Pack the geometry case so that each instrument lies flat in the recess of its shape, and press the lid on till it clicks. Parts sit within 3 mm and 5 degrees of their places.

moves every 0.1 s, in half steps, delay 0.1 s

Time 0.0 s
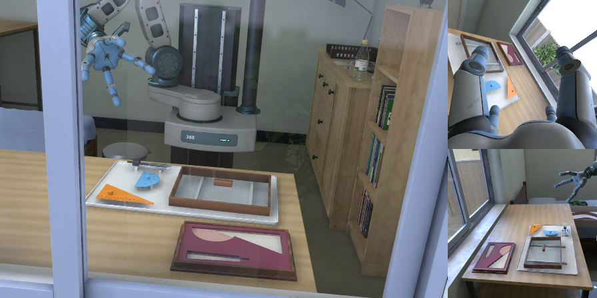C520 R436569581549532419414505449160t500407658i593500658m500593658r407500658e438513666

hold
Ri503500499r497500499
Ri511500495r489500495
Ri518500490r482500490
Ri523500486r477500486
Ri515500490r485500490
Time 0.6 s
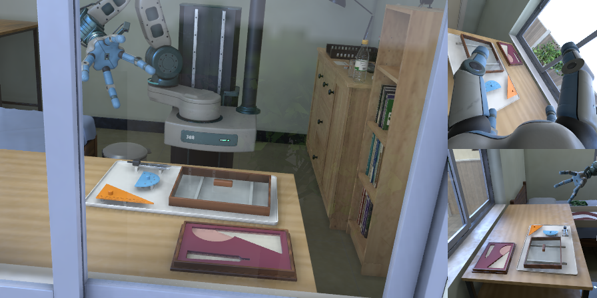C520 R436569581549532419414505449160t500407658i605500652m500593658r395500652e438513666

Ri513500490r487500490
Ri509500492r491500492
hold
Rt500501500m500499500
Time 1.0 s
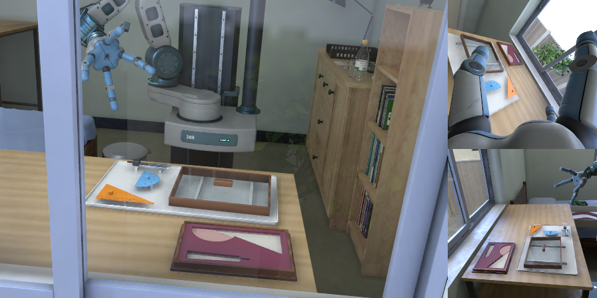C520 R436569581549532419414505449160t500407658i622500640m500593658r378500640e438513666

R501502497502502504500t500512500m500488500
R500504496503502507500
R502510490507506516500t500511499m500489499
R504518483515512529500t500510499m500490499
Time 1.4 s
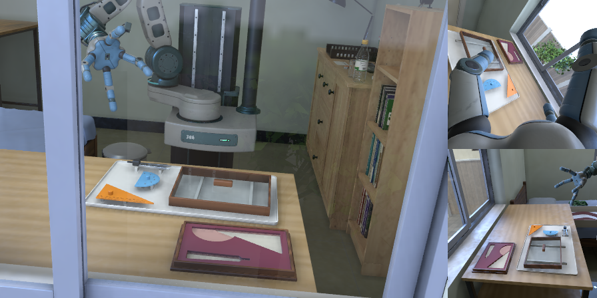C520 R436570580547535419413502451146t500418658i624500638m500583658r376500638e439512666

R508528474521516543500t500511500m500489500
R511538465524520555500t500513500m500488500
R508546459523522558500t500513500m500488500e577502551
R507548456522520556500t500512500m500488500e529508551
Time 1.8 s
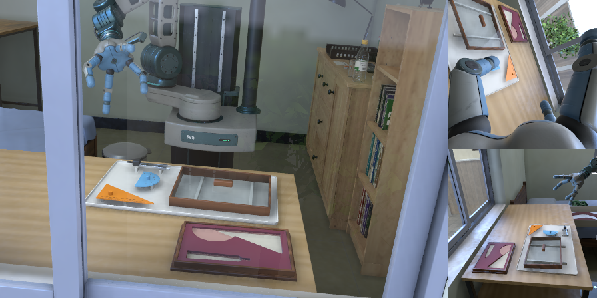C520 R437578574522558422411480460120t500432657i624500638m500570658r376500638e456509671

R506548454521520554500t500512500m500488500e477508527
R506550449521520552500t500512500m500488500e447500479
R509552446519518553500t500512500m500488500e449492419
R511554441516514547500t500512500m500488500
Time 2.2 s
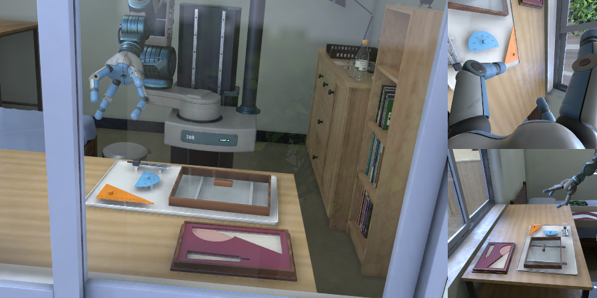C520 R437589564487571431419453466091t500447657i624500638m500557658r376500638e454510675

R511558434513510540500t500512500m500488500
R510564432509504526500t500512500m500488500
R509564435506500515500t500512500m500488500
R507560436512498503500t500512500m500487500
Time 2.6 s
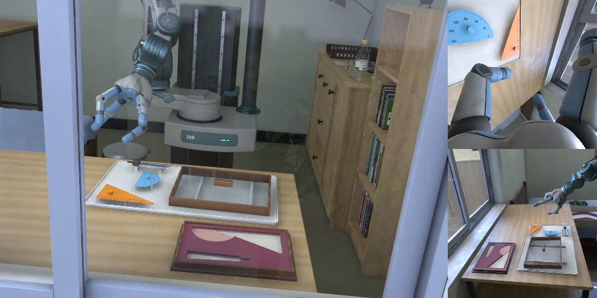C520 R439602551466571439430437465062t500462657i624500638m500543658r376500638e453510647

R505554437521496493500t500507500m500487500
R504546439535494485500t500505500m500489500
R504536444547494477500t500503500m500494500
R503528451552496473500t500503499i500500501m500496498r500500501
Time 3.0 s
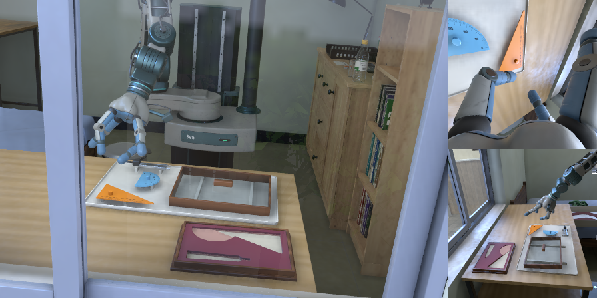C520 R440613538473584453428450452038t500471658i624500638m500529658r376500638e455514627

R501524458553496470500t500509497i498500502m500488495r502500502
R500520470548498470500t500501500i500500501m500499500r500500501
R497518479543498474500
R498516490533498481500r499500499
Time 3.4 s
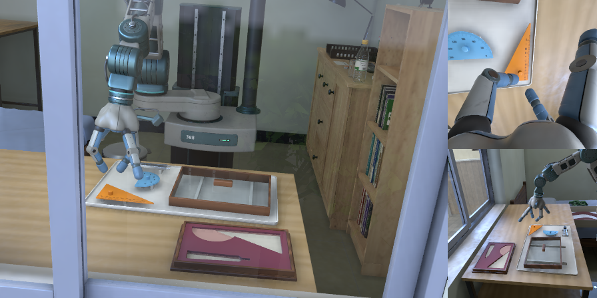C520 R441618531492599487423486438027t500477656i623500639m500522656r377500639e450520606

R498514496519500489500
R500510500508500494500
R500506500
R500504500
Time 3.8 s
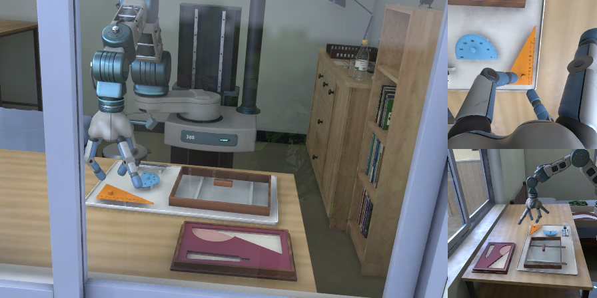C520 R441621530500600500423500436033t500474657i624500638m500526657r376500638e447525595

hold
hold
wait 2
R499504498500502500500
R498508496t500505500m500495500
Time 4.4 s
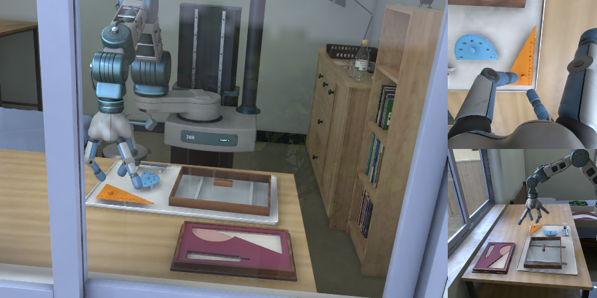C520 R441621530500600500423500437033t500474657i624500638m500526657r376500638e447525595

R498516496
R497524499t500505500m500495500e496516491
R497530499t500503499m500495498
R498530501t500509496i497500502m500486494r503500503
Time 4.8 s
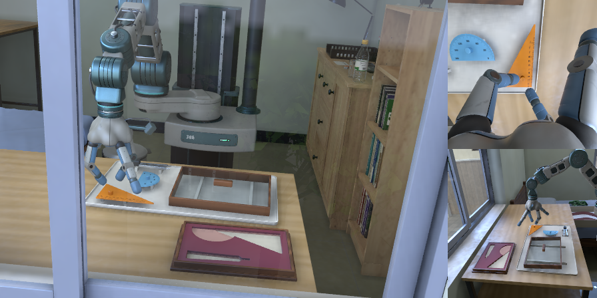C520 R440624530500600500422500437024t500479657i624500638m500522657r376500638e447527594

R500530500t500503499i499500500m500495498r501500501
R500528500t500506498i497500503m500491496r503500503
R500520500t500495503i502500498m500507504r499500499
R500510500
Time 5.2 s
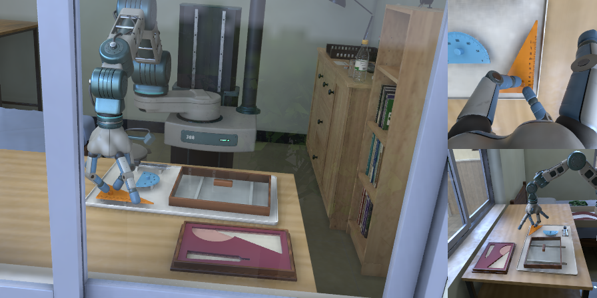C520 R440631530500600500422500437010t500484655i622500639m500513654r377500639e446529592

R500504500m500509504r498500498
Rm500504502
Rt500496501m500504501
Rm500504502
Rt500496502
R501504502t500496502m500505502
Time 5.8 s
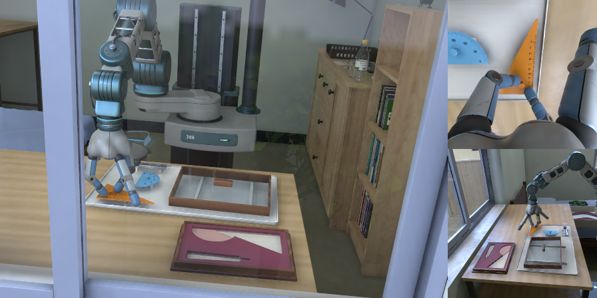C520 R440632530500600500422500437018t500481657i624500638m500518657r376500638e446530591

hold
R501504502
R501502502t500496502
hold
R500502500t500503501m500497501
Rt500505500m500495500
Rt500506499m500494499
Rt500507499m500493499
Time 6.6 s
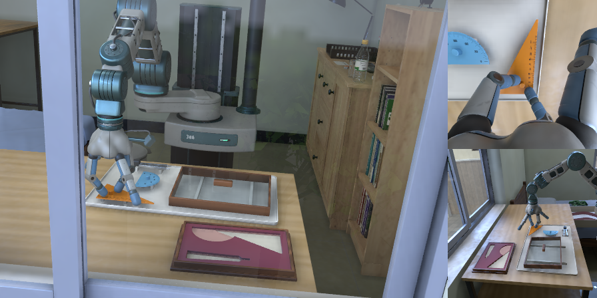C520 R440631530500600500422500437016t500483658i624500638m500518658r376500638e446529592

Rt500506500m500494500
Rt500499500m500495500
Rt500502498m500497498
Rt500505497i497500503m500493496r503500503
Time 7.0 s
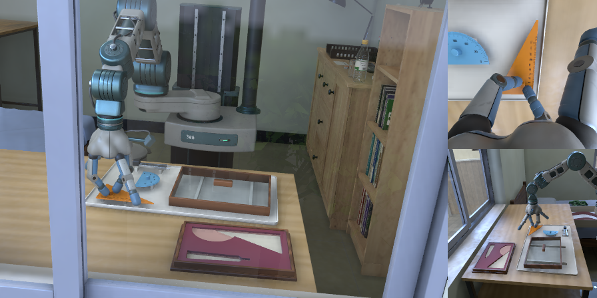C520 R440631530500600500422500437009t500486658i624500638m500513658r376500638e446529592

Rt500506497i494500506m500495496r506500505
Rt500506498i493500506m500494497r507500506
Rt500505498i493500506r507500506
Ri495500504r507500505
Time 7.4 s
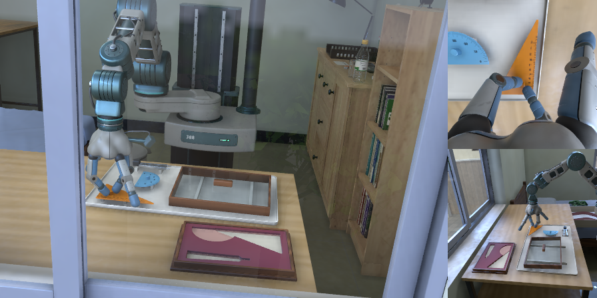C520 R440631530500600500422500437007t500487657i618500643m500513657r382500643e446529591

Ri495500504r506500504
Rt500503499i498500502m500495498r502500502
Rt500501499i501500499m500498499r498500499
Rt500499500i503500498m500501500r496500497
Rt500497500m500503500
Rt500495500m500506500
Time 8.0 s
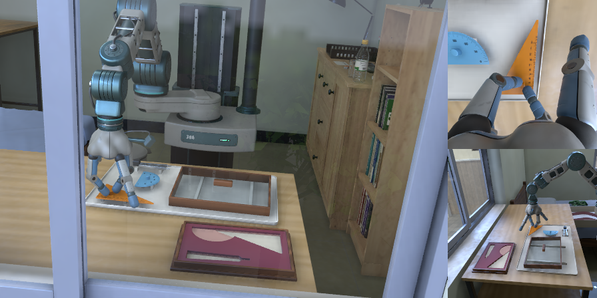C520 R440631530500600500422500437009t500486657i615500646m500514657r385500646e446529591

Rt500493500i504500496m500507500r496500496
Rt500493500i506500495m500507500r494500495
Rt500494501i506500495m500506501r494500495
Ri505500496r495500496
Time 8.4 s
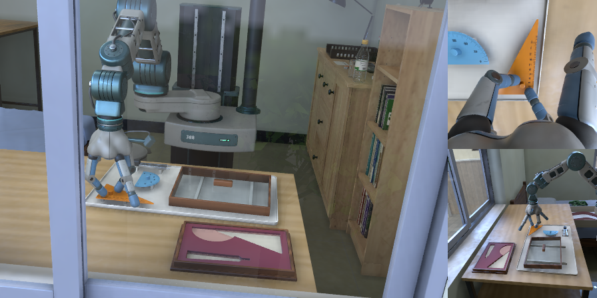C520 R440632530500600500422500437022t500480657i620500642m500520657r380500642e446529591

R500498500t500499500m500499500r497500497
R500496500t500504498i499500501m500493497r501500500
R499496503i495500504r505500504
Ri493500506r507500506
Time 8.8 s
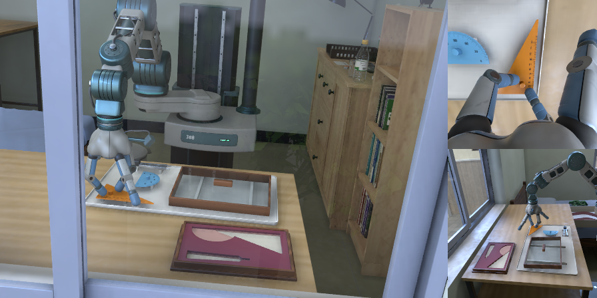C520 R440631530500600500422500437019t500480656i622500640m500519656r378500640e446529592

R499500503t500498501i502500498m500502501r497500498
R500502500t500500501i501500499m500499500r499500499
R500504500t500501500i498500501r502500502
R500504500i493500505r506500505
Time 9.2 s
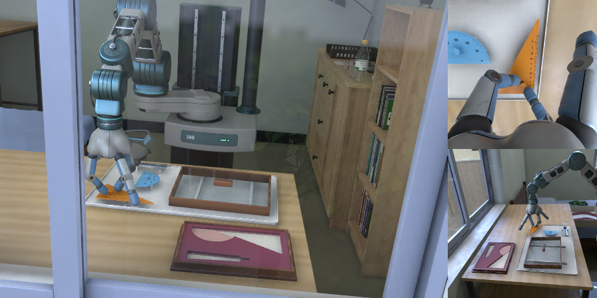C520 R440631530500600500422500437016t500481656i620500641m500516655r380500641e446529592

Rt500499501i504500496m500503502r496500497
Rt500501500i502500499m500499500r497500498
Rt500502502i508500494m500500503r493500494
Rt500503501m500499502
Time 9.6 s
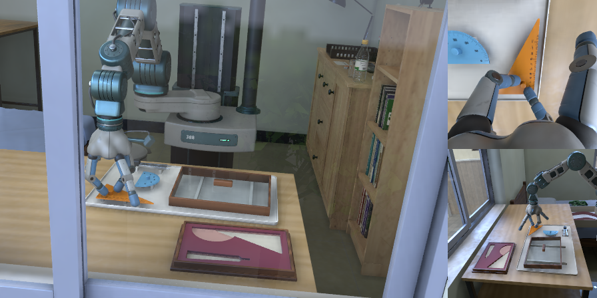C520 R440632530500600500422500437015t500482656i620500641m500516656r379500641e446529592

Rt500503501m500499502
Rt500505500m500496500
Rt500505500m500495500
Rt500503500m500497500
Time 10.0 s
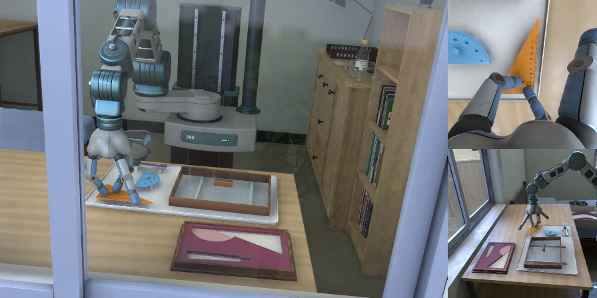C520 R440631530500600500422500437009t500487658i624500638m500514658r376500638e446529592

Rt500502498i499500501m500495497r501500500
Rt500504497i496500504m500493496r504500504
Ri493500506r507500506
Rt500506498i493500506m500492497r507500505
Ri494500505r507500505
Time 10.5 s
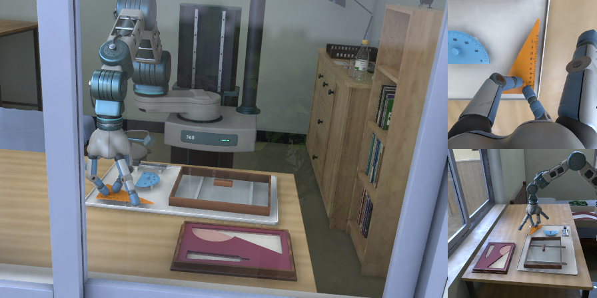C520 R440631530500600500422500437007t500487657i621500641m500513657r379500641e446529592

Ri494500505r507500505
Rm500492496r507500505
R500500500i498500501r506500504
R500494500r507500504
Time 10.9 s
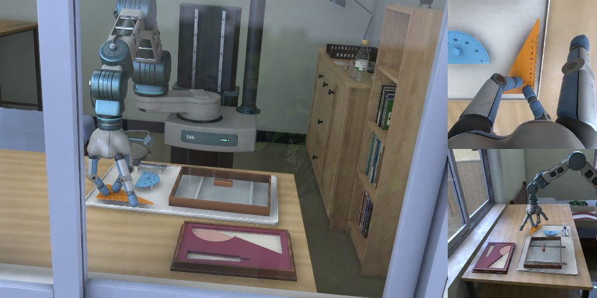C520 R440631530500600500422500437007t500488658i614500647m500513658r388500647e446529592

R502484499
R504472498500498500500
R508466494500492500500
R515466494500486500500
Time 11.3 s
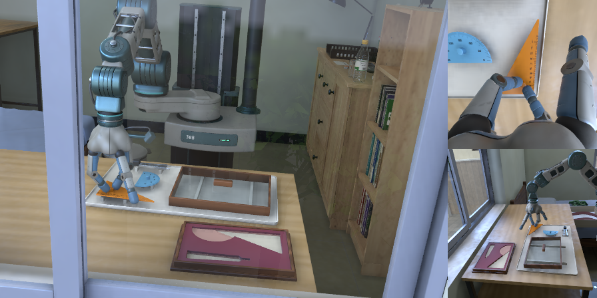C520 R440628530500600500423500437007t500488658i613500647m500513658r394500651e446528593

R523472488500478500500
R533482486500468500500
R543492479500458500500
R553496477502450499500
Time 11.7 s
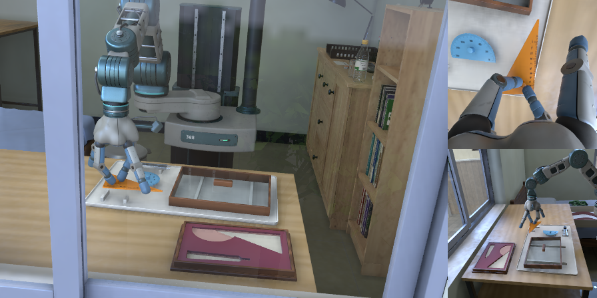C520 R445622528500600500434500425007t500488658i613500647m500513658r394500651e449526593

R562500473502442499500e525516478
R569500468500434500500
R576500464498426501500
R583500461500420500500
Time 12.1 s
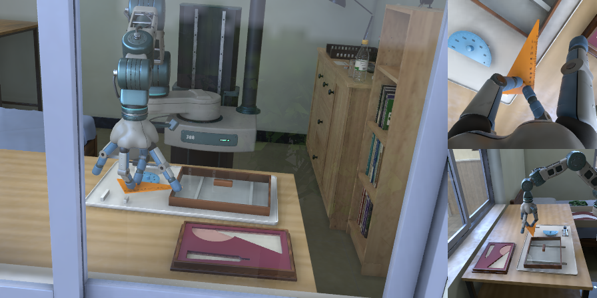C520 R457622522500600501471501404007t500488658i613500647m500513658r394500651e454529588

R587500460500416500500
R585500460500416500500
R587500460500416500500
R587500460500416500500
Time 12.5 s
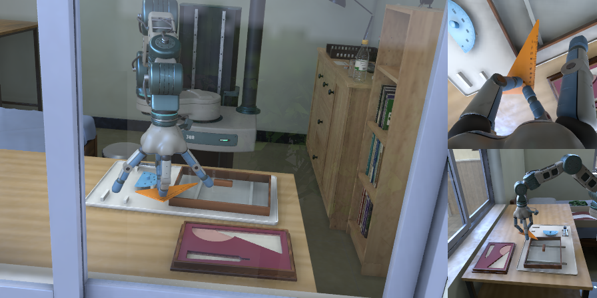C520 R476622514500600500531500405007t500488658i613500647m500513658r394500651e464531580

R587500460499416498500e548526459
R587500460497416499500e549528463
R587500460498416501500e555534461
R589500459498416501500
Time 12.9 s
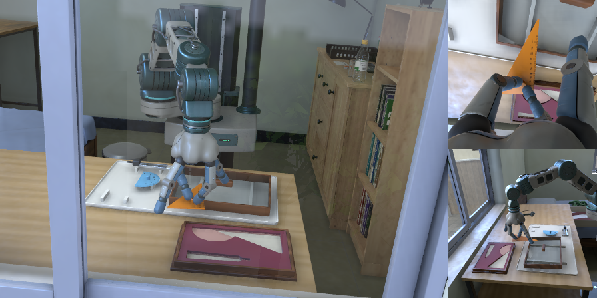C520 R494622505500600500581500441007t500488658i613500647m500513658r394500651e474537572

R587500460500416500500
R583500461500418500500
R581502465500422500500
R575502467497428499500
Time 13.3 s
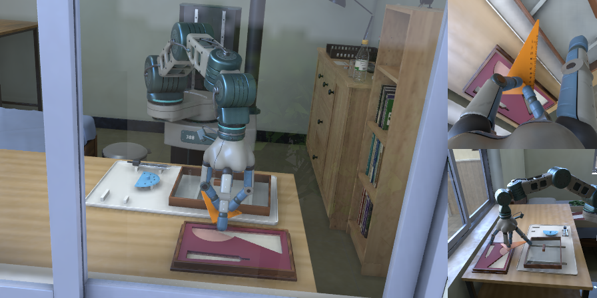C520 R513622497500600501600500499007t500488658i613500647m500513658r394500651e487544563

R565500469497436499500
R556500473498446501500
R545502478500456500500
R537508484500464500500
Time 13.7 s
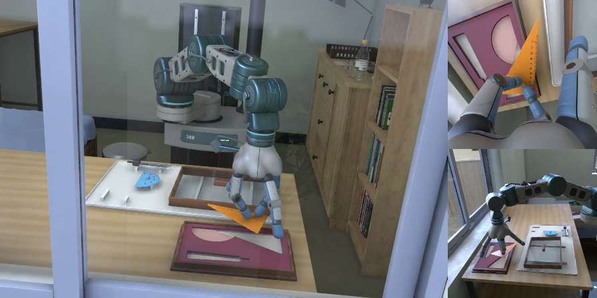C520 R527622490500600500589500546007t500488658i613500647m500513658r394500651e498549556

R527512486497474499500
R520516491497482499500
R511520495500490500500
R505520498
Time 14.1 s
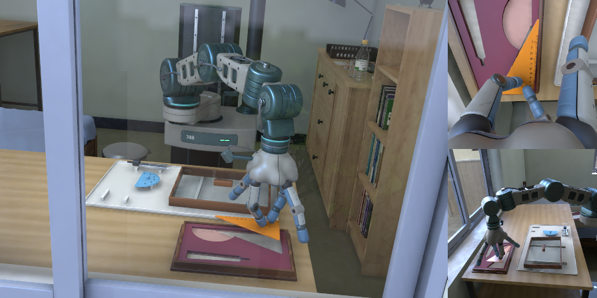C520 R533625488500600500577500564007t500488658i613500647m500513658r394500651e503553553

R502516499e499516498
R498510501498500501500e497512503
Re499504503
R500502500
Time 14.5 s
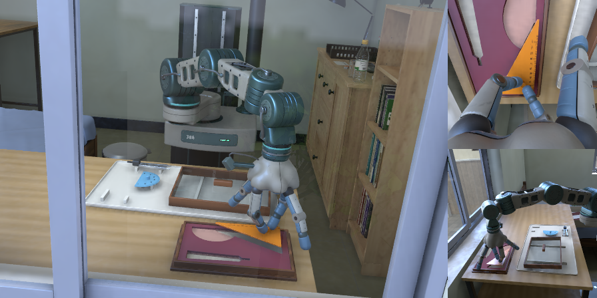C520 R534628487500600500576500565007t500488658i613500647m500513658r394500651e504556553

hold
hold
hold
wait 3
R503504501500498500500
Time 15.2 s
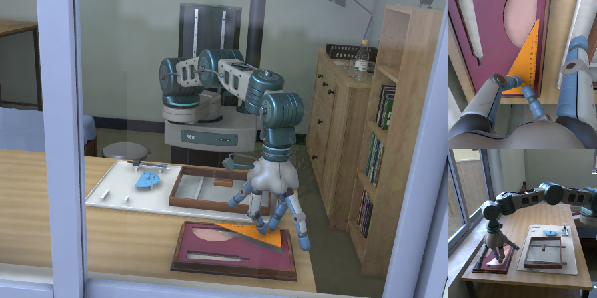C520 R534628487500600500576501565007t500488658i613500647m500513658r394500651e504556553

R505508502500496500500
R505508502
R503506501
R500504500
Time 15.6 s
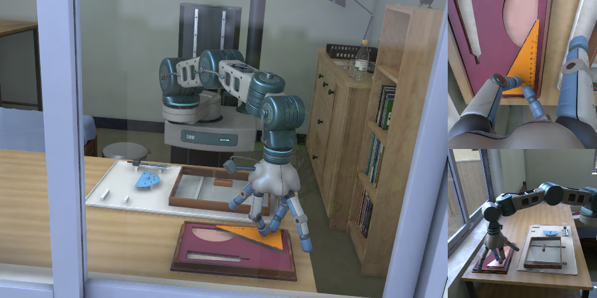C520 R535630488500600500575501566007t500488658i613500647m500513658r394500651e504557553

hold
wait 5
R499500498
R499502498
R500508500
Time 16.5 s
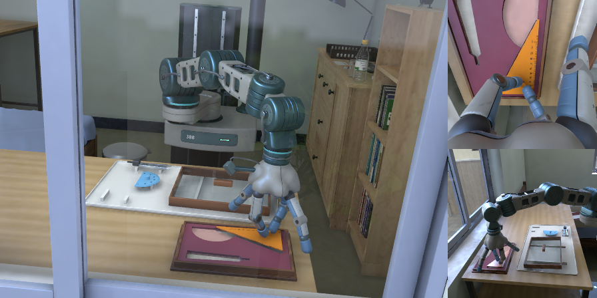C520 R535630487500600499575501566007t500488658i613500647m500513658r394500651e504557553

R500510500
R500510500
R500508500
R498506501
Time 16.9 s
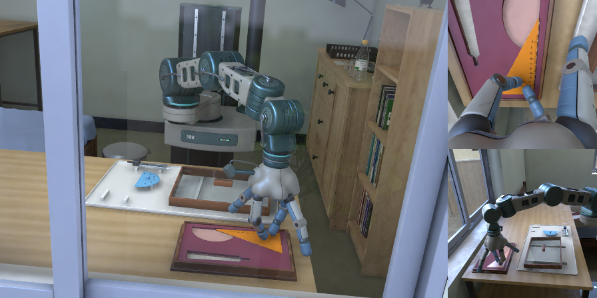C520 R535632487500600499575501566007t500488658i613500647m500513658r394500651e504558552

hold
R500500500
hold
hold
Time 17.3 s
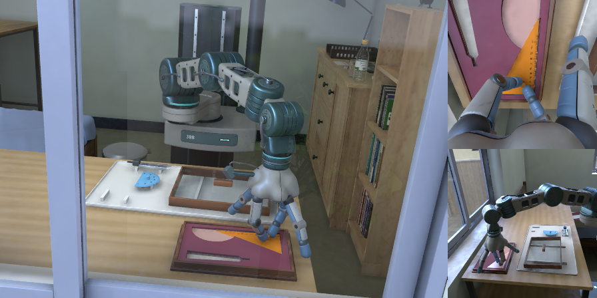C520 R534633487500600499575501566007t500488658i613500647m500513658r394500651e504558552

hold
R500502500
R500504500t500504498m500494497r501500501
Rt500501499m500498499
Rt500499500m500501500r499500500
Rt500497500m500503500r499500499
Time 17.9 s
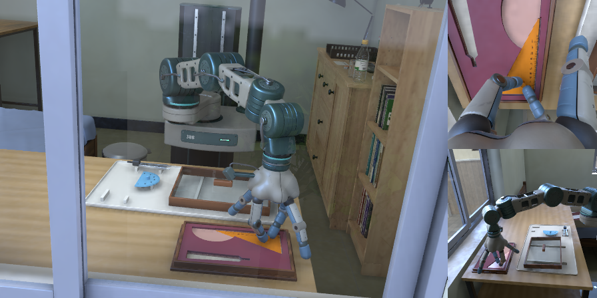C520 R534633487500600500575501566007t500487658i613500647m500514658r395500652e504558552

Rt500495500m500505500
Rt500493499i505500496m500507499r491500494
Rt500495500i507500495m500504500r487500491
Rr486500490
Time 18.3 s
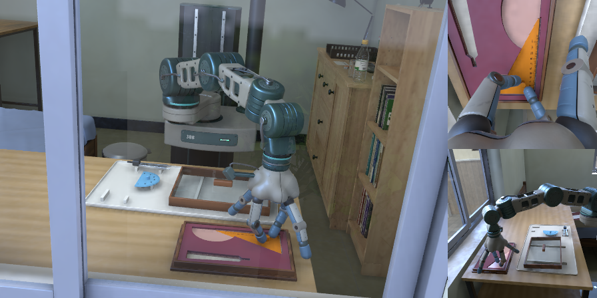C520 R534633487500600500575501566017t500482658i614500647m500518658r393500650e505558552

Ri506500495r489500492
Ri505500495r494500496
Rr496500497
hold
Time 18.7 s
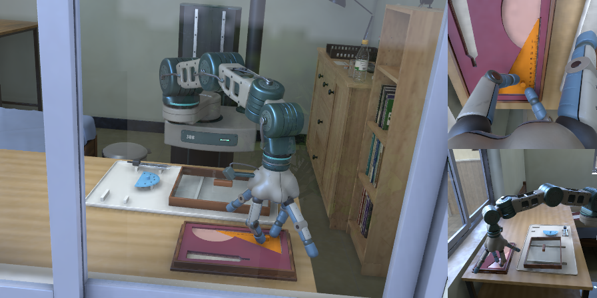C520 R534633487500600499575501566022t500479658i621500641m500520658r378500640e504558552

hold
R500494500i501500499r499500499
R498484501
R499466503
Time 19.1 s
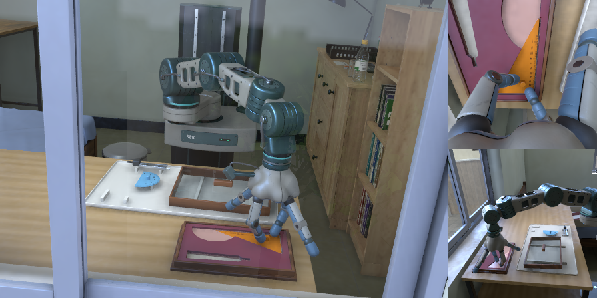C520 R535632487500600499575501566022t500479658i624500638m500520658r376500639e505558552

R497450503497502499500
R491436510486506497500
R480428520475510498500
R463420536459516496500e442402606
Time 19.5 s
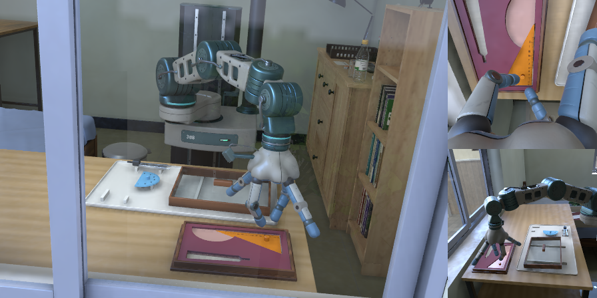C520 R533622488501600493577504564022t500479658i624500638m500520658r376500638e502552556

R452422549449524494500e427392637
R436426567442530488500e415404655
R428434575443534484500e415422664
R417452584447536478500
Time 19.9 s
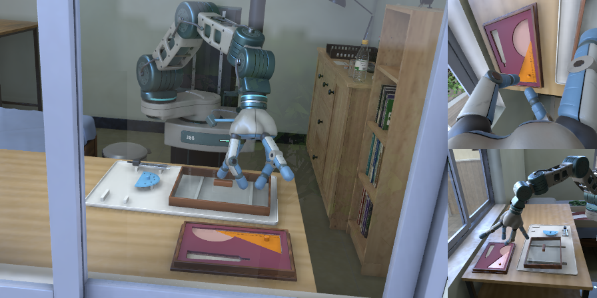C520 R522605498503589455588519543022t500479658i624500638m500520658r376500638e487531583

R409468592450538471500
R405486596461538467500
R404496595474536466500e441456609
R403502593491534465500e441458589
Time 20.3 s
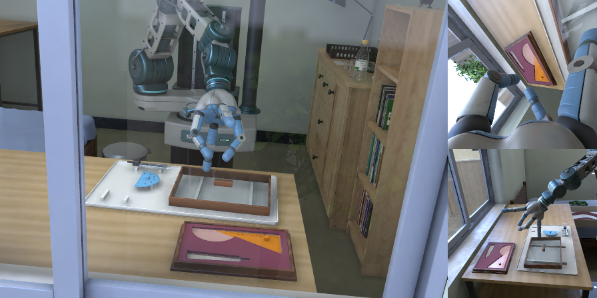C520 R502598517503569428599507511022t500479658i624500638m500520658r376500638e471519615

R402504591506534464500
R401506589522536464500
R402514586536536467500
R410528579550536474500
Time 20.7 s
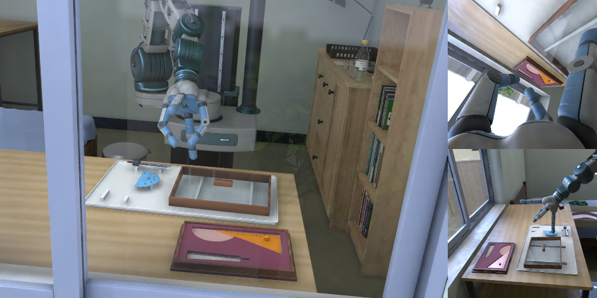C520 R481599536503572431597481484022t500479658i624500638m500520658r376500638e459512634

R418538573560536478500
R432548558563532485500
R441556545564526492500
R459560531562518497500
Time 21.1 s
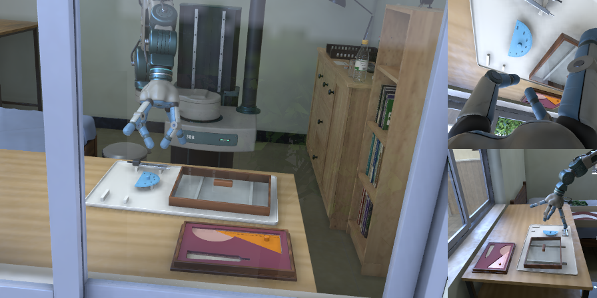C520 R465608552501593464586481453022t500479658i624500638m500520658r376500638e453511638

R473560518554512498500
R486556508539506500500
R495548502522502501500
R498534501510500502500
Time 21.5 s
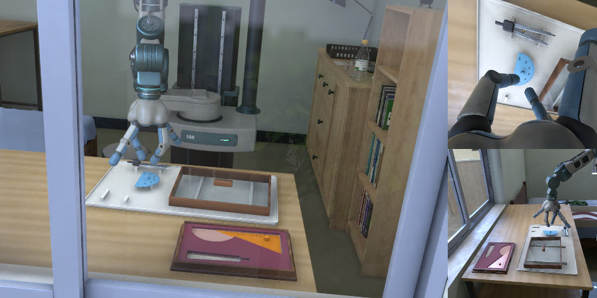C520 R460620556501600497582498442022t500479658i624500638m500520658r376500638e453515620

R500520500e503514488
R500508500
R501502502500500500500
R500500500
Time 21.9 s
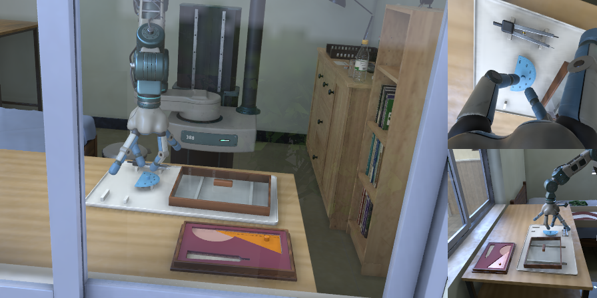C520 R459624556500600500582500442022t500479658i624500638m500520658r376500638e453518616

hold
hold
R500504500
R502508499500502500500
R502516499
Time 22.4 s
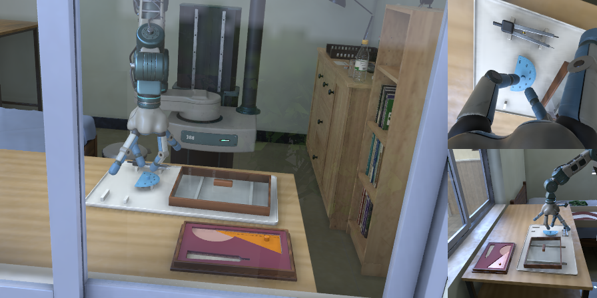C520 R459624556500600500582500442022t500479658i624500638m500520658r376500638e453518616

R503522501500502500500
R500526500
R500524500
R500518500
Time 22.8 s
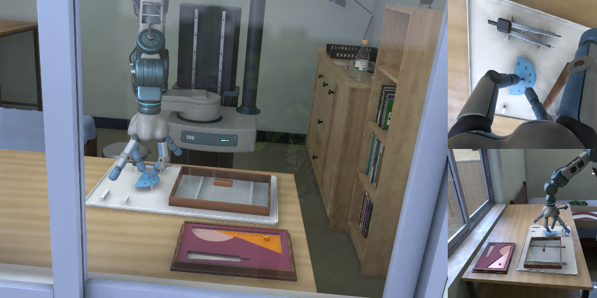C520 R460629556500600500581500441022t500479658i624500638m500520658r376500638e454519613

R500512500
hold
R500502500
Rt500506500m500494500
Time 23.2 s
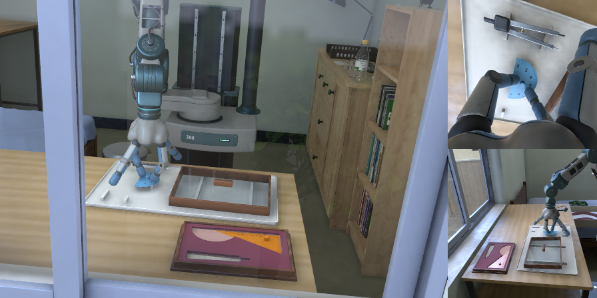C520 R460631556500600500581500441021t500479658i624500638m500520658r376500638e454520612

hold
Rt500506500
Rt500506500m500494500
Rt500506500m500494500
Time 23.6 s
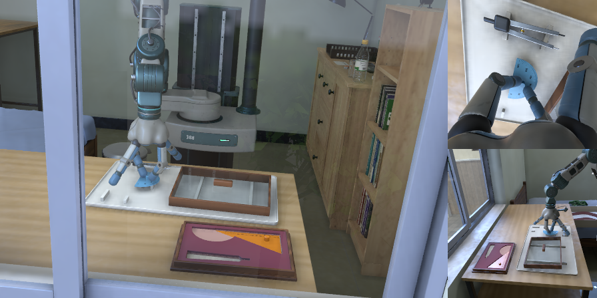C520 R460631556500600500581500441010t500485658i624500638m500515658r376500638e454520612

Rt500502499m500498499
Rt500504497i498500502m500493496r502500502
Ri495500504m500493495r505500504
Rt500506497i493500506m500492496r507500506
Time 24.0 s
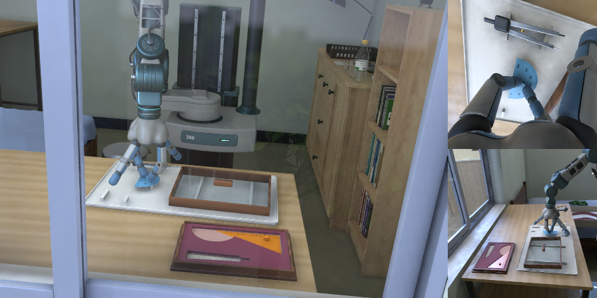C520 R460631556500600500581500441007t500487658i623500639m500513658r377500639e454520612

Ri493500506r507500506
Ri493500505r507500505
Ri494500505r506500505
hold
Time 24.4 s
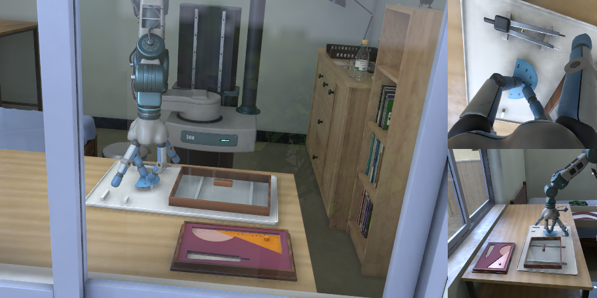C520 R460631556500600500581500441007t500487658i615500646m500513658r385500646e454520612

Ri496500503r504500503
R500496500i499500500r501500500
R502490499i502500499r498500499
R504480494500504500500i500500499r500500499
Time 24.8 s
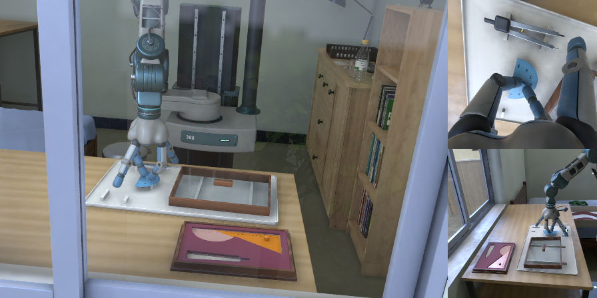C520 R460631556500600500581500441007t500487658i611500649m500513658r389500649e454520612

R511468484500510500500i497500502r503500502
R522460466500520500500i498500501r502500501
R534458448500532500500i496500503r504500503
R550458426500548500500
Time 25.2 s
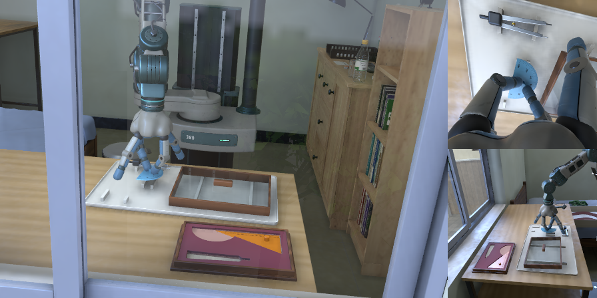C520 R463624551500600500574500432007t500487658i610500649m500513658r390500649e454519612

R562460407500560500500
R572468394500566500500i500500499r500500499
R576476388500570500500
R577490386500574500500e547544403
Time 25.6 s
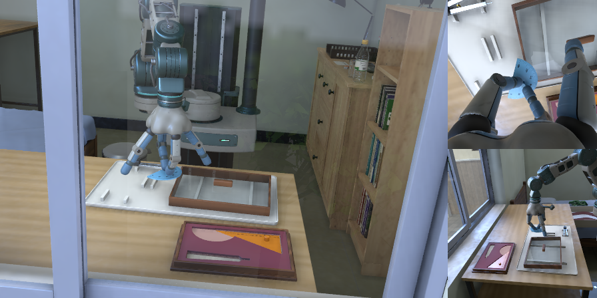C520 R477616532500600500537500407007t500488658i608500651m500513658r392500651e460522599

R577502386500574500500t500505498i499500501r501500501e552552399
R576514388498572501500e557556401
R575524391498570501500e561558401
R568532400498564501500e558562413
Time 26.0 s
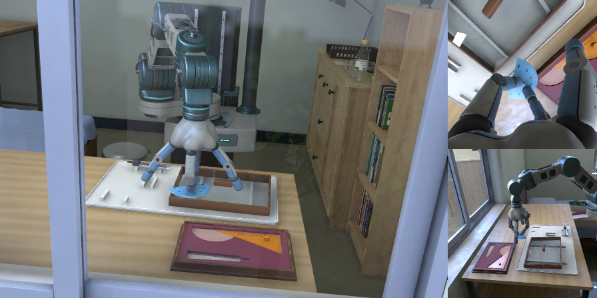C520 R493617508500600501484501401007t500488658i608500651m500513658r393500651e472532577

R556536414497554499500
R541538439496540500500
R527538458496526500500
R514534477497514499500
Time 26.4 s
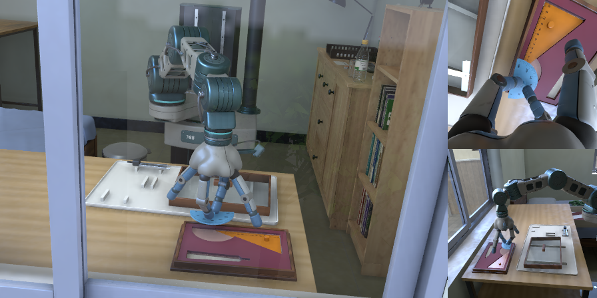C520 R504624492500600501450501413007t500488658i607500651m500513658r393500651e483545560

R504528489
R499518498
R499512503498500501500
R500506500
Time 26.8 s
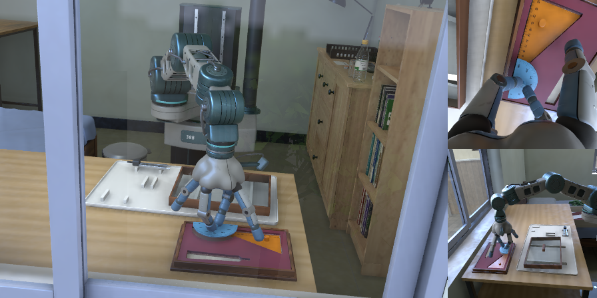C520 R505629490500600500447501415007t500488658i607500651m500513658r393500651e485549557

hold
hold
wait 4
R498504501500502500500
R496506500
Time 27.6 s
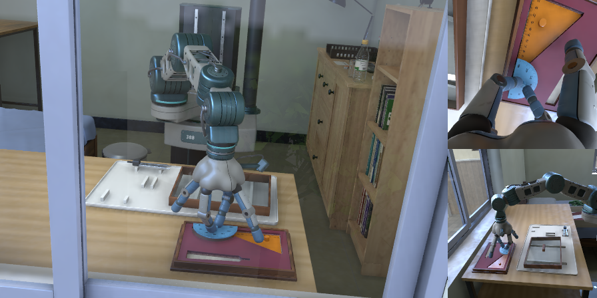C520 R505630489500600500446500416007t500488658i607500651m500513658r393500651e485549557

R496504500500502500500
hold
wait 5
R501502502
R503504501
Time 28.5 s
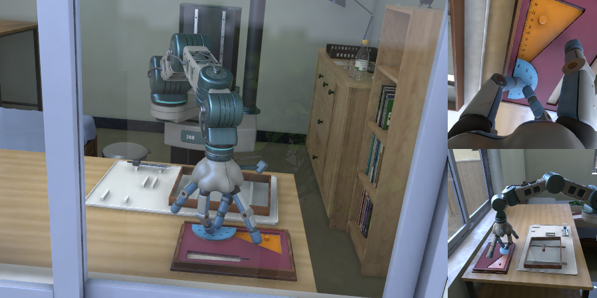C520 R505631489500600500445500416007t500488658i607500651m500513658r393500651e485549557

R502506499
R500508500
R500506500
R500504500
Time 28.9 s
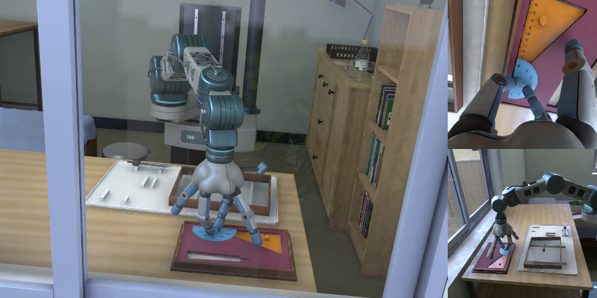C520 R505632490500600500445500416007t500488658i607500651m500513658r393500651e485549557

hold
hold
hold
hold
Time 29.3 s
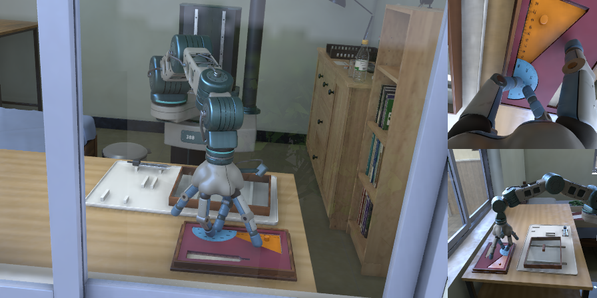C520 R505633490500600500445500416007t500488658i607500651m500513658r393500651e485550557

Rt500504499m500493497
Rt500501499m500498499
Rt500499500m500501500
R500502500t500497500m500503500
Rt500495500m500505500
Rt500492499i508500494m500507499r492500494
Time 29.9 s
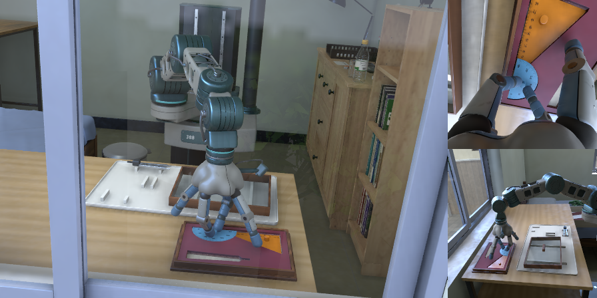C520 R505633490500600500445500416010t500486658i607500651m500515658r393500651e485550557

Rt500492499i512500491m500507499r488500491
Ri513500490r487500490
R500498500t500499500i509500493m500501500r491500493
R500492500t500502500i506500495m500499500r494500495
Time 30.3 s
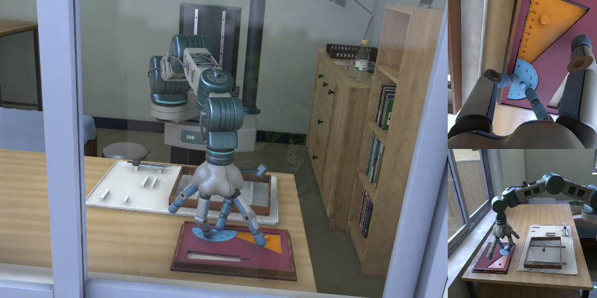C520 R505633490500600500445500416025t500478657i617500644m500522657r383500644e485550557

R500484500i504500497r496500497
R500476500m500498500
R500470500i502500499r498500499
R498474501
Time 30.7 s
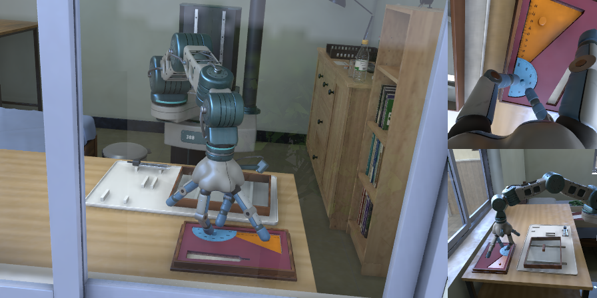C520 R505630489500600500445500416022t500480657i623500639m500521657r377500639e485548557

R500480500
R500490500
hold
hold
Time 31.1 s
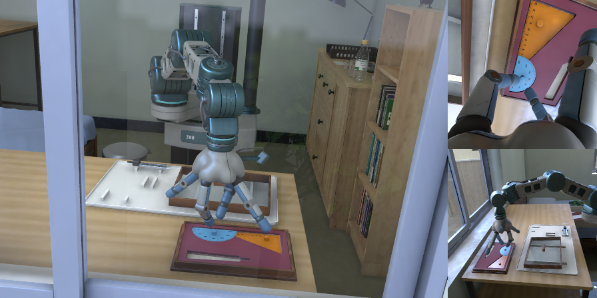C520 R505625490500600500445500416021t500480657i624500638m500520657r376500638e485546558

Rt500497502i499500501m500504502r501500501
Rt500479507i492500507m500521507r508500507
Rt500455507i481500514m500548507r519500514
Rt500439500i474500517m500563500r526500517
Rt500449494i476500513m500555494r524500513
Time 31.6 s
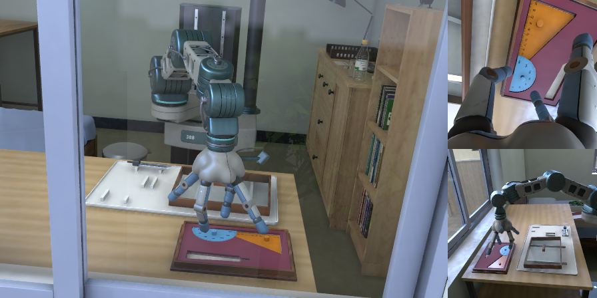C520 R505626490500600500445500416081t500448665i613500647m500549665r387500647e485546558

Rt500469492
Rt500487496r507500503
hold
hold
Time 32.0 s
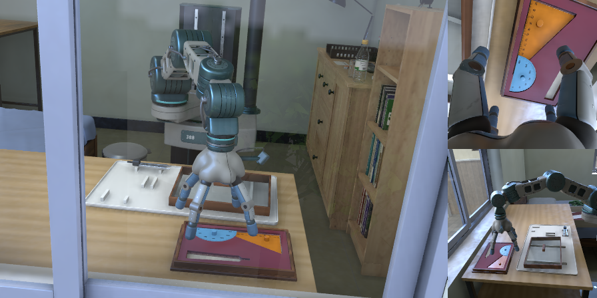C520 R505626490500600500445500416160t500407657i594500657m500592658r406500657e485546558

R498496505496500500500t500512500i487500500m500489499r512500500
R494492511489502500500m500489500
R485482526477502503500t500511500i488500500m500489500r511500500
R477474538463504505500t500510499i489500499m500489499r511500499e470444596
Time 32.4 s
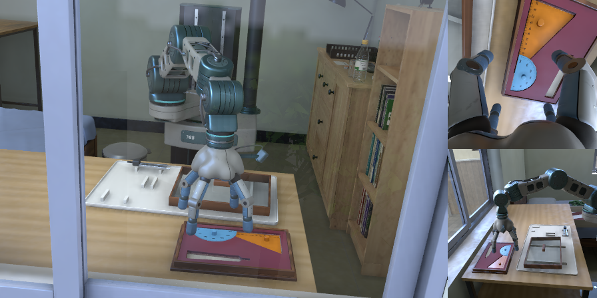C520 R504625491500600494445495417147t500417658i582500658m500583658r416500658e484544560

R467466558452506506500t500511500i488500500m500489500r511500500
R457464576448506505500t500511500i488500500m500489500r511500500
R449468594445506504500t500512500i487500500m500488500r512500500
R442472606445508504500t500511500i488500500m500489500r511500500
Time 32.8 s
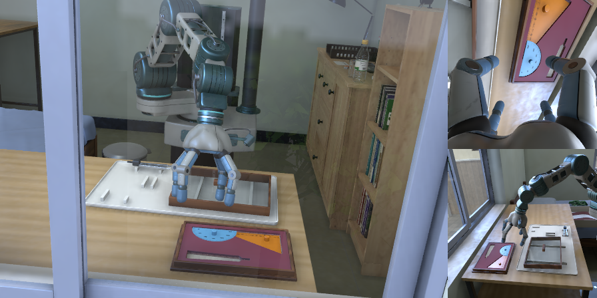C520 R496618503495592460442465426122t500430658i570500657m500571658r428500658e476531585

R434482614451508502500t500511500i488500500m500489500r511500500
R433492617459508501500t500511500i488500500m500489500r512500500
R431498617471508498500t500512500i488500500m500488500r512500500
R431500616483506496500t500512500i488500500m500488500r512500500e465464585
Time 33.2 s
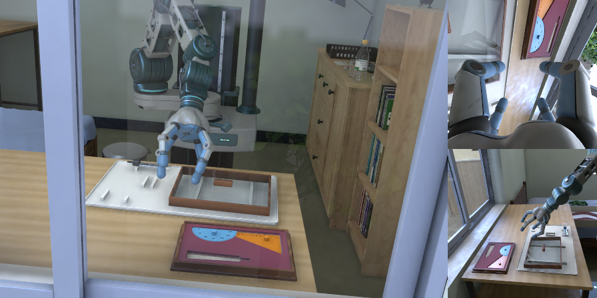C520 R482613526491573432438442447095t500444658i555500657m500558658r442500658e468519616

R428502615498506495500t500512500i488500500m500488500r512500500e457466582
R428504610511508491500t500513500i488500500m500488500r512500500e451472593
R429502612527510488500t500513500i488500500m500487500r513500500e450476600
R432504608543510488500t500513500i488500500m500487500r513500500e457484597
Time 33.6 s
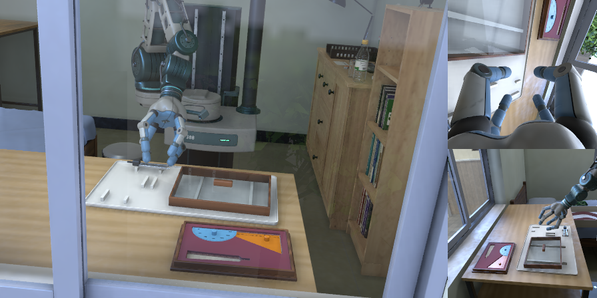C520 R466613551491573432432446451065t500460658i541500658m500544658r456500658e459512636

R435508596554508489500t500506500i489500500m500487500r513500500
R442510587561506489500t500505500i495500500m500494500r506500500
R454514568564506487500i496500500m500494500r506500500
R462520554565504489500t500507498i494500498m500493498r506500498
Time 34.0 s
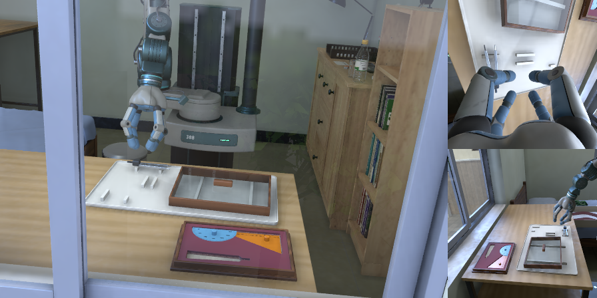C520 R453615572495593464425472440043t500469658i531500658m500532658r468500658e452510651

R473524538560504491500t500501500i498500500m500498500r503500500
R482526523551502493500
R491524510537500495500
R496522502523500497500t500499500m500501500
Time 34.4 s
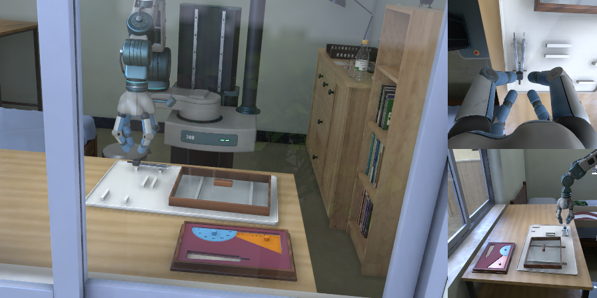C520 R448621580500600502423501436038t500472658i528500657m500529658r471500658e450512639

R500516500
R500508500
hold
hold
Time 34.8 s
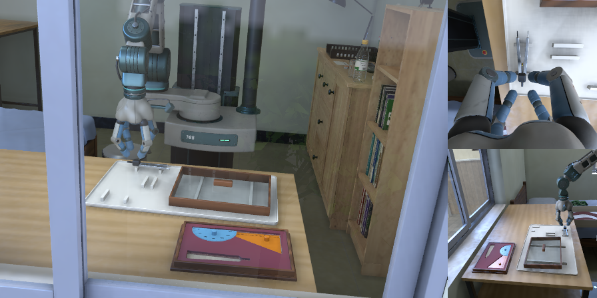C520 R448623581501600508423506437039t500471658i528500657m500529657r471500658e449513631

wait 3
R503504501t500502499i497500499m500497499r504500499
R505510502t500505498i492500497m500492497r509500497
R506516504t500501499i498500499m500498499r503500499
R506522504t500503499i495500498m500495498r505500498
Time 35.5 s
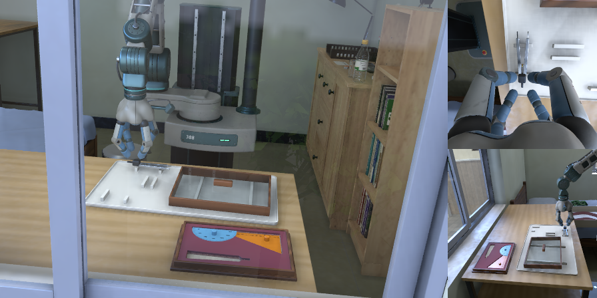C520 R448624581501600508423506437035t500473657i526500657m500527657r474500657e449513631

R503526503t500500502i502500502m500501502r498500502
R501524502t500501500i499500500m500499500r502500500
R500518500t500503499i494500498m500495498r506500498
R500512500t500500501i501500501m500501501r498500500
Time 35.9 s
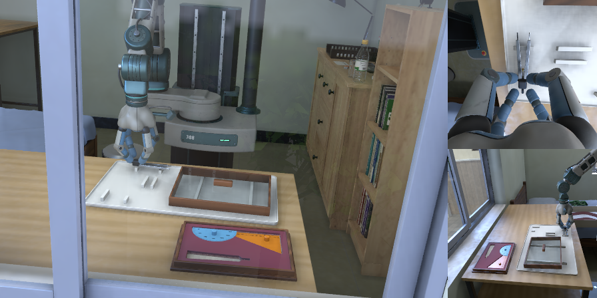C520 R449629581501600509423506437031t500475657i524500657m500524657r477500657e449514628

Rt500499501r496500501
Ri505500502r494500502
Rt500505500i497500501m500497501r502500501
Rt500505500
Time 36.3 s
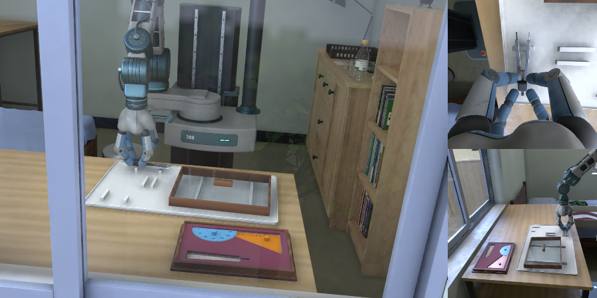C520 R449631581501600508423506437031t500475657i525500657m500525657r475500657e449515627

Rt500505500m500495500r505500500
Rt500505500i495500500m500495500r505500500
Rt500501500i494500500m500499500r505500500
Rt500502499i497500499m500497499r502500499
Rt500505497i493500496m500492496r507500496
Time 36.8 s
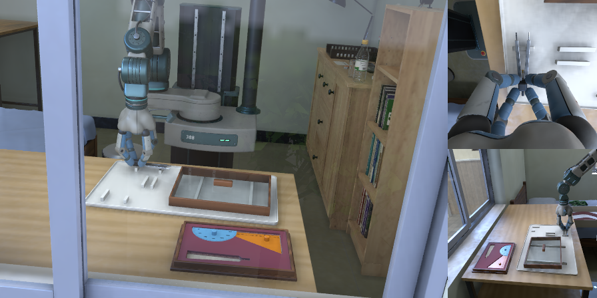C520 R449631581501600508423506437022t500480658i521500659m500521658r479500658e449515627

Rt500507497i490500495m500489495r509500495
Rt500506497i490500495
hold
hold
R500496500
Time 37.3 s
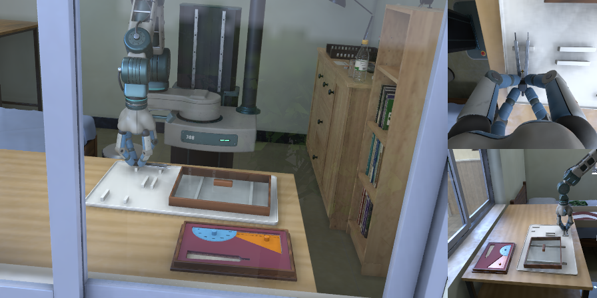C520 R449631581501600508423506437020t500481657i520500658m500520658r480500657e449515627

R500488500
R503478497500498500500
R503470492500496500500
R509464485503490501500
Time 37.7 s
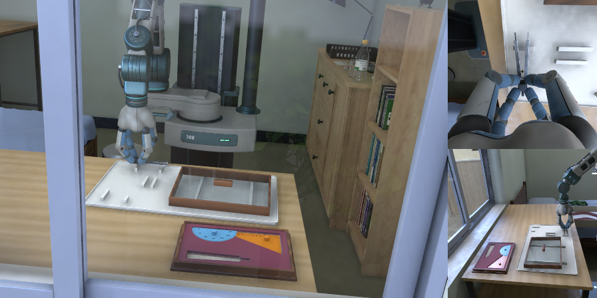C520 R449628581501600508423506436020t500481657i520500658m500520658r480500657e449514628

R514464477502482499500
R520472465500472500500
R526478454500464500500
R535488441501456502500
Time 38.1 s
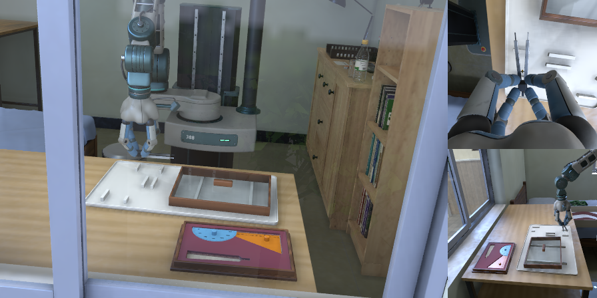C520 R452621576500600509432506427020t500481657i520500658m500520658r480500657e450513628

R541496430503446501500
R547500418503436501500e527522432
R552500410500430500500
R559500404500424500500
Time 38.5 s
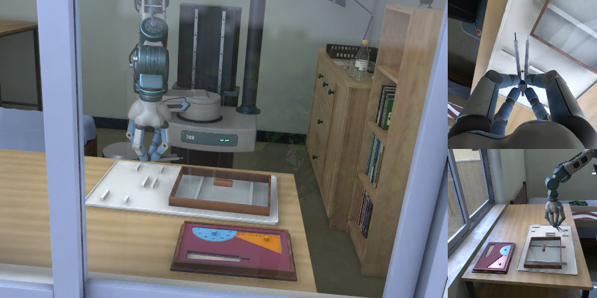C520 R460620562496599509465507407020t500481657i520500658m500520658r480500657e454516616

R562500397501420502500
R565502393501416502500
R563500394498416501500
R563500394498416501500
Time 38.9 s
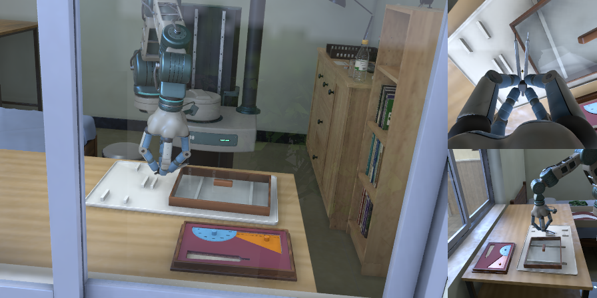C520 R473620540491599507522509403020t500481657i520500658m500520658r480500657e463522598

R563500394499416503500
R563500394497416503500
R562500392496416502500
R560500393496416502500e551542432
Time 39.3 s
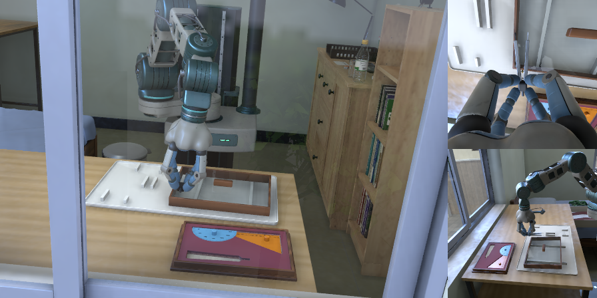C520 R486620518488599500575509434020t500481657i520500658m500520658r480500657e474528581

R560500393496416502500e549548433
R559500396496418502500
R558500398496420502500
R554500404496426502500
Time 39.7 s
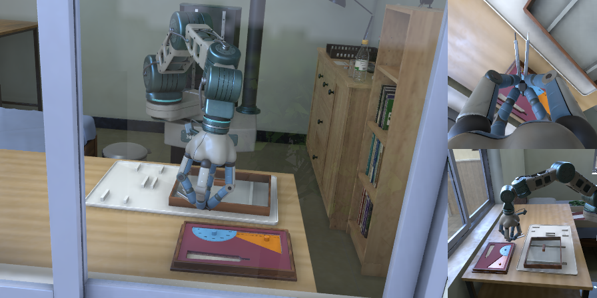C520 R499620495490599492599509489020t500481657i520500658m500520658r480500657e485538566

R547500414496432500500
R540502426496442500500
R533504435497450499500
R529510446498460501500
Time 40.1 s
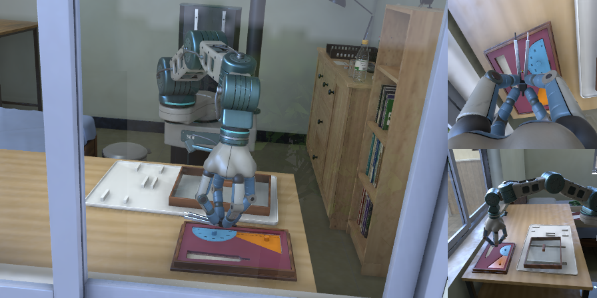C520 R510620477495599487592509538020t500481657i520500658m500520658r480500657e495547554

R521516458496470502500
R514522472496478500500
R507524482497486499500
R503524488
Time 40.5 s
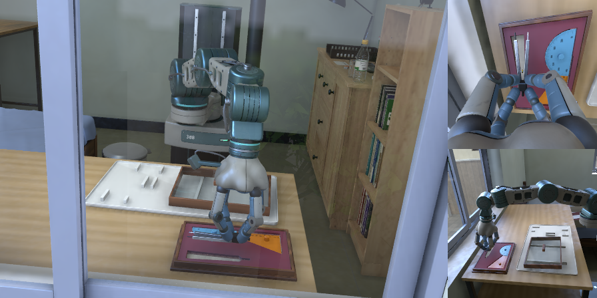C520 R516623468498599486580510560020t500481657i520500658m500520658r480500657e501556547

R504522494500498500500
R499516498
R497508499
R500504500
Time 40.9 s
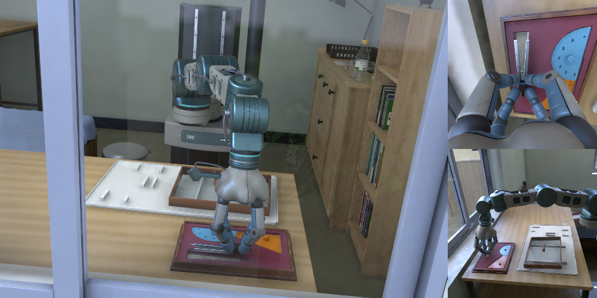C520 R516628466499599486578510562020t500481657i520500658m500520658r480500657e501560546

hold
hold
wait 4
R499502498502496499500
R497506499504494500500
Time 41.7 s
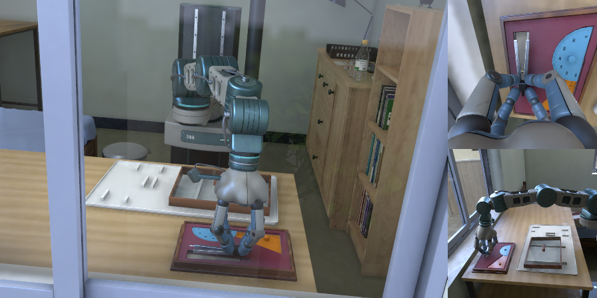C520 R516629466499599485578510562020t500481657i520500658m500520658r480500657e501560546

R498508501
R500506500
R498504501t500504498i490500495m500490495
hold
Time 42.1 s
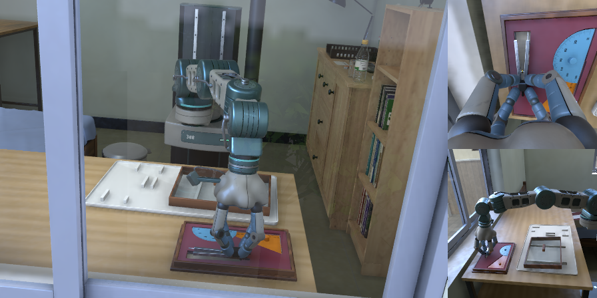C520 R516630466499599487576509564020t500481657i520500658m500520658r480500657e502562545

hold
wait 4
R500500500
R500502500
R500506500
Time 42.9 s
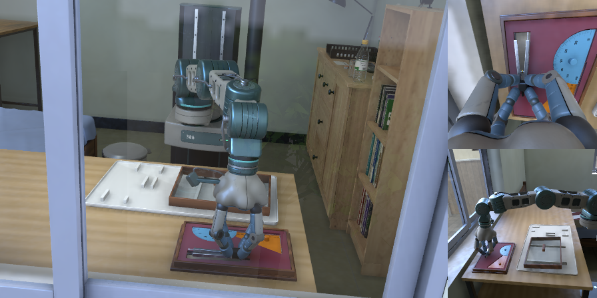C520 R516630466499599487576509564021t500480657i520500657m500520657r480500657e502562545

R501508502
R500508500
R500506500
hold
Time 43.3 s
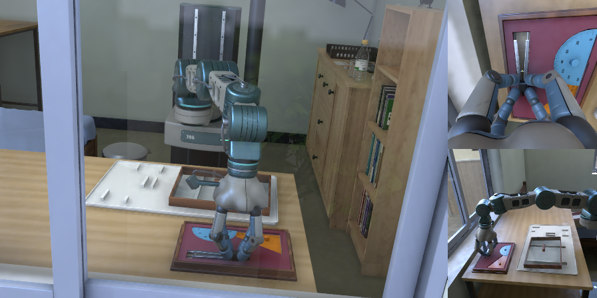C520 R516632466499599487576509564021t500480657i520500657m500520657r480500657e502562545

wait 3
Rt500504499i493500497m500493497r506500497
Rt500501500i497500499m500498499r502500499
Rt500499500i501500500m500501500r499500500
Rt500497500i504500500m500503500r497500500
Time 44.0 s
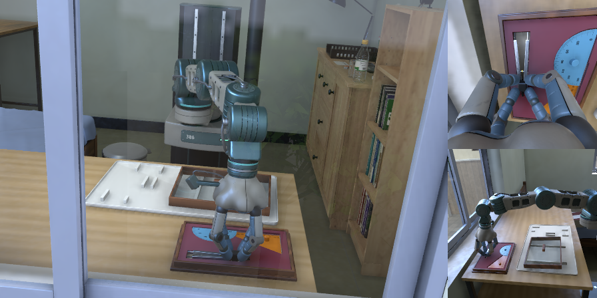C520 R516632466499599487576509564021t500480658i520500657m500520657r479500657e502562545

Rt500496500i505500500m500505500r496500500
hold
Ri504500501
Ri504500501m500504501
Ri504500501m500504501
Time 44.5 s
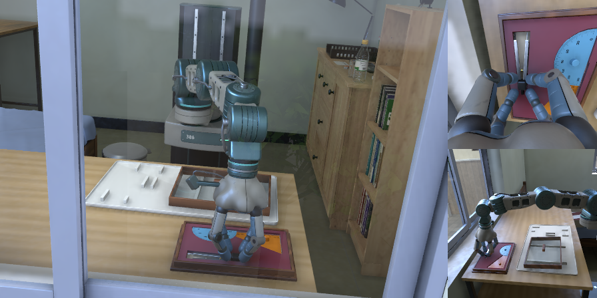C520 R516632466499599487576509564029t500476658i523500657m500524657r475500657e502562545

Ri505500501
R500502500m500504501
hold
Ri504500501
hold
R500496500i503500502
R501488502m500503502
R501472502i501500501m500501501
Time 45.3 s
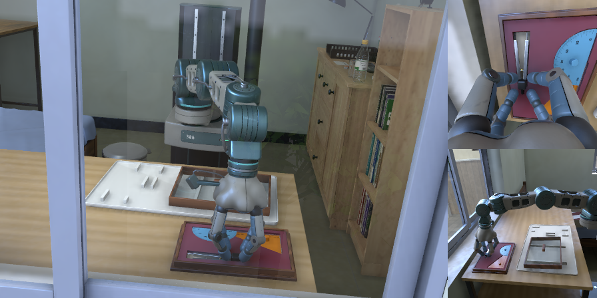C520 R516631466499599488576509564032t500476658i527500658m500527657r475500657e502562545

R499460503495502498500t500496500i502500500m500502500r496500500
R499456512485508496500t500495500i501500499
R496458526475512493500r496500500
R495458539467518488500
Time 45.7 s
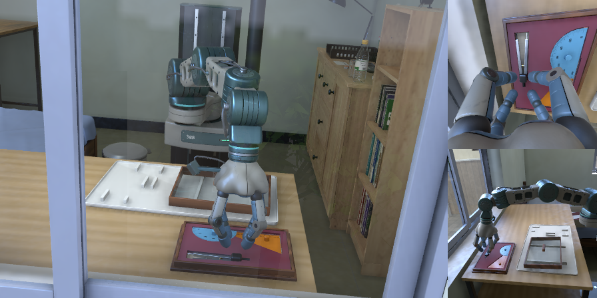C520 R516624468500598480579512560038t500472658i529500658m500529658r472500657e499555548

R497462554459524481500m500501500e437400606
R496466565455530476500
R496474585451538469500
R496486605448546457500
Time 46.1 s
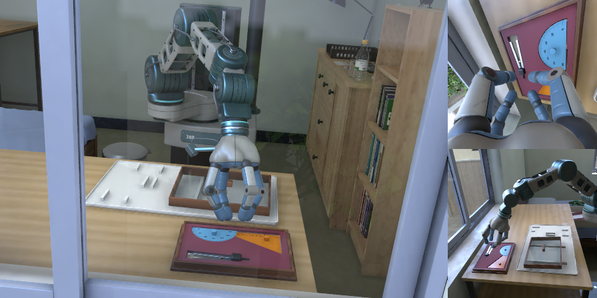C520 R515615478506586450591516538040t500471658i529500657m500529658r470500657e486534569

R494494621453550448500
R493500628467550445500
R494504627487548445500
R495504624506548445500e487476584
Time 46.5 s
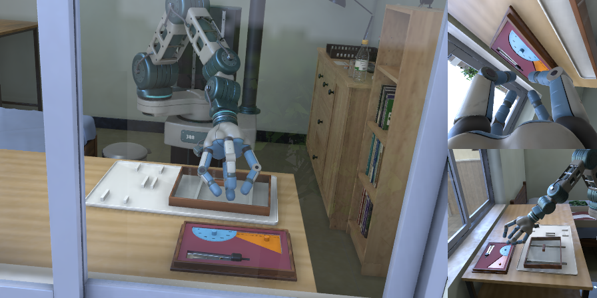C520 R513613503511564424599485502040t500471658i529500657m500530658r470500657e480524595

R495504622530550450500e475472577
R495506618556552458500e463468560
R497508604574552470500
R499512588586548482500
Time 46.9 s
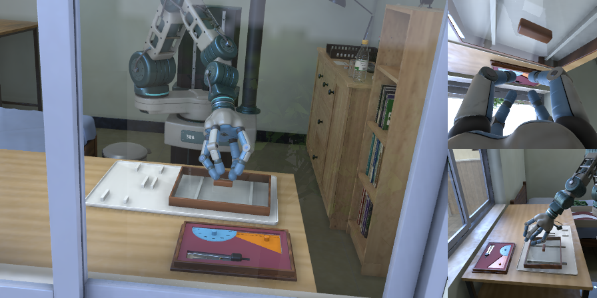C520 R511614529509579439581459459040t500470658i529500657m500530658r470500657e474517612

R500514565588538492500
R500514544584528503500
R500512524568516505500
R501510508546506506500
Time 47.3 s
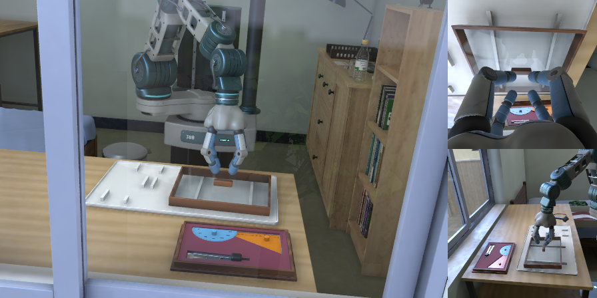C520 R510617543502600491563492423040t500470658i529500657m500530658r470500657e473517604

R499508503526500504500
R500508500
hold
hold
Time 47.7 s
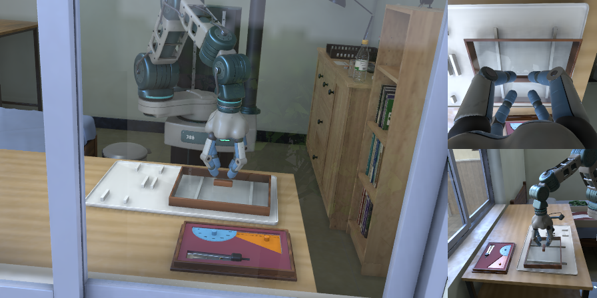C520 R510619544500600507562505422040t500470658i529500657m500530658r470500657e476521594

R502500499
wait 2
Rt500502500i499500500m500498500r501500500
R500504500t500502499i497500499m500497499r503500499
R500510500t500506498i491500497m500491497r509500497
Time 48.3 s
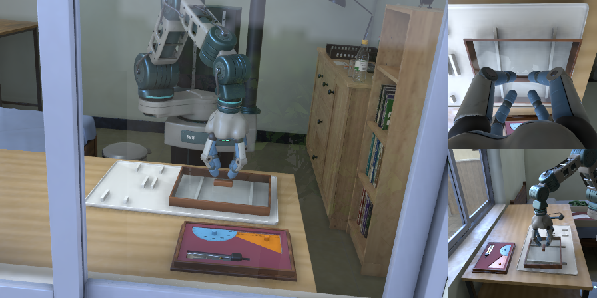C520 R510619544500600507563505422039t500471658i529500657m500529658r471500657e476521594

R502520499t500502499i498500499m500497499r502500499
R502528499t500505498i493500497m500492497r507500497
R500530500t500499500i500500501m500500501r500500501
R498530501t500504499i493500498m500494498r506500498
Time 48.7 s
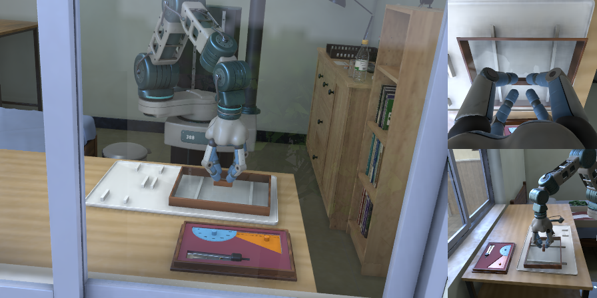C520 R511624544500600507563505422027t500476656i523500655m500522655r477500655e477522593

R500522500t500507497i488500495m500489495r511500495
R500514500t500498501i501500501m500501501r499500501
R500508500t500499500i497500499m500496499r503500499
R500508500500502500500t500503499i491500496m500491496r508500497
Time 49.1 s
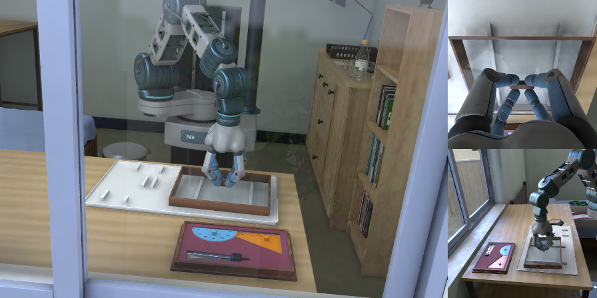C520 R511627544500600507563505422025t500477655i521500655m500521655r479500655e478524591

R500504500t500506498i489500495m500488495r510500496
Rt500506498i488500495m500489495r510500496
Rt500505498i488500494m500488494r511500495
R500500500500500500500i487500494
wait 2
R500496500
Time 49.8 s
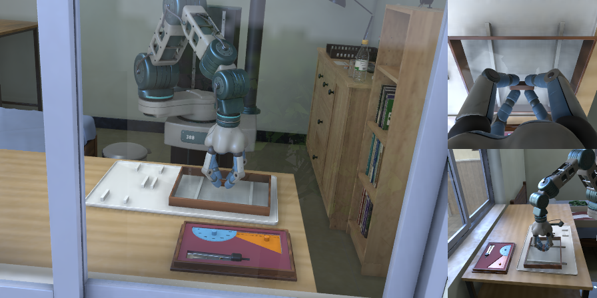C520 R511628544501600507562505422021t500479655i520500655m500519655r481500655e478524591

R499488498
R500474491498500501500
R503464481496500500500
R504460459496500500500
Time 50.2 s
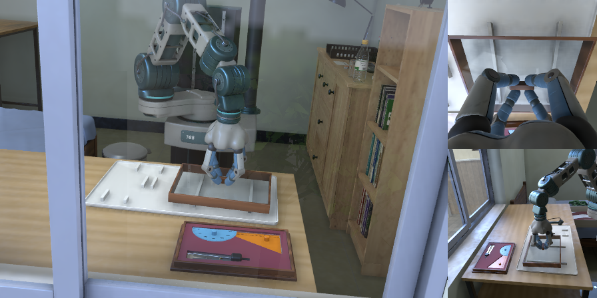C520 R511624543500600506562504422021t500479655i520500655m500519655r481500655e478523591

R504464435496500500500
R509474406496498500500e517526449
R510486389495498502500e526542434
R511494380495498502500r510501495
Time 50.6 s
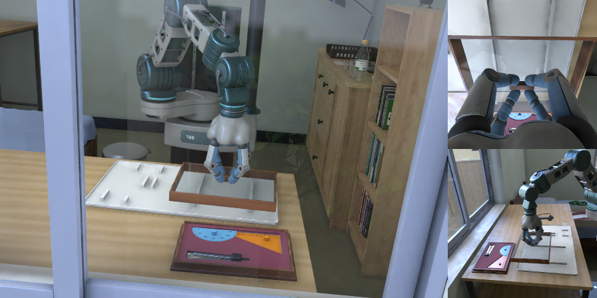C520 R512618527500600503563502422021t500479655i520500655m500519655r481500655e479525586

R511498375i488501494r510501495
R512500373496500500500i488501494r510501495
R513502374i487501494r510501495
R512506383497498499500i487501494r511501495
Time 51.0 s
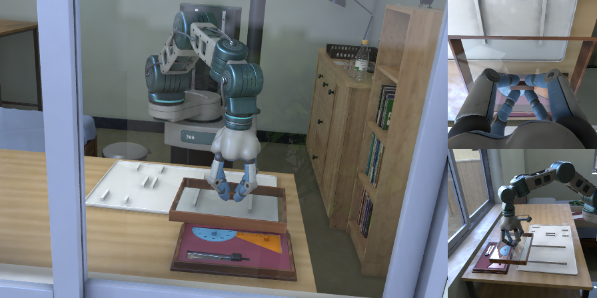C520 R514618500500600501563501423021t500479655i520500655m500519655r481500655e486536568

R511510395i487501494r511501495
R507514421i488501494r511501495
R505518446i487501494r510501495
R502518471i487501494r510501495
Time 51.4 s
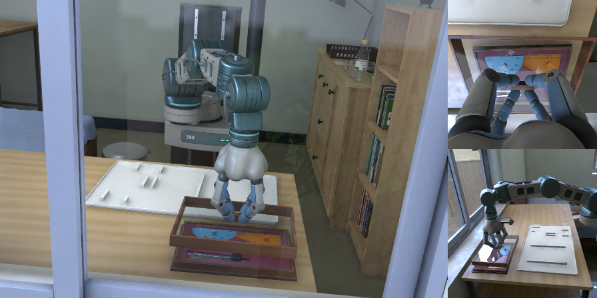C520 R516620481500600501564501423021t500479655i520500655m500519655r481500655e495551551

R503518486i487501494r510501495
R501512497i487501494r510501495
R500506500498500501500i487501494r510501495
R500502500i487501494r510501495
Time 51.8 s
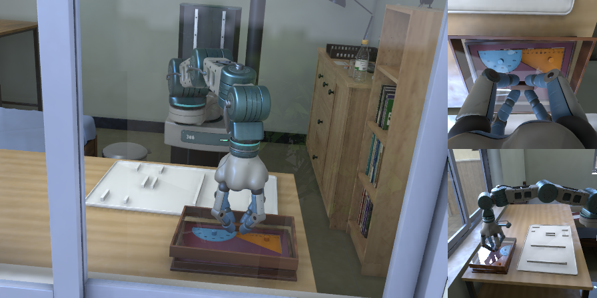C520 R517624478500600500564500423021t500479655i520500655m500519655r481500655e498556548

Ri487501494r510501495
Ri487501494r510501495
Ri487501494r510501495
Ri487502493m501488494r510502494
Ri487502493m501488494r510502494
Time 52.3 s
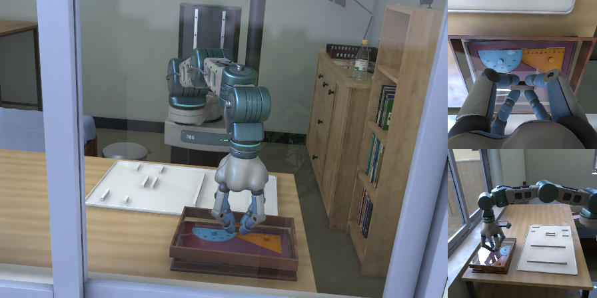C520 R517624478500600500564500423021t500479655i520500655m500519655r481500655e498556548

Ri487502494r510502495
Ri487502494m501488494r510502495
Ri487502494m501488494r510502495
Ri487502493m501488494r510502495
Ri487502493m501488494r510502495
R500500500500496500500i487502493m501488494r510502495
R500502500500492500500i487502494m501488494r510502495
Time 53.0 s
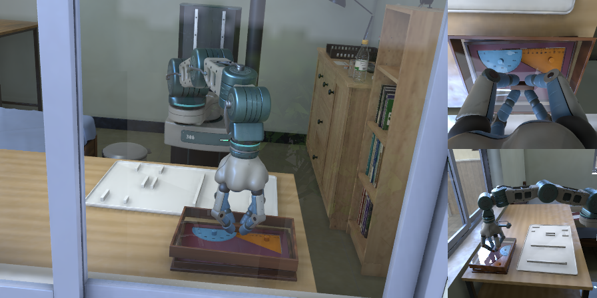C520 R517624478500600500564500423021t500479655i520500655m500519655r481500654e498556548

Ri487502494m501488494r510502495
Ri487502494m501488494r510502495
Ri487502493m501488494r510502495
Ri487502493m501488494r510502495
Ri487502493m501488494r510502495
Ri487502493m501488494r510502495
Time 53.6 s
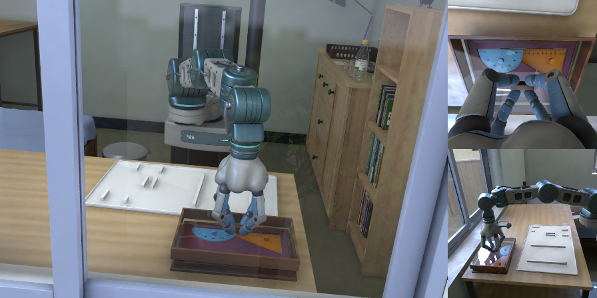C520 R517624478500600500567500426021t500479655i520500655m500519655r481500654e498556548

Ri487502493m501488494r510502495
Ri487502493m501488494r510502495
Ri487502493m501488494r510502495
Ri487502493m501488494r510502495
Ri487502493m501488494r510502495
R499500503i487503493m501488494r510503495
R499504503i487503493m501488494r510503495
R501508502i487503493m501488494r510503495
R503508501i487503493m501488494r510503495
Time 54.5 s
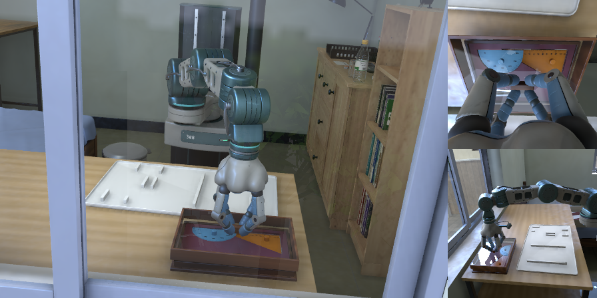C520 R516625478500600500567500426021t500479655i520500655m500519655r481500654e498556548

R500508500i487503493m501488494r510503495
R498504501i487503493m501488494r510503495
R500502500i487503493m501488494r510503495
Ri487503493m501488494r510503495
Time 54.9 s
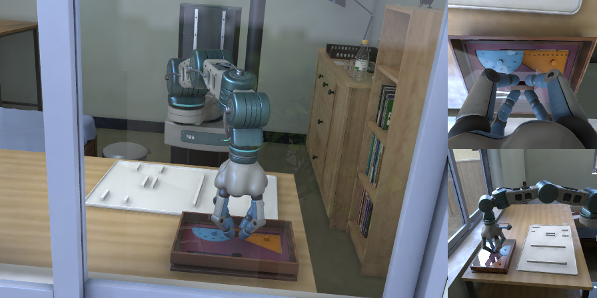C520 R516627478500600500567500426021t500479655i520500655m500519655r481500654e498556548

Ri487503493m501488494r510503495
Ri487503493m501488494r510503495
Ri487503493m501488494r510503495
Ri487503493m501488494r510503495
Ri487503493m501488494r510503495
R500500500i487503493m501488494r510503495
R500502500i487503493m501488494r510503495
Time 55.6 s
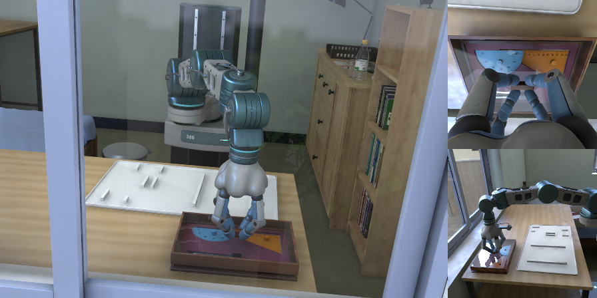C520 R517627478500600500567500426021t500479655i520500655m500519655r481500654e498556548

R500506500i487503493m501488494r510503495
R499510503i487503493m501488494r510503495
R498512501i487503493m502488494r510503495e496510500
R501512502t500504498i487503494m502488494r510503496
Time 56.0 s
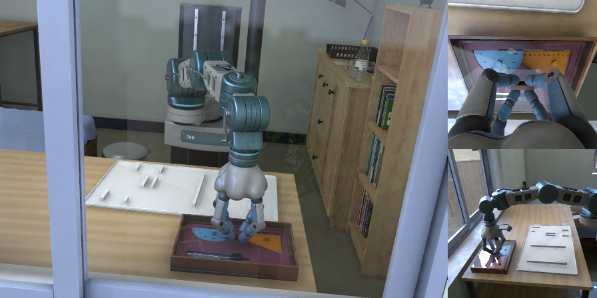C520 R517629478500600500567500426021t500479655i520500655m500519655r481500654e498557548

R501514502i487503494m502488494r510503496
R501516502i487503493m502488494r510503495
Ri488503494m502488494r510503495
R499512503i488503494m502489495r510503495
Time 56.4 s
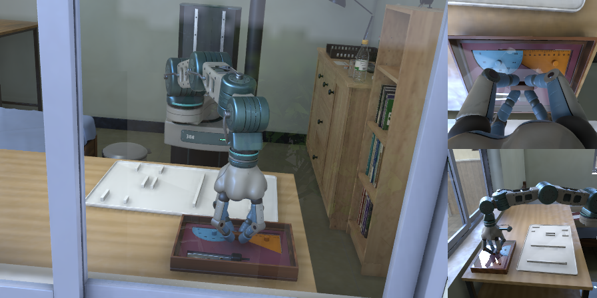C520 R517629478500600499567499426021t500479655i520500654m500519655r481500654e497558548

R499506503i488503495m502489495r509503496
R499500503i488503494m502489494r509503495
R501496502i487503494m502488494r509503495
R501494502i487503493m502488494r510503495
Ri487503494m502488494r510503495
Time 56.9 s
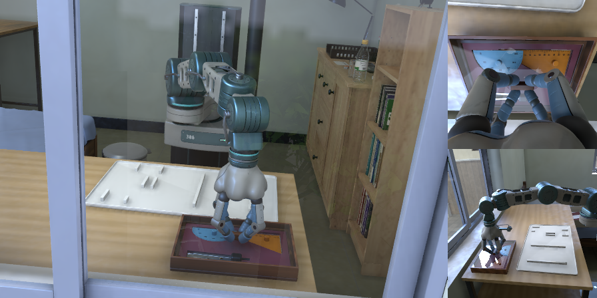C520 R517629478500600500567500426021t500479655i520500655m500519655r481500654e498558548

R499494503i487503494m502488494r510503495
Ri487503494m502488494r510503495
Ri487503493m502487494r510503495
Ri487503493m502487494r510503495
Ri487503493m502487493r510503495
R501496502t500503498i490503495m501490495r507503496
R501498502t500501500i497501499m500497499r502501499
Rt500499500i501500500m500501500r499500500
Rt500497500i503500500m500503500r497500500
R500500500t500495500i505500500m500505500r495500500
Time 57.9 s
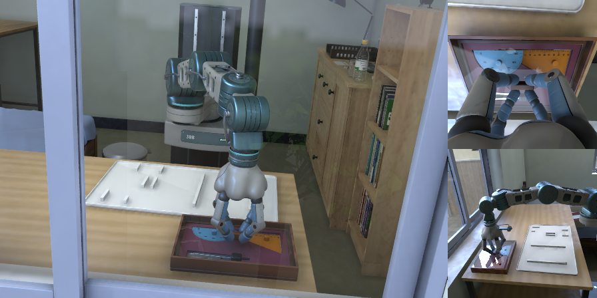C520 R517629478500600500567500426024t500478655i521500655m500521655r479500655e497557548

R500500500
R500496500t500498500
R498486501t500498501i504500501m500505501r496500501
R499474503t500497502i505500502m500506502r495500502
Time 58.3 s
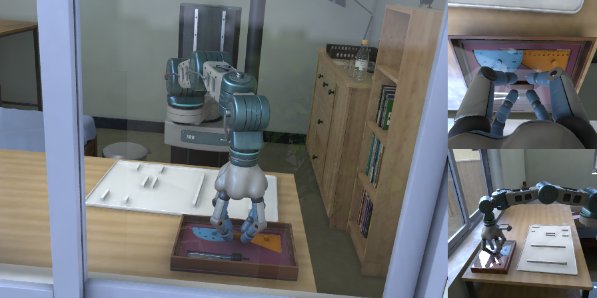C520 R517628478500600500567500426032t500473655i526500655m500525655r475500655e498557548

R500456504496500500500t500496502i505500502r494500502
R499444507491500500500t500496501i504500501m500504501
R496436517481500497500r497500501
R495436528472500495500e451426578
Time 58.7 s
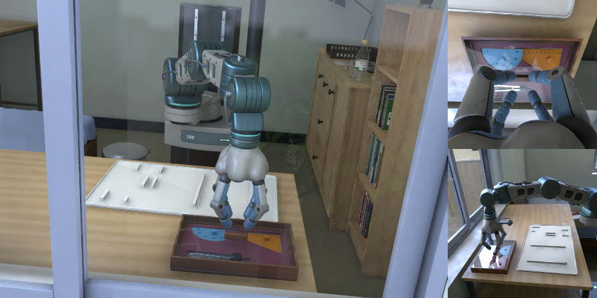C520 R516618479500600495567496426042t500469657i531500657m500530657r470500657e496552550

R492434543460500493500m500501500
R493438549453500492500
R495450553448498492500
R495466553447500493500
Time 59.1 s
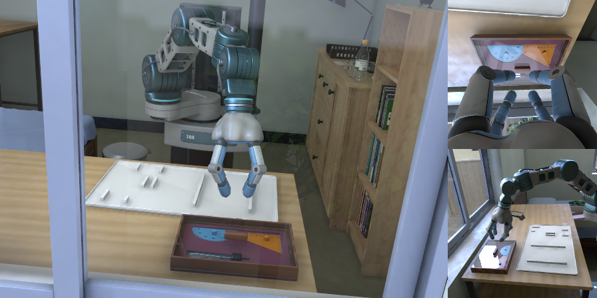C520 R515605487505593465566470431044t500468657i531500657m500532657r469500657e485535572

R495482553448500492500
R496494550451498493500
R497502543456498493500
R497502534463500495500
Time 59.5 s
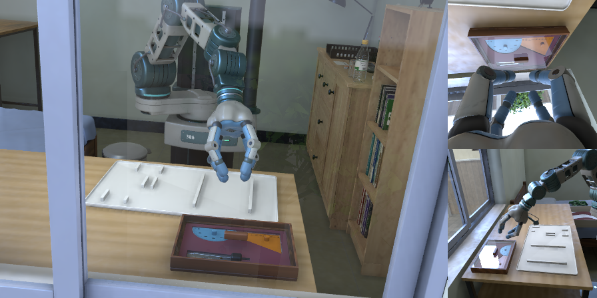C520 R513601497510574433564444447045t500468657i532500657m500532657r469500657e476525596

R499502522477500497500
R499502513487500499500
hold
hold
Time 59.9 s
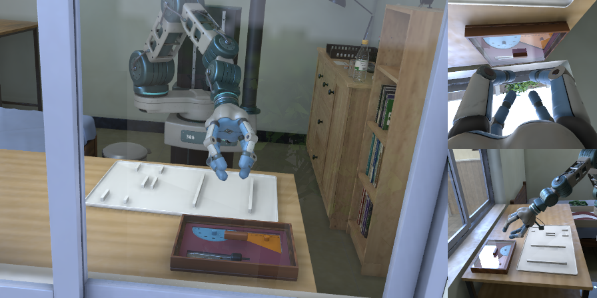C520 R513601501511562422563435457045t500468657i532500657m500532657r469500657e476524604

hold
hold
hold
hold
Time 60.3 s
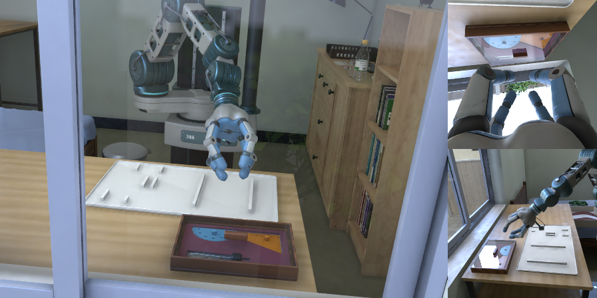C520 R513601501511562422563435457045t500468657i532500657m500532657r469500657e476524604

hold
hold
hold
hold
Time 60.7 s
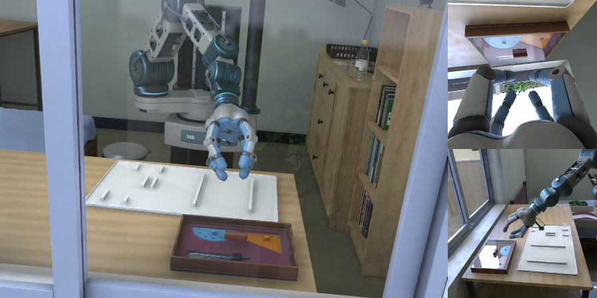C520 R513601501511562422563435457045t500468657i532500657m500532657r469500657e476524604

done
